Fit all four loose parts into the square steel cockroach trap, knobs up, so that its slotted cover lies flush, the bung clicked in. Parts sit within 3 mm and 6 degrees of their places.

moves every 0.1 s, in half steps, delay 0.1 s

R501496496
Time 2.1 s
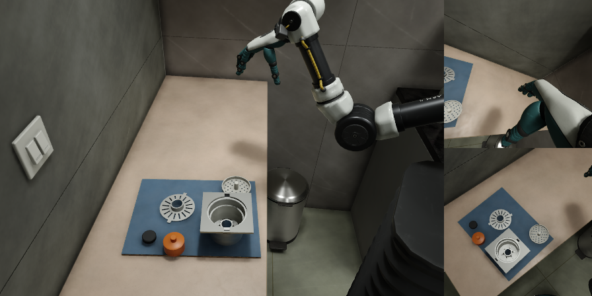C539 R526613472500600500413500550096t515488623i521606624m504606625r487607622l472604602e584622425

B500500503
B500500512
B500500526
B500500539
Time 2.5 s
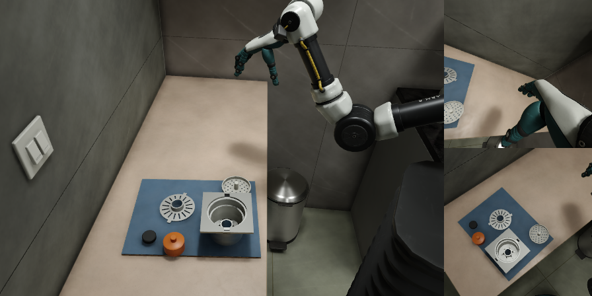C539 R525613470500600500413500549096t515488623i521606624m504606625r487607622l472604602e584622424

B500500551
B500500560
B500500569
B500500574
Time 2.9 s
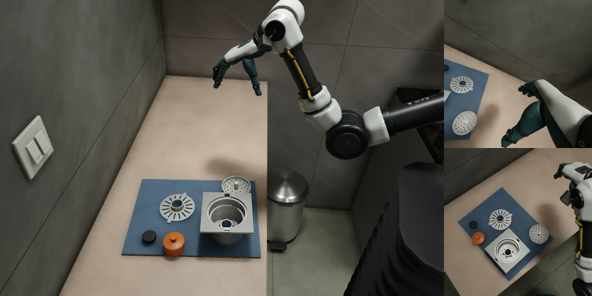C539 R508612452500600500406500534096t515488623i521606624m504606625r487607622l472604602e576622417

R502496498 B500500579
B500500580
B500500580
B500500578
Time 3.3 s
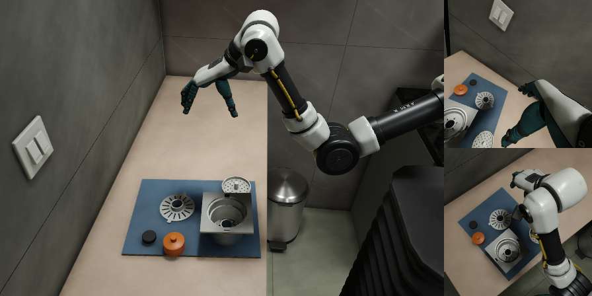C539 R493612426500600500401500515096t515488623i521606624m504606625r487607622l472604602e565622403

B500500572
B500500566
B500500558
B500500546
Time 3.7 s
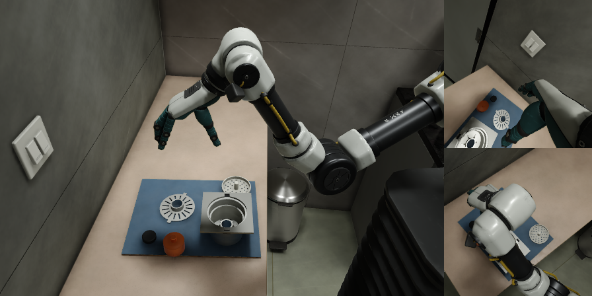C539 R482612392500600500400500492096t515488623i521606624m504606625r487607622l472604602e558622388

B500500534
B500500521
hold
hold
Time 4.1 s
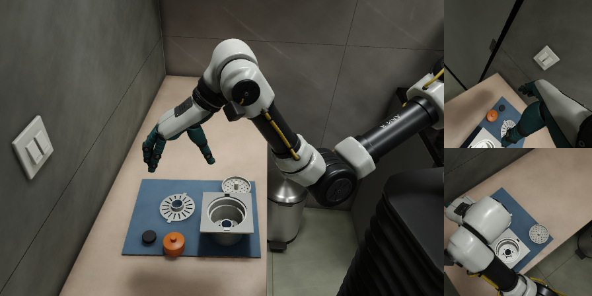C539 R480612378500600500401500483096t515488623i521606624m504606625r487607622l472604602e556622380

hold
hold
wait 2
Rm500498500
Ri498500500m500481499r500489501l500498501
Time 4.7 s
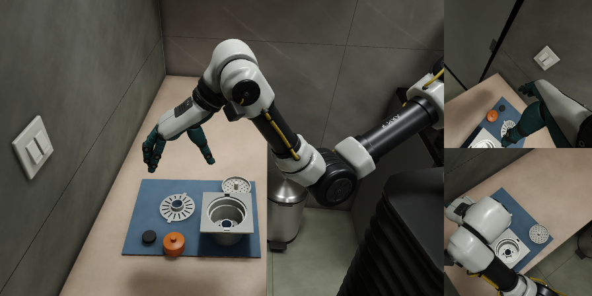C539 R480612379500600500401500483096t515488623i521606624m504606625r487607622l472604602e556622380

Ri496500500m500456485r500458494l502476507
Ri495500500m502444462r502436467l506446496
Ri496500500m502457456r503447447l507438468
Rm502480467r502474452l504460454
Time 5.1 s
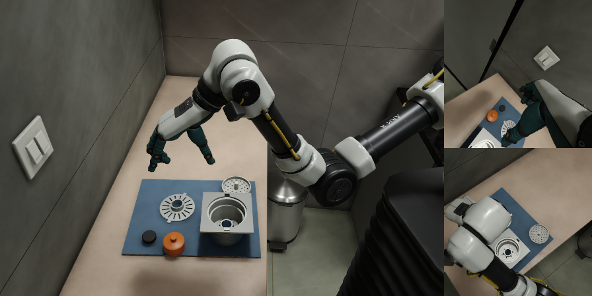C539 R480612379500600500401500483081t515488623i518606624m504563611r488565615l474580609e556622380

Rl502486464
Rm500498493l501500485
Rt500501501i500498501m500500495r500501497l501500493
R500510500500498500500t500512501i500483501
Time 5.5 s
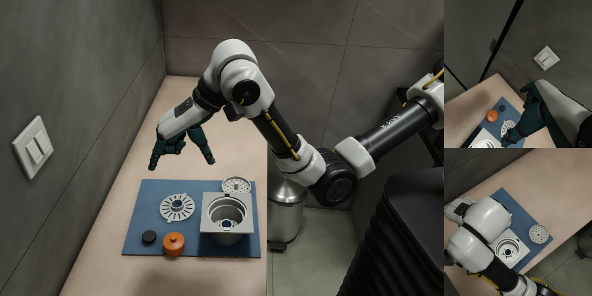C539 R480612379500600500401500483072t515488623i515605624m506544579r490539568l478539565e556622380

R495534502500492500500i500484501
R489562504500486500500t500514501i500487500
R484584506500478500500i500489500
R481598507500472500500t500505498i500487500
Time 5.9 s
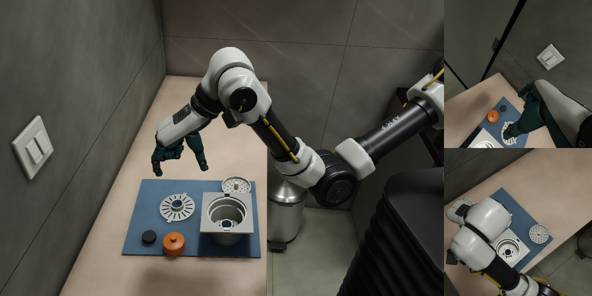C539 R479618379500600500402500479051t515500626i515589625m506544574r490540566l479539560e557625382

R479606508498466499500t500509499i500487500
R479608508497462501500t500511500i500494500
R480610506497460501500t500512500i500495500
R482608505497462501500t500511500
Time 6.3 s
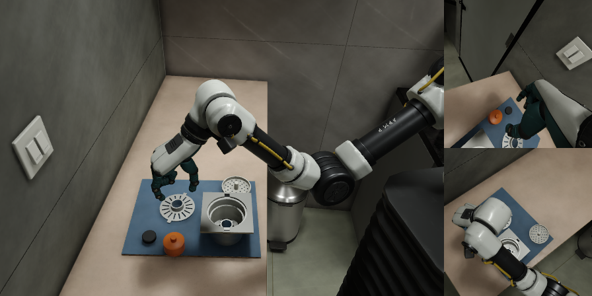C539 R475638381501600499409501459035t515510624i516576625m506544574r490540566l479539559e561634391

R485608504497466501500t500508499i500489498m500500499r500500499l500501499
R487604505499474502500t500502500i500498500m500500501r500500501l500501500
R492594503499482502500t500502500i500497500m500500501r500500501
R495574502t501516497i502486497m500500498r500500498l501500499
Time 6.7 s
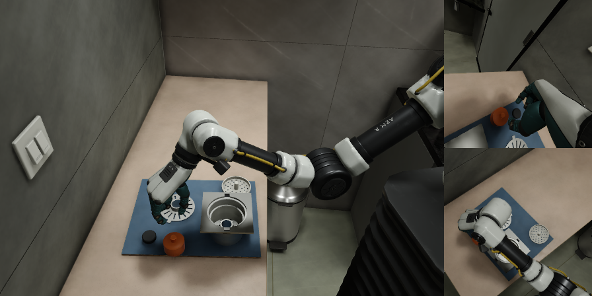C539 R471660382502600499421500439020t515521624i516568624m506543574r490540565l478539559e563637398

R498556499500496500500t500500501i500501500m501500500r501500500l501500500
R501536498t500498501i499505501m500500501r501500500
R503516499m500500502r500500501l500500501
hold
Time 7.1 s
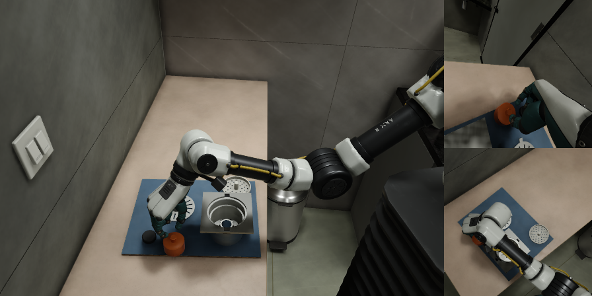C539 R470672382502600498423500436016t515524624i516568625m507543574r491540566l479539559e564639400

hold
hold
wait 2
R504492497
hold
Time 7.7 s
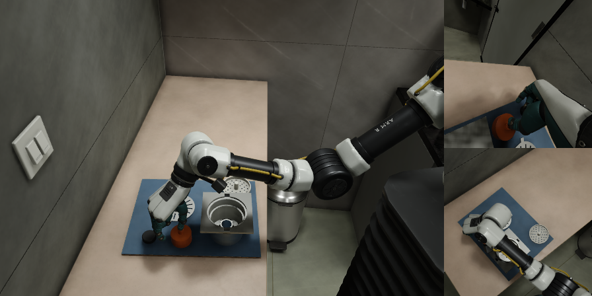C539 R470673382502600499423500436022t515521625i515572626m506543575r490540566l479539559e564639400

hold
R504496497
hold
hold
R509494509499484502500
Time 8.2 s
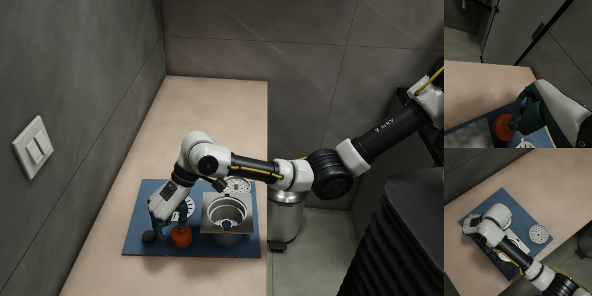C539 R471672382502600499423500436022t515521625i515572626m506543575r490540566l479539559e564639399

R516492521499470502500
R523494531500462500500
R524496529500462500500
R516498519500474500500
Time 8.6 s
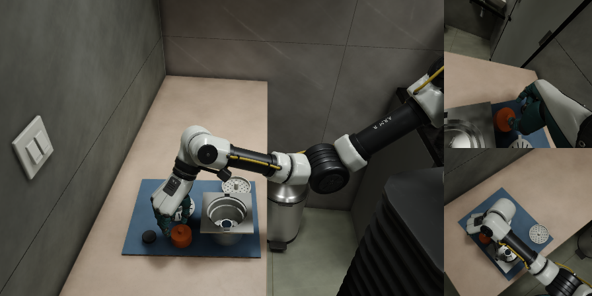C539 R473672386501600499436500423022t515521625i515572626m506543575r490540566l479539559e564639404

hold
hold
R504496497
hold
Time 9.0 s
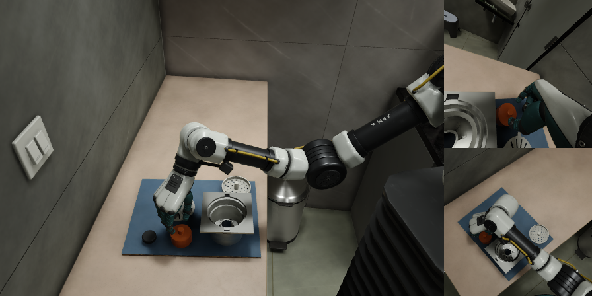C539 R474672388501600499443500418022t515521625i515572626m506543575r490540566l479539559e563638407

hold
R502510501t500507500i500494500
R503522499
R503528499t500507500i500493500
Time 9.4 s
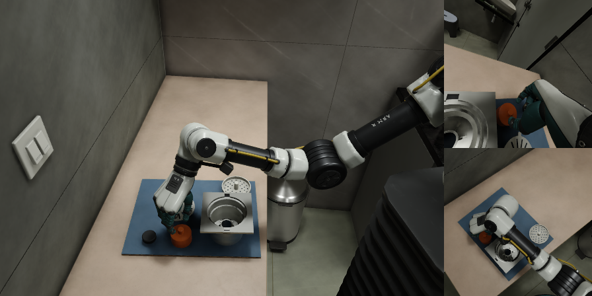C539 R474673388502600499443500418018t515524625i515570626m506543575r490540566l479539559e563638407

R504522497t500506500i500493500
R503512499t500505500i500493500
Rt500505500i501493500
Ri501493500
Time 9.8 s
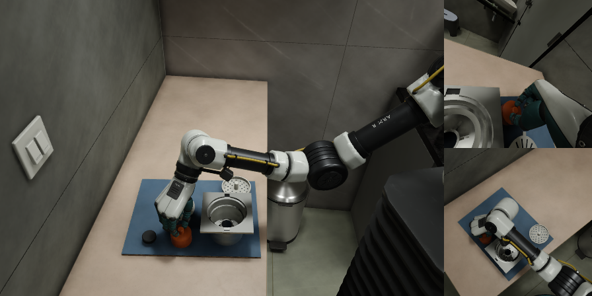C539 R475678388502600499443500418007t515531625i515561626m506543575r490540566l479539559e564639407

Rt500500499i501493500
Rt500505498i501494498m500500499
Rt500511497i501490496m500500497r500500498l500500498
Rt501518495i502487494r500500497
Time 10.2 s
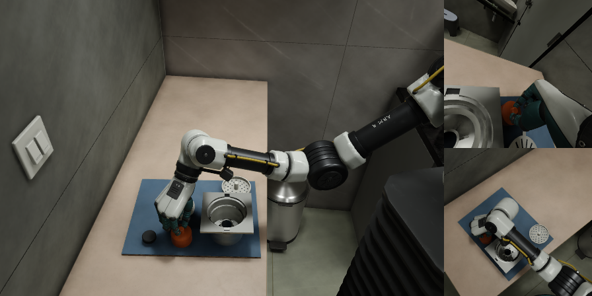C539 R475678388502600499443500418005t515531625i516557626m506543574r490540566l479539559e564639407

Rm500500497l501500497
Rt502517495i503485495m500500497r500500497
Rt502516495m500500497r500500497l501501498
Ri502485494m500500497l501500498
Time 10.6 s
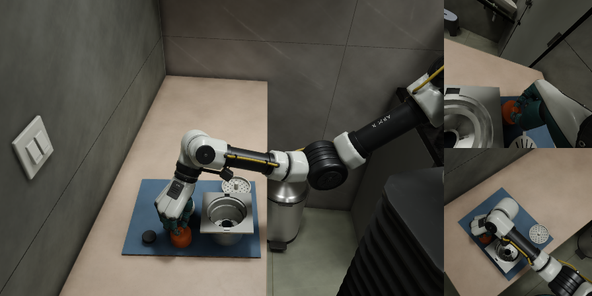C539 R475678388502600499443500418003t515533624i516558626m506544570r490540562l479539556e564639407

R503486499t502515495m500500497r500500497l500500498
R503470499
R503448499500504500500m500500497r500501497l500500498
R507430499500508500500
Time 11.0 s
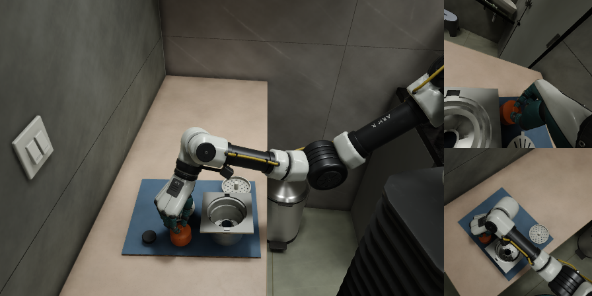C539 R475675388502600499443500418003t515533624i516558626m506544567r490540559l479540554e564639407

R517414501500510500500m500500497r500501498l500501498
R531402504500514500500
R549404508500518500500m500501498r499501498
R569418513500520500500
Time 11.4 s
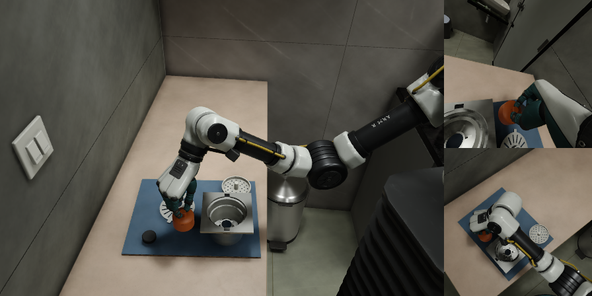C539 R478659389501600498436499423003t515533624i516558626m506544564r490541557l479541552e564639408

R587442517500518500500m500501498l500501499
R599464521501518498500
R597488520499516497500m500500499r500502499
R585510516499512497500
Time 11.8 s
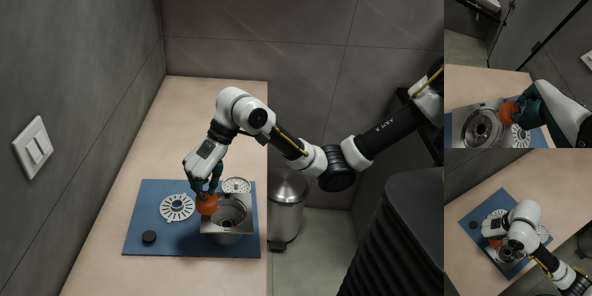C539 R492649392500600498428499430003t515533624i516558626m506545563r490542556l478541551e572646412

R563526512498508499500
R535534506500504500500
R513528500
R504516497501500498500
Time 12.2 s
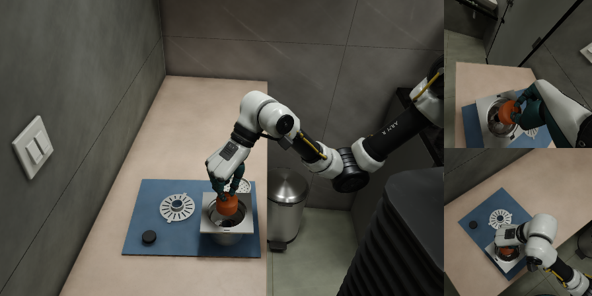C539 R505654395500600498424499435003t515533624i516558626m506545562r490543555l478542551e584652417

R502504496
hold
hold
hold
hold
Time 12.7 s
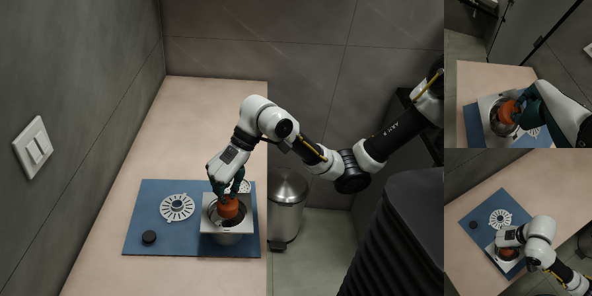C539 R505655395501600498424499435003t515533624i516558626m506545562r490543555l478542551e585653417

R501510498
R501524498
R503542499
R503550499
R503554499
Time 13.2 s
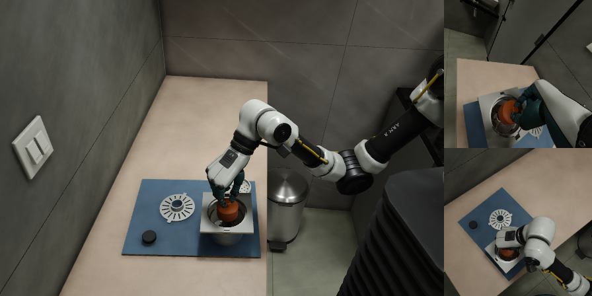C539 R505659395501600498424499435003t515533624i516558626m506545562r490543555l478542551e587654417

R501548498
R501540498
R501530498
R501524498
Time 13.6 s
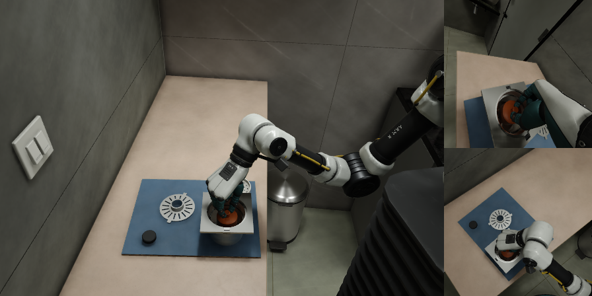C539 R505668395501600498424499435003t515533624i516558626m506545562r490543555l478542551e592656417

R503518499t503515495
R501514498
R501508498
R502504496
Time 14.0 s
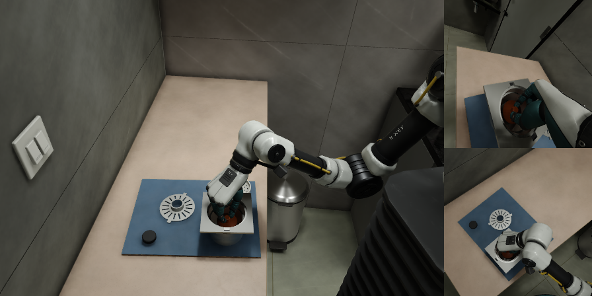C539 R505674395501600498424499435003t516533624i516558626m506545562r490543555l478542551e593657416

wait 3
Rt500508498i501492498
Rt500499500i500499500
Rt500498500i500502500
Rt500496500i499504500
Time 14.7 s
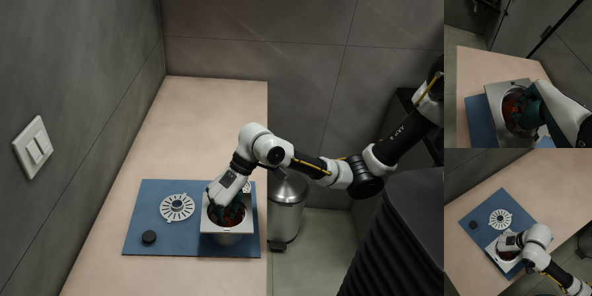C539 R505675395501600498424499435005t516532625i516559626m506545562r490543555l478542551e594657416

Rt500490500i499511499m500500502r500499502l500499501
Rt499489500i499513499m500497504r500496504l500499503
Rt499494500i500508500m500500505r500499505
Ri500503500m500498506r500499503l501499506
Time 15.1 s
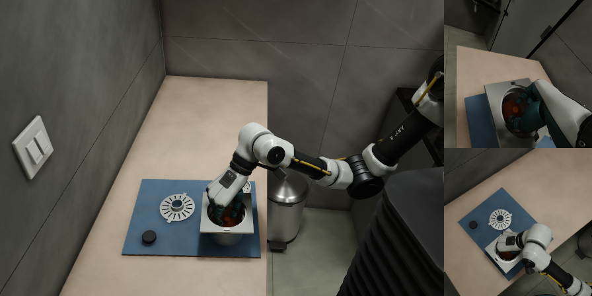C539 R505675395501600498424499435019t516522625i515570625m507543565r490541558l478541553e594657416

Rm500500506r500500506l501500503
Rm500500506l500500503
R501484498r500499505l500500502
R501464498m500500502r500500502
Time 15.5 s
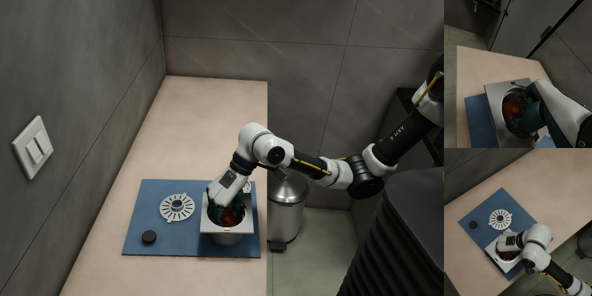C539 R505675395501600498424499435020t515523625i515571625m507543572r490540564l478540557e594657416

R503440508498502499500m500500501r500500501
R505428522495502497500
R509436546490504493500l501499501
R511460574482506487500
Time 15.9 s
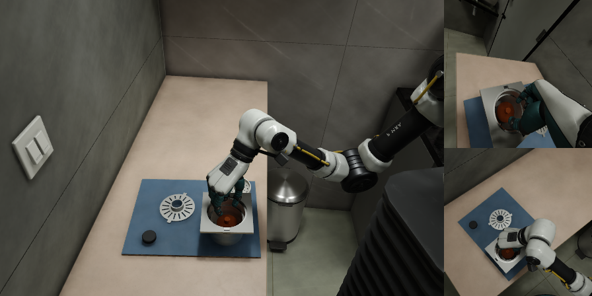C539 R505666396501600496423499436020t515523625i515571625m507543574r490540566l478540558e591655420

R515482594476510482500
R517496603470510479500
R518504602467512476500
R518516602466514475500
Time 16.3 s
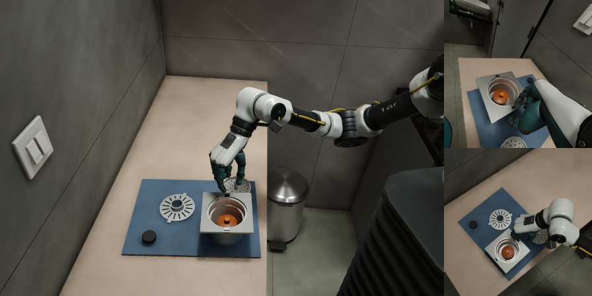C539 R508661415513597480420498441020t515523625i515571625m507543574r490540566l479539559e593643451

R515528598467514476500
R513546588470512479500
R511560570475510483500
R508564539481508489500
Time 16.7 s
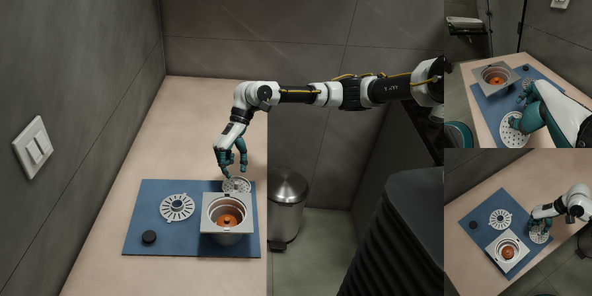C539 R511668432524588459415499448020t515523625i515571625m507543574r490540566l479539559e599626471

R504552515490504493500
R502530501
hold
hold
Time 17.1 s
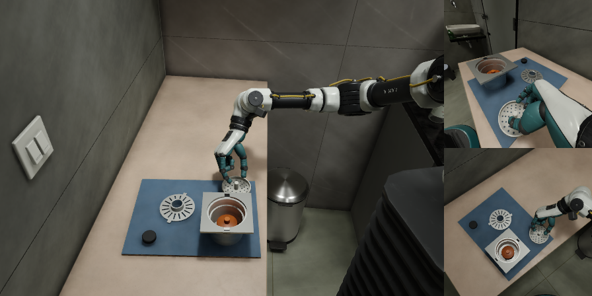C539 R512677435527584453413500450020t515523625i515571625m507543574r490540566l479539559e598629469

R501496498500500500500
hold
Rt500502500i500499500
R502504496t500506500i500495500
R502516496
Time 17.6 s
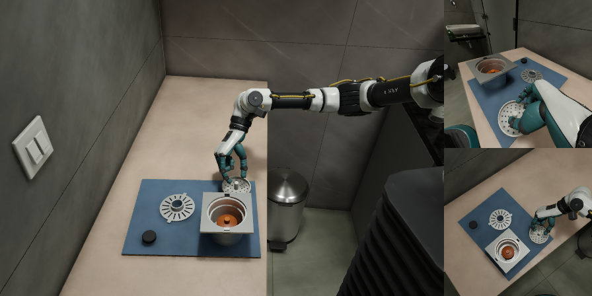C539 R512677436527584453413500450019t515523625i515571625m507543574r490540566l479539559e598629469

R501526498t499505500i500495500
R501526498t499505500i500495500
R499518497t500504500i501495500
Rt500505500i500494500
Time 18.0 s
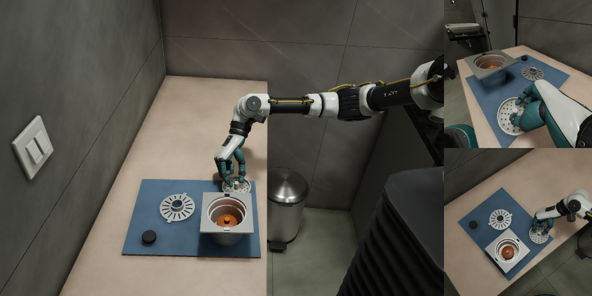C539 R512682435527584452413500450009t515530625i515565626m507543574r490540566l479539559e598632466

Rt500505500i500494500
Rt500505500i500495500
Ri501494500
Rt500504499i500496499
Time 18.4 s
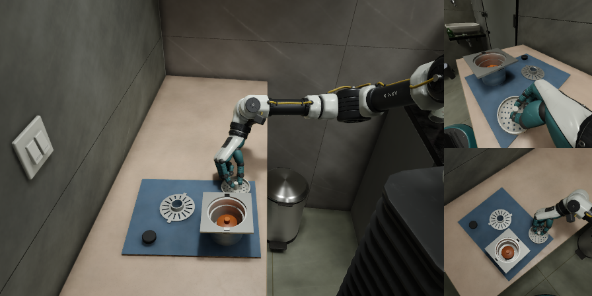C539 R511682435527584453413500450003t515534625i515560626m507543574r490540566l479539559e598633466

Rt501509497i502491497m500500499r500500498l500500499
Rt501515494i502486494m500500497r500500497l500500497
Ri503485494l501500497
Rt501516495m500500497r500500497
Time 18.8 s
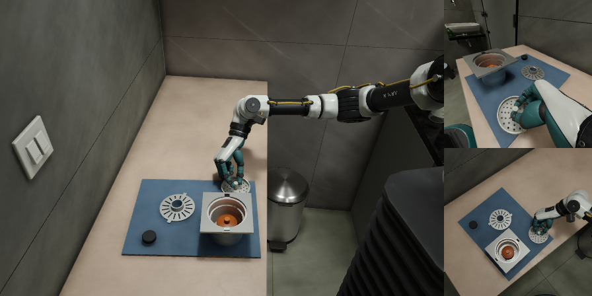C539 R511682435527584453413500450001t515535625i516558626m507543573r490540564l479539558e598633466

Rm500500497r500500497l501501498
R503492499i502485495m500500497l500500498
R503476499500502500500t502515495m500500497r500500497l500500498
R502454496500506500500m500500497l500500498
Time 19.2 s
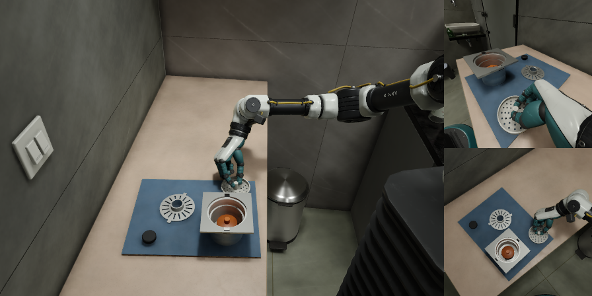C539 R512682435527584453413500450000t515536624i516558626m507544568r490540561l479540555e598632466

R499428493500512500500m500500497r500501497l500501498
R499412484500518500500
R497402465500526500500m500500497r500501498l500501498
R495406440500532500500
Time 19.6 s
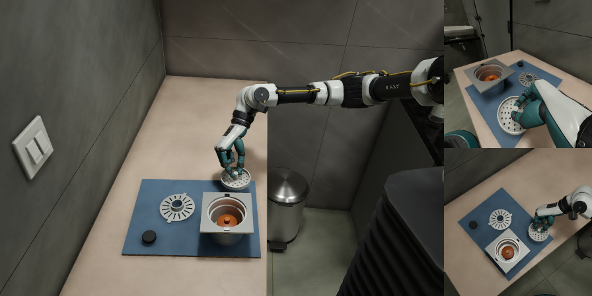C539 R511669434523584451409500458000t515536624i516558626m507544565r490541558l479540553e601625473

R492428414500536500500
R488452395500536500500m500501499r499501499l500501499
R486476391500534500500
R483490397499532502500
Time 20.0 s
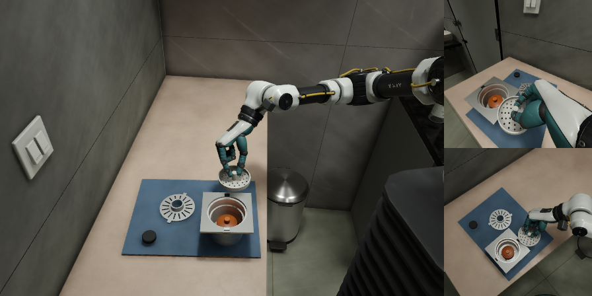C539 R509657418511584447402500479001t515536624i516558626m507544563r490541557l478541551e604623475

R484498404499528502500r500502499
R484502408500524500500
R489508426500518500500
R493518450
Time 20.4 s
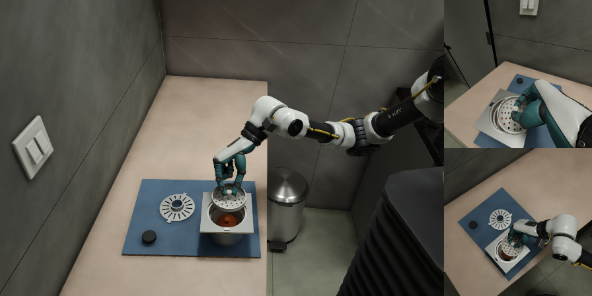C539 R505657400501584445400500497001t515536624i516558626m507545563r490543556l478542551e602648448

R499520475500504500500
hold
hold
hold
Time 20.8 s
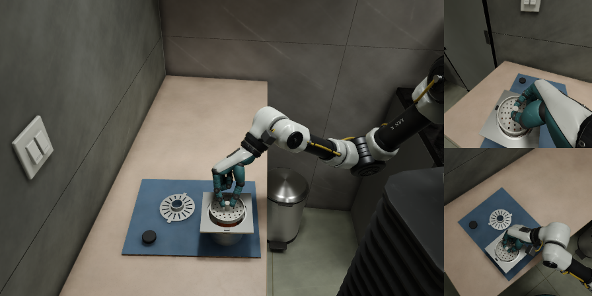C539 R505660396500584445400500500001t515536624i516558626m507545563r490543556l478542551e601655434

hold
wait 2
R499498497
hold
hold
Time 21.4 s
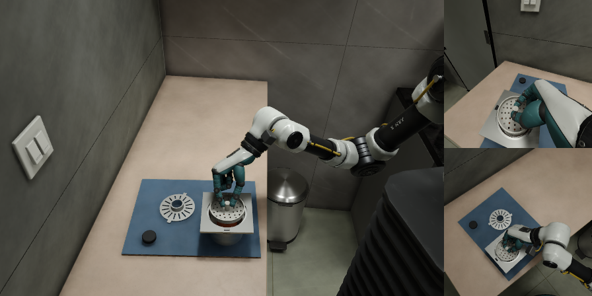C539 R505660396500584445400499500001t515536624i516558626m507545563r490543556l478542551e601655434

hold
R503502499
R503506499t503515495
R503512499
R501514498
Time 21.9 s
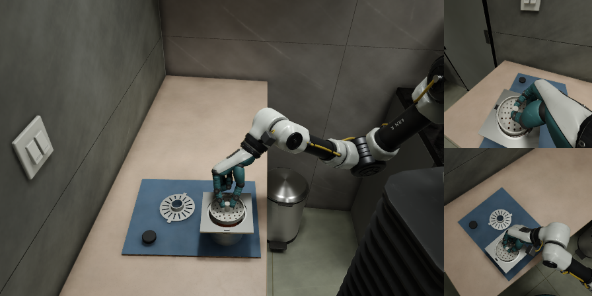C539 R505661396500584445400499500001t515536624i516558626m507545563r490543556l478542551e602655434

R501514498
R501510498
R501506498
R501504498
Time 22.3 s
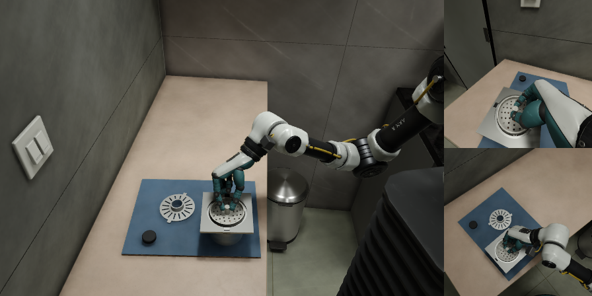C539 R505664396500584445400500500001t516535624i516558626m507545563r490543556l478542551e603655434

R501502498
hold
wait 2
R501502498
R501506498501500503500
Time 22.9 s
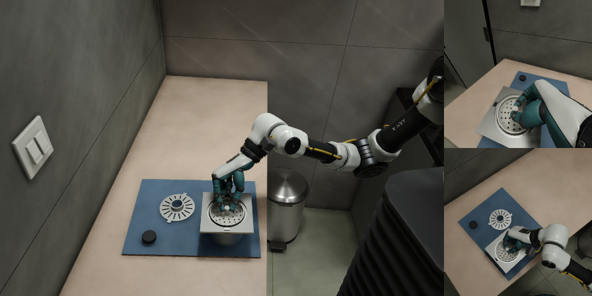C539 R505665396500584445400499500001t516535624i516558626m507545563r490543556l478542551e603656433

R501510498
R502510496
R501510498
R501506498
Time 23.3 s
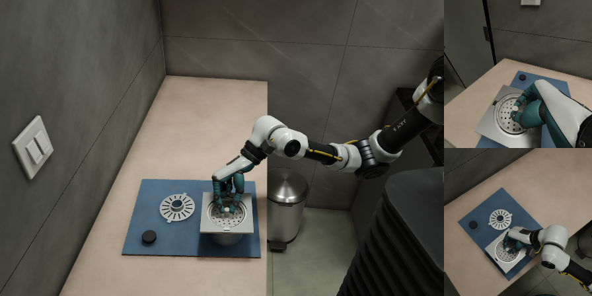C539 R505667396499584446400498500001t516535624i516558626m507545563r490543556l478542551e604656433

R501502498
hold
hold
hold
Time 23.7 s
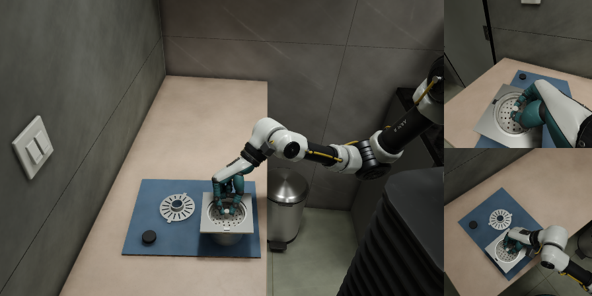C539 R505668396499584446400498500001t516535624i516558626m507545563r490543556l478542551e605656432

Rt501507498i501492497
Rt501500500i500499500
Rt500498500i500502500
Rt500496500i500504500
R501498498t500490499i500510499m500500502r500499502l500499501
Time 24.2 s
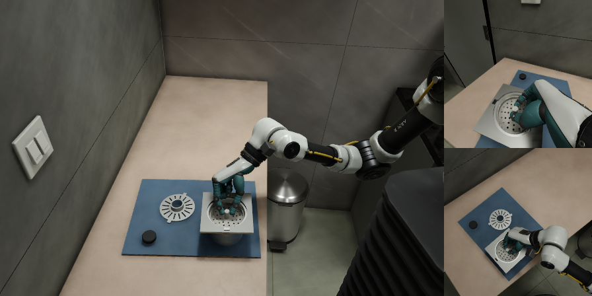C539 R505668396499584446400498500003t516534625i516559626m507545563r490543556l478542551e605656432

Rt499478499i499522499m500500504r500496504l501497503
Ri499521500m500499504r500499505l501498505
Rt500486500m499498508r500499503
Ri500505500m499499507r500501505l500500502
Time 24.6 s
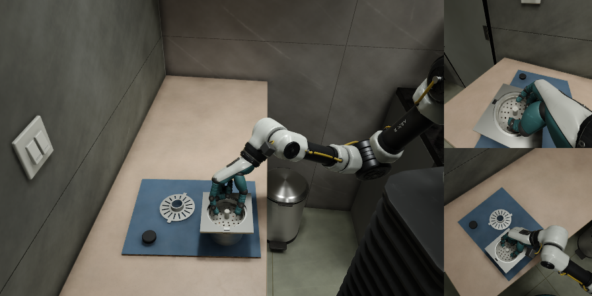C539 R505668396499584446400498500030t515516624i515578625m507544566r490540559l479539554e605656432

Rl500501503
Rm500501503
Rr500500502l500500503
R501488498
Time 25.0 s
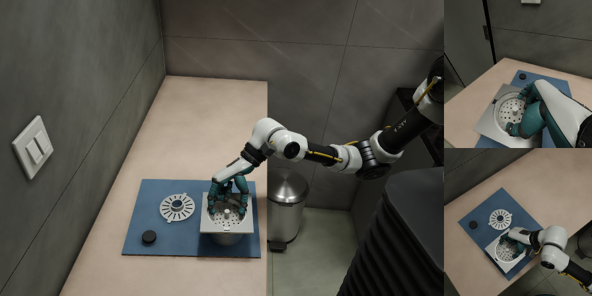C539 R505668396499584446400498500038t515511624i515583626m506543573r490541564l478540557e605656432

R500470500498502499500r500499501
R485456508498504499500r500499501
R461454521496508500500l501500501
R436466536493514501500
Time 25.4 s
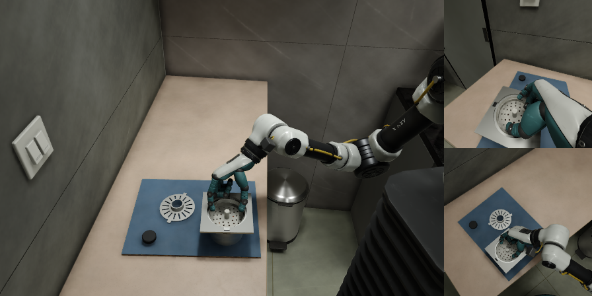C539 R504664396498583445400499501038t516511624i515583626m506544574r490541565l478539559e603655434

R418482547488520501500
R411496553486524502500
R408508554483526503500
R413522552485526504500
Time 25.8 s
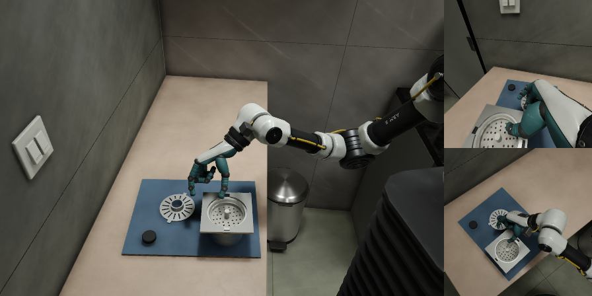C539 R492660403493580441401499510038t516511624i515583626m506544574r490540566l479539560e593651438

R419542550486526502500
R435558540488522503500
R454570527490520502500
R475570515492514503500
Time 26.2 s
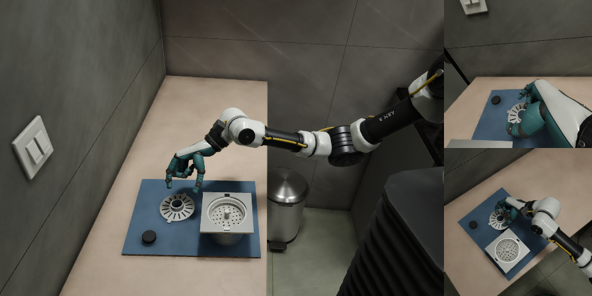C539 R475665413482574435403500526038t516511624i515583626m506544574r490540566l479539560e586648437

R491560505495510502500
R499540502
hold
hold
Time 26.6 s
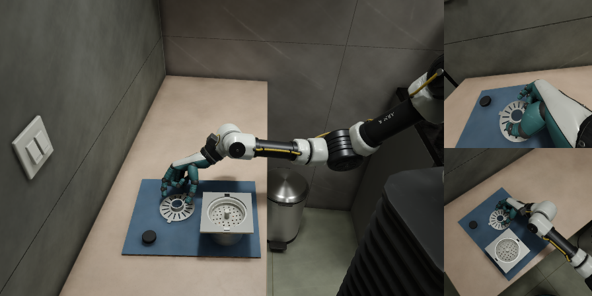C539 R469679416476570433406500534038t516511624i515583626m506544574r490540566l479539560e585649433

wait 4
R504496497
hold
hold
R503496499
hold
R503498499t499505500i500495500
R503508499
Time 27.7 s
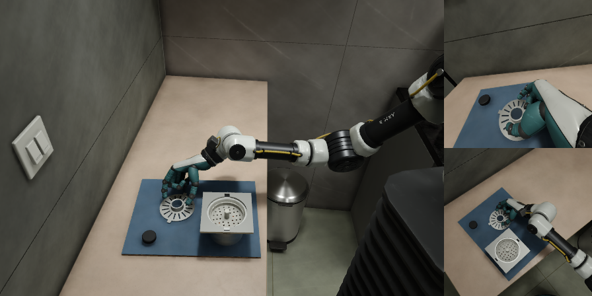C539 R470679416475570433406500534038t516511624i515583626m506544574r490540566l479539560e585649433

R503520499
R503524499t500504500i500495500
R501522498i500495500
R501512498t500503500i500495500
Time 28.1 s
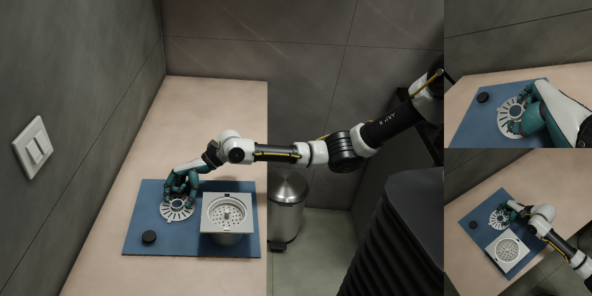C539 R470683416476570433406500534029t515516624i515577626m506544574r490540566l479539560e585649432

Rt500504500i500494500
Rt500504500i500494500
Rt500504500i500494500
Rt500504500i500494500
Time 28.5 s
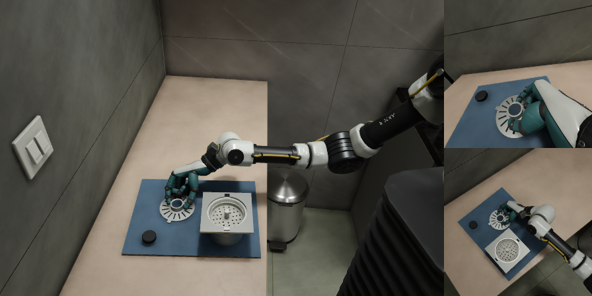C539 R470685416475570433406500534022t515520624i515571626m506544574r490540566l479539560e585650432

Ri500495499
Rt501513497i502486496m500500498r500500498l500500498
Rt502523494i503478492m500500497r500500497
Rt502526492i504475491m500500497l501500497
Rt502527492i504475491m500500497r500500497
Rm500500497r500500497l501501498
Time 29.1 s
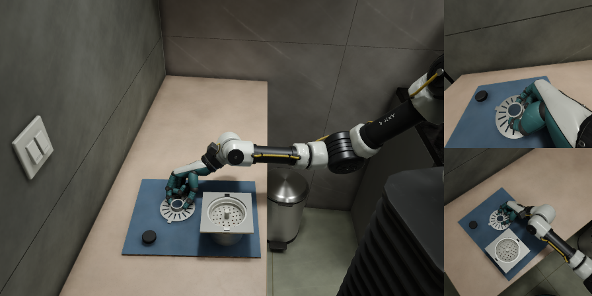C539 R470685416476570433406500534019t515522624i515568625m506544571r490540563l479539557e585650432

R503484499t501519496i502482495m500500497l500500498
R503464499500498500500t502521495i502480494m500500497r500500497l500500498
R504438497502496501500t502519496i502482495m500500497l500500498
R507414495502492501500t504521495i503479494m500500497r500501497l500501498
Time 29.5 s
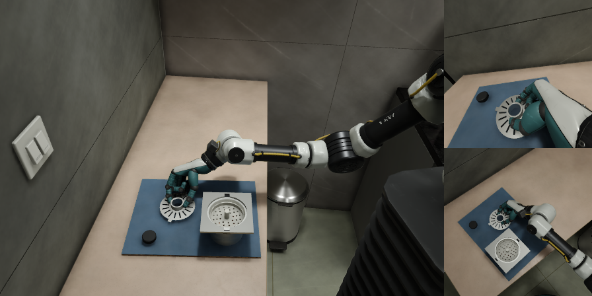C539 R470683416476570433406501534019t514522624i516568625m506544568r490540561l479540555e585649432

R519396489500486500500t504524493i503477492m500500497l500501498
R536388480500482500500t504526492i503474491m500500497r500501498l500501498
R558402468500480500500m500501498l500501498
R580428454500478500500m500501498r499501498
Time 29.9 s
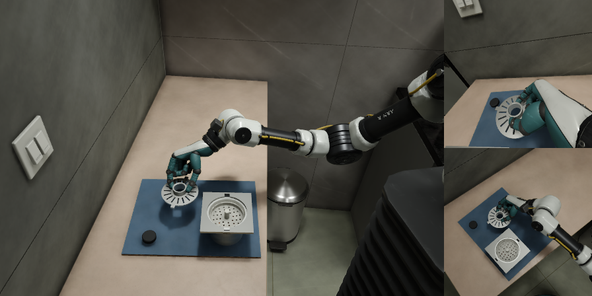C539 R473666415481571432404500527019t514522624i515568625m506544564r490541558l479541553e586647438

R593458445498476499500
R602480440498476499500
R600494439498480499500r500502499
R593504445498484499500
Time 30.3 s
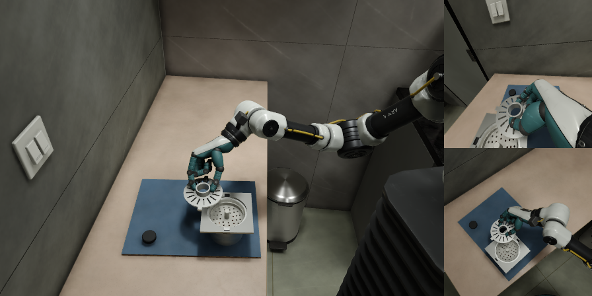C539 R491657404492571430401500512019t514523624i515568625m506545562r490542556l478542551e595648445

R572514457499488502500
R547524471500492500500
R523524484
R507514495498498499500
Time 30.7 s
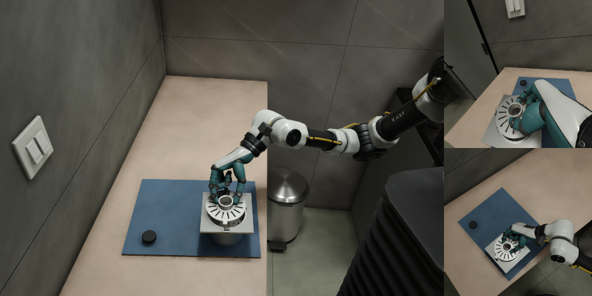C539 R504660397497571429400500505019t514523624i515568625m506545562r490543556l478542551e605651445

hold
hold
hold
hold
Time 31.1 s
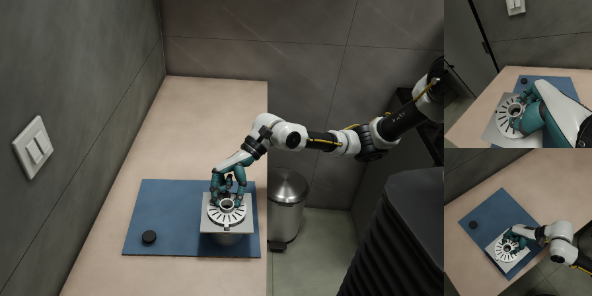C539 R504662397497570429400500504019t514523624i515568625m506545562r490543556l478542551e607651445

R504498497
R504500497499498502500
R504504497
R503504499
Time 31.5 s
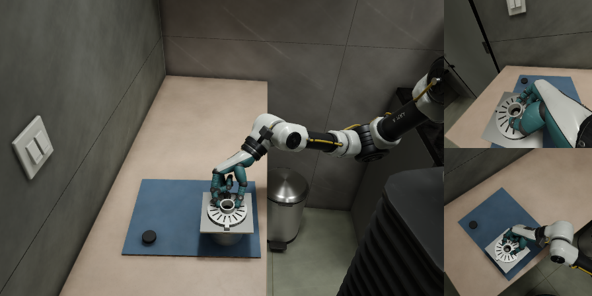C539 R504662396497570428400500504019t514523624i515568625m506545562r490543556l478542551e607651445

R501506498
R501506498
R501506498
R501504498
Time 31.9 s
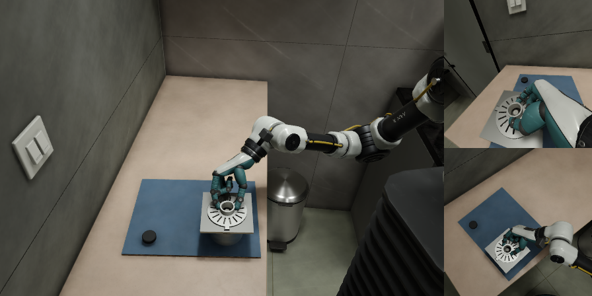C539 R504664396497570428400500503019t514523624i515568625m506545562r490543556l478542551e608652445

R501502498
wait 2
R501500498t501513497i502487497
Rt499500500i500499500
Rt500498500i500502500
Rt500496500i500504500
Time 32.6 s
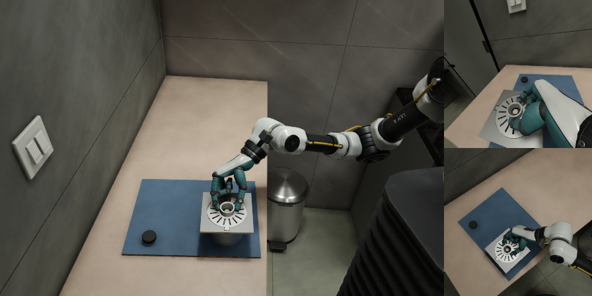C539 R504665396497569428400499503020t515522624i514569626m506545562r490543556l478542551e608652444

Rt500491500i500511500m500499503r500499502l500499501
Rt500487499i501515499m500498507r500496503l500499503
R501498498t500487499i501515499m500499509r500499505
Ri501511499m500499507r500499504l501498506
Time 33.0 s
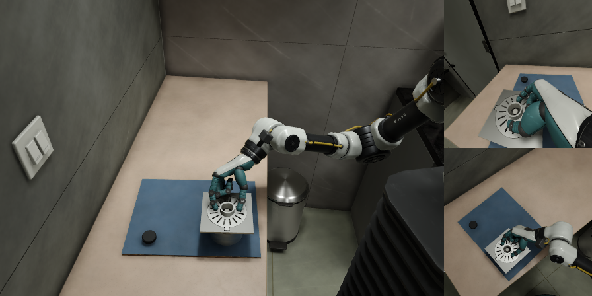C539 R504665396497570428400500503032t515514624i515578626m506544565r490542557l478541552e608652444

Rt499496500i500501500m500500505r500500507l500500504
Rt500502501i500496501r500499505
Rt500505501r500500504l500500502
Rt500506500m500501501r500500502
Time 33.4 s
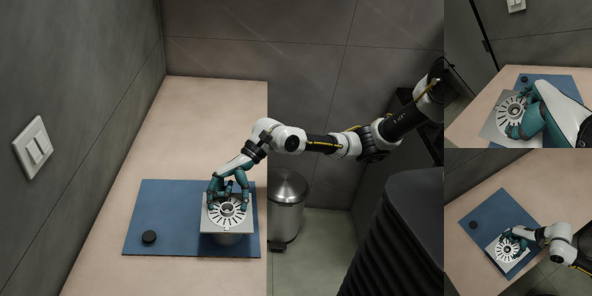C539 R504665397497570428400500503043t515506624i515585625m506543573r490540564l478540557e608652444

hold
Rl501500501
R499486497l501500501
R493466497
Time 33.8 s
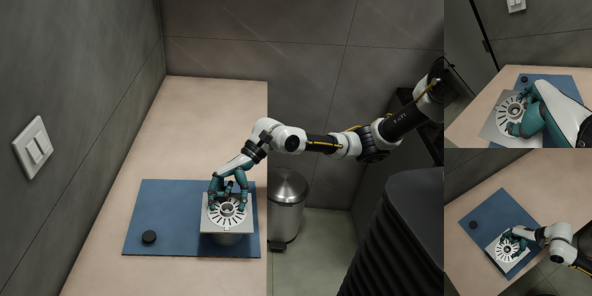C539 R504665397497570428400500503036t515512624i515583626m506544574r490540566l478539559e608652444

R470456492500502500500
R434464489497504501500
R401480484497506501500
R383492480497508501500
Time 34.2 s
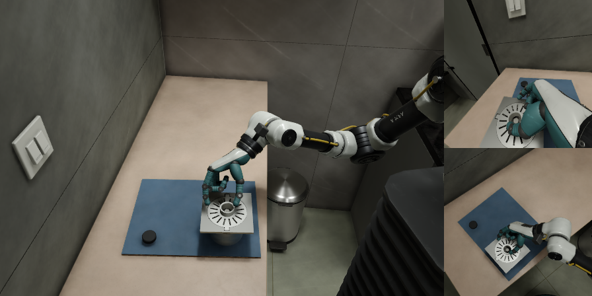C539 R501660396497569428400500504036t515512624i515583626m506544574r490540566l479539559e601652442

R379500480498510499500
R379510480498510499500
R382524482497510501500
R387540481499510502500
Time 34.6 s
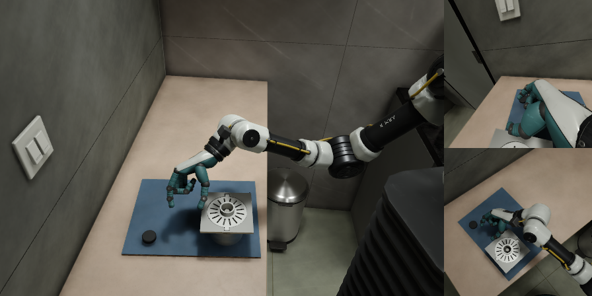C539 R476659392493568427400500510036t515512624i515583626m506544574r490540566l479539559e582650426

R403558485499512502500
R426572487499510502500
R455578492500508500500
R479570497
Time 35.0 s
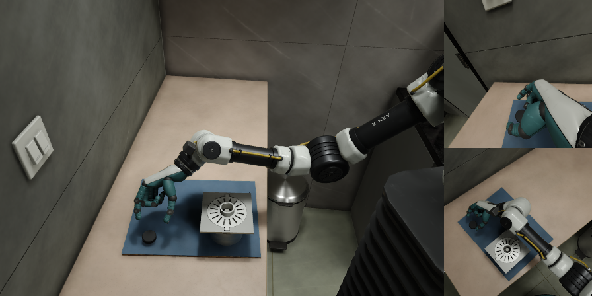C539 R457670389489566426401500515036t515512624i515583626m506544574r490540566l479539559e567642416

R496550500
hold
hold
R503496499499502502500
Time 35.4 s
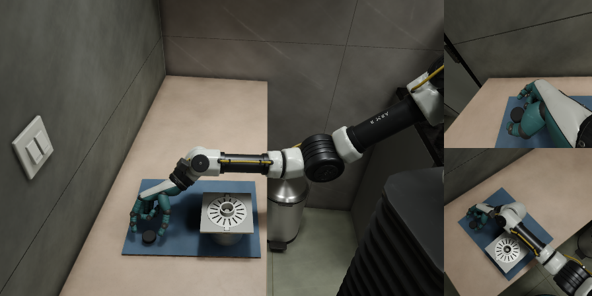C539 R454680389488566426401501517036t515512624i515583626m506544574r490540566l479539559e564639413

hold
hold
R503508499t500505501i500496500
R503520499
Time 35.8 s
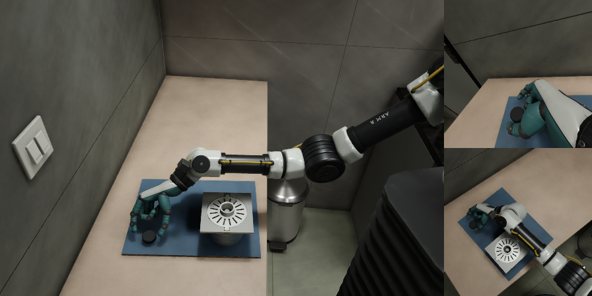C539 R454680389487566426402500518036t515512624i515583626m506544574r490540566l479539559e564639413

R503526499i500496500
R503522499t500504500i500495500
R503512499t500504500i500495500
Rt500504500i500495500
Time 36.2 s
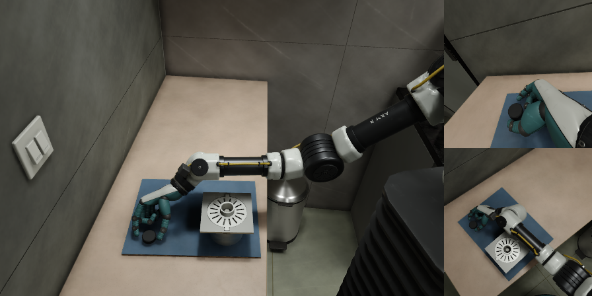C539 R454685389487566426402500518029t515517625i516578626m506544574r490540566l479539559e563638413

Rt500504500i500494500
Rt500504500i500494500
Rt500505500i500494500
Rt500501500i500498500
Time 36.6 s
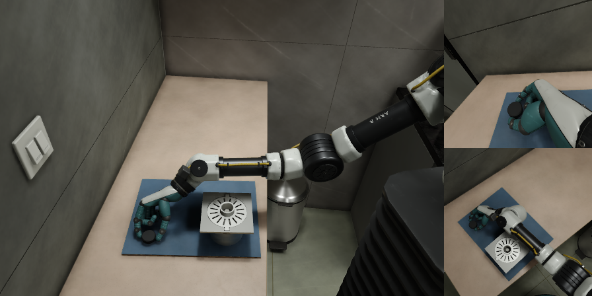C539 R454686389487566426402500518021t515521625i516571626m506544574r490540566l479539559e563638413

Rt500506498i500494498m500500499r500500499
Rt501511497i501488497m500500497r500500497l500500497
Rt501515496i502485496
Rm500500497r500500497
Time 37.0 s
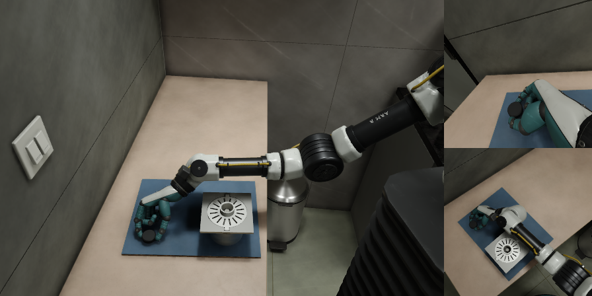C539 R454686389487566426402500518019t515523624i515569625m506544572r490540565l479539558e563638413

Rm500500497r500500497l501501498
R503486499t501514497m500500497r500500497l501501498
R504468497m500500497r500500497l501501498
R507444499m500500497r500500497l500500498
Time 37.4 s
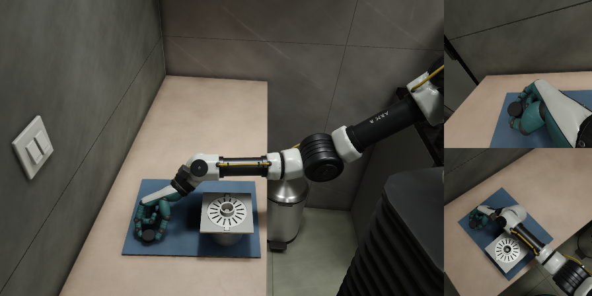C539 R454685389487566426402500518018t515523624i516569625m506544569r490540561l479540555e563638413

R516422499
R532410502m500500497r500501497l500500498
R553404505
R574414509m500500497l500501498
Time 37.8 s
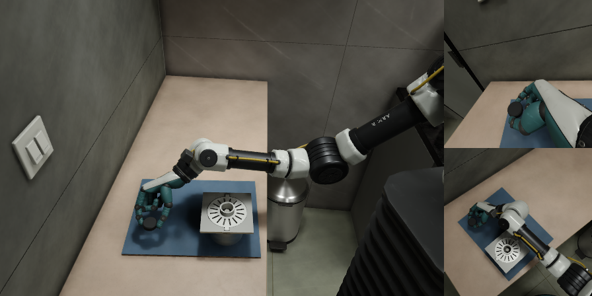C539 R456673389486566426402500518018t515523624i516569625m506544566r490540559l479540553e568642415

R592426511
R603444512500498500500m500501498r499501499
R612458511
R616472511
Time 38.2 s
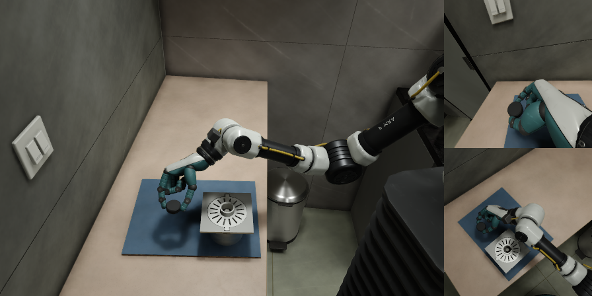C539 R474658392486566427402500518019t515523624i516569625m506545563r490541557l478541551e581650422

R620484513499498502500t502514497r500501499
R612492511
R603500512
R581508508
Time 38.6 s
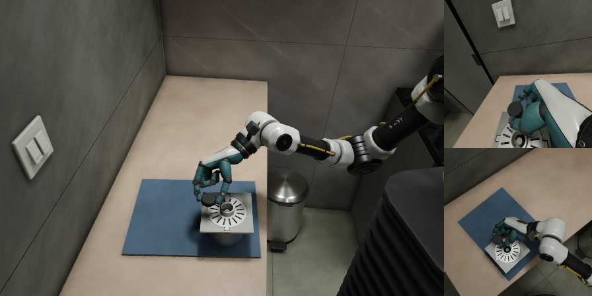C539 R496655395485566426402498518019t515523624i516569625m506545562r490542556l478541551e600654435

R551518504
R526520501
hold
hold
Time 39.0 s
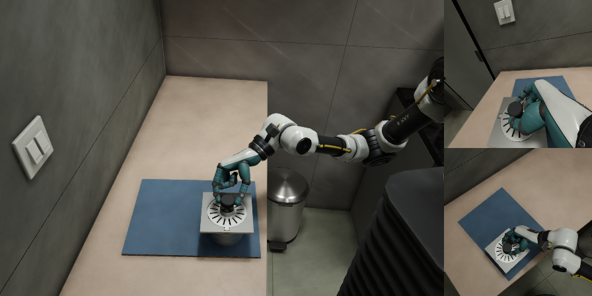C539 R505659396486566426402499518019t516523624i516569625m506545562r490542556l478541551e611653443

hold
hold
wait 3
R499500497
hold
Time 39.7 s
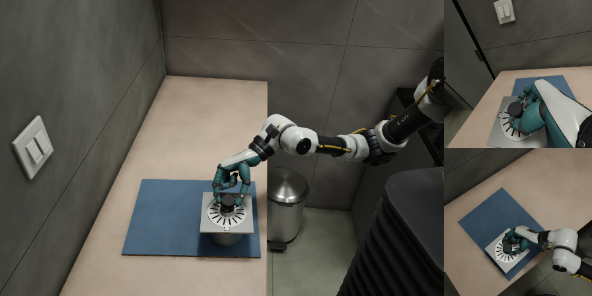C539 R505659396486566426402499517019t516523624i516569625m506545562r490542556l478541551e612653443

hold
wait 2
R499500497
R499504497501500498500
R499506497
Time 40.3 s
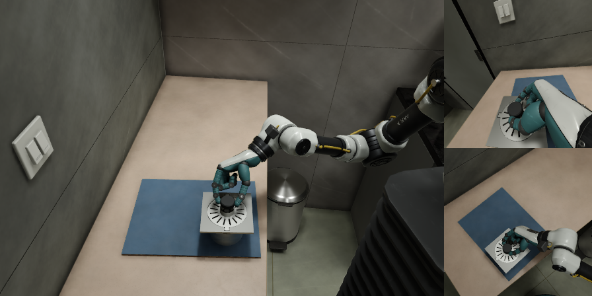C539 R505659396486566426402499517019t516523624i516569625m506545562r490542556l478541551e612653443

R501506498
R501506498
R501508498
R502506496
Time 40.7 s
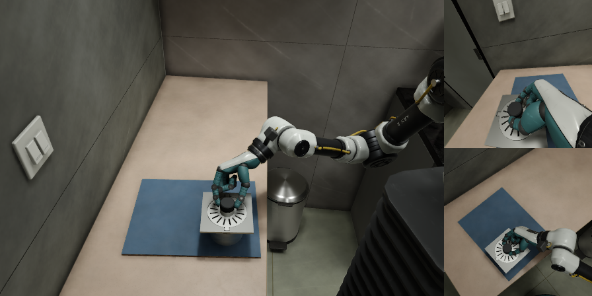C539 R505661396487566426402500517019t516523624i516569625m506545562r490542556l478541551e612654442

R502506496
hold
hold
hold
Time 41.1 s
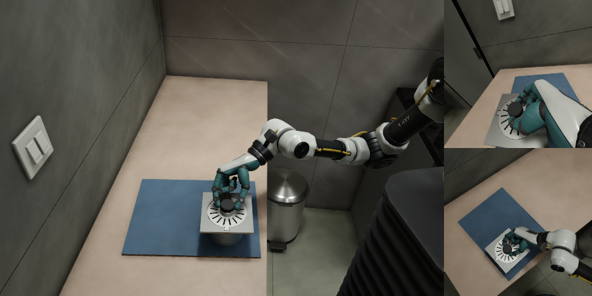C539 R505662396487566426402499517019t516523624i516569625m506545562r490542556l478541551e612654441

Rt501507499i500493499
Rt499500500i500499500
Rt500498500i500502500
Rt500496500i501504500
Rt500493500i500508500m500499503r500499502l500499502
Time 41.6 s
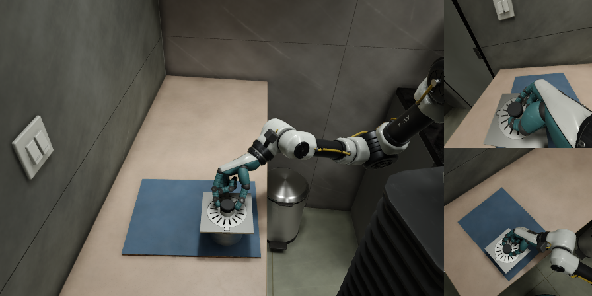C539 R505662396487566426402499517022t515521624i516571626m506545562r490542556l478541551e612654441

Rt500493500m500499506r500497503l500499504
R499498497t500496500r500498506l500499503
Ri499501500m500500506l501499505
R499490497m500500506r500500503l501499504
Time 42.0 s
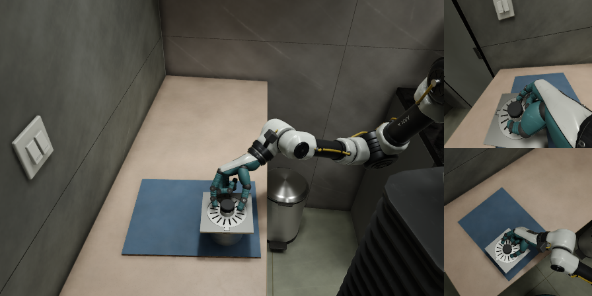C539 R505663396487566426402500517031t515515624i516578626m506544568r490540560l478540555e612654441

R501478498r500500502l501499504
R505468498m500500503r500500502l500500502
R512468497m500500502r500500502l500500502
R520474494r500500502l500500501
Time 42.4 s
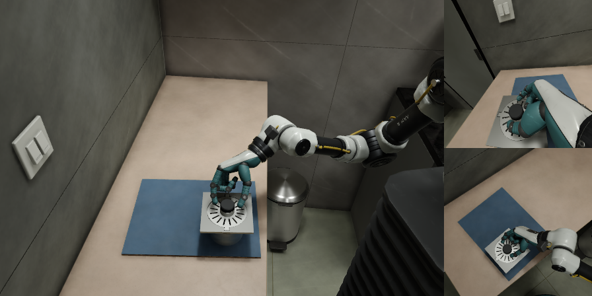C539 R505659396487566426402499517031t515515624i515578626m506544573r490540564l479539559e612654442

R530484492r500500502
R533496491
R531504490
R521506492
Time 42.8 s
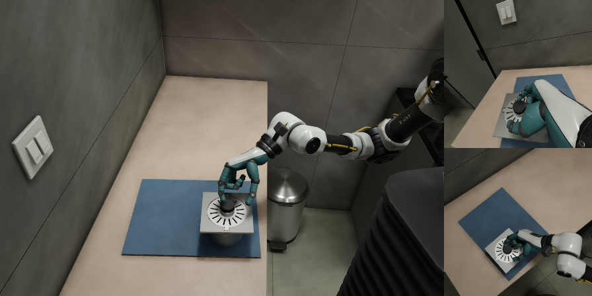C539 R510657395487566426402499517031t515515624i515578626m506544574r490540566l478539560e615653445

hold
R504500497
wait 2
R499500497
R499506497
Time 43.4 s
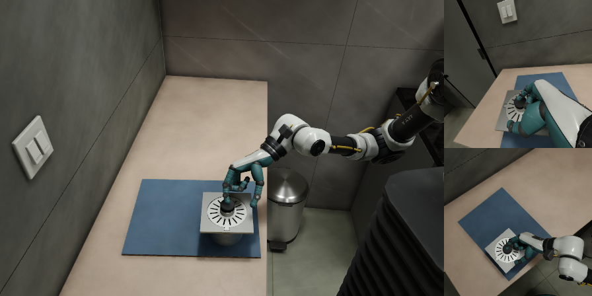C539 R513658395487566426402500517031t515515624i515578626m506544574r490540566l478539560e618653445

R499510497
R501512498
R501516498
R501520498
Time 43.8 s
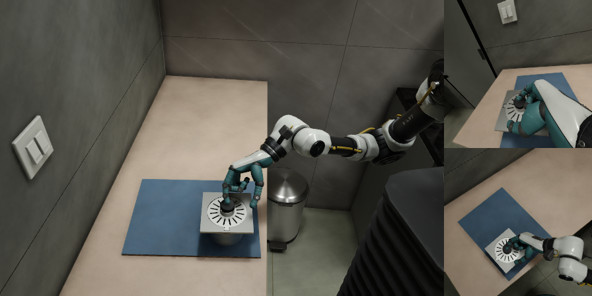C539 R512658395486566426402498517031t515515624i516578626m506544574r490540566l478539560e618653444

R499524497
R500528496501500494500i498501499
R500530496
R500532496i497502500
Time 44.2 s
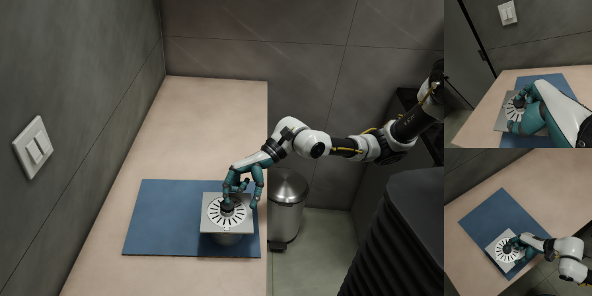C539 R512659395484565426402496518030t515515624i518577625m506544574r490540566l478539560e619653444

R500534496
R501534498i495501501
R503534499
R503536499i494499500
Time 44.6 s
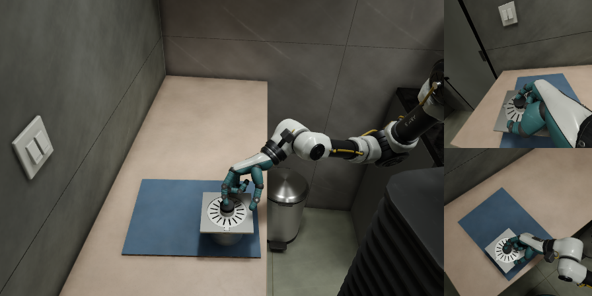C539 R512660394483565426402495517032t515515624i519580625m506544574r490540566l478539560e619654443

R501538498i493499500
R501540498i492498500
R501540498
R503542499i492498500
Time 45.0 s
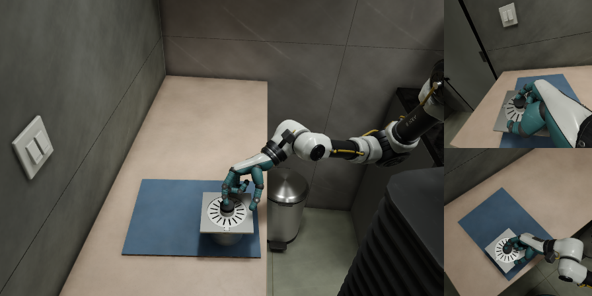C539 R512660395483564425402494517032t515515624i519580625m506544574r490540566l478539560e620654443

R496500498501500498500i491498500
hold
R495502497i491498500
Ri494499500
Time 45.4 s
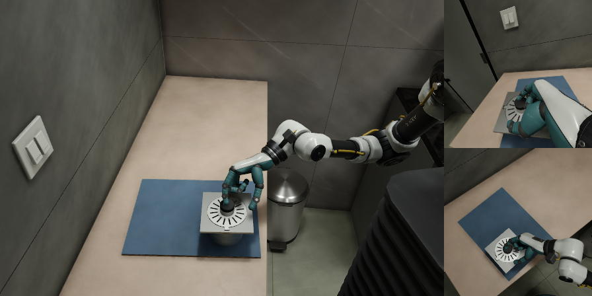C539 R512659394481564425402491517030t515515624i514577625m506544574r490540566l478539560e620654444

Ri495501500
hold
R499500502t500491500i494511499
R497480507t500483500i493522497
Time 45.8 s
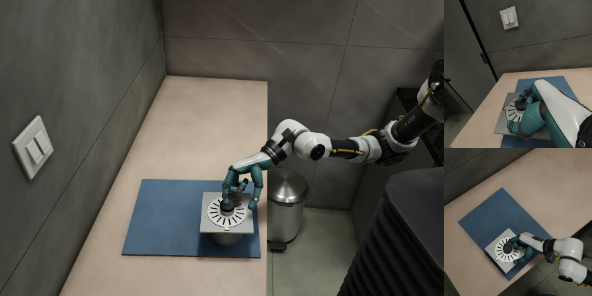C539 R512659394482564425402492517030t515515624i513577626m507544574r490540566l478539560e620654444

R492464527i493526496
R487456551i499514498
R485464568i503501500
R484470575i504495502
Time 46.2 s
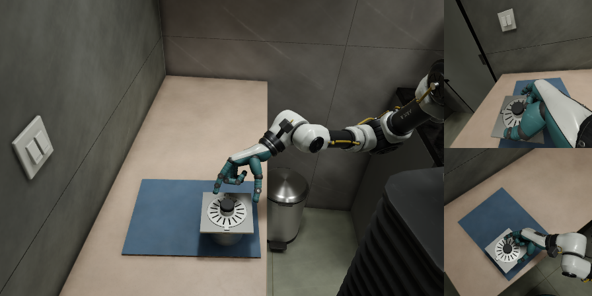C539 R510654399483565426402494517059t515499624i511602624m506544574r490540566l478539560e617647454

R485476568i504495501
R487482556
R490488535
R495492515
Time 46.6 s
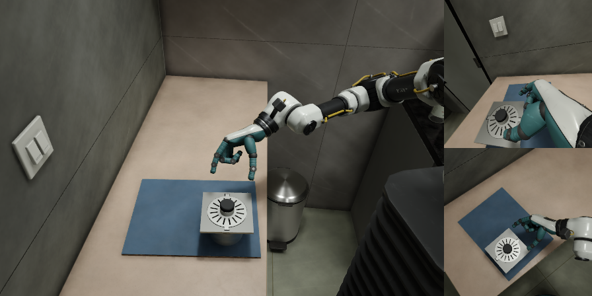C539 R507649413483565426402494517057t515498624i515596625m506544574r490540566l478539560e615625476

hold
hold
hold
hold
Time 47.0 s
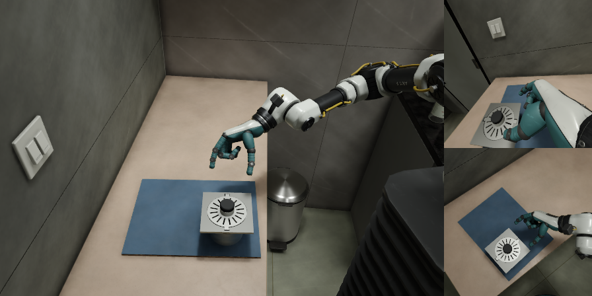C539 R507649415483565425402494517057t515498624i515596625m506544574r490540566l478539560e614619479

hold
hold
hold
hold
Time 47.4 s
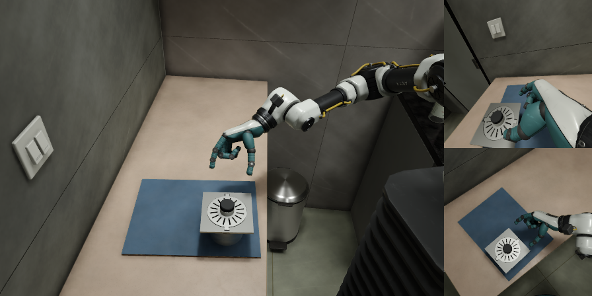C539 R507649415483564425402494517057t515498624i515596625m506544574r490540566l478539560e614620479

hold
hold
hold
hold
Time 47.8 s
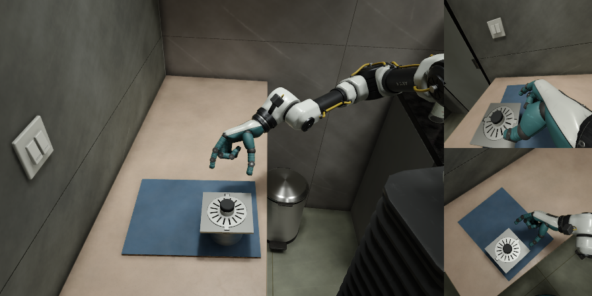C539 R507649415483565426402494517057t515498624i515596625m506544574r490540566l478539560e614620479

done
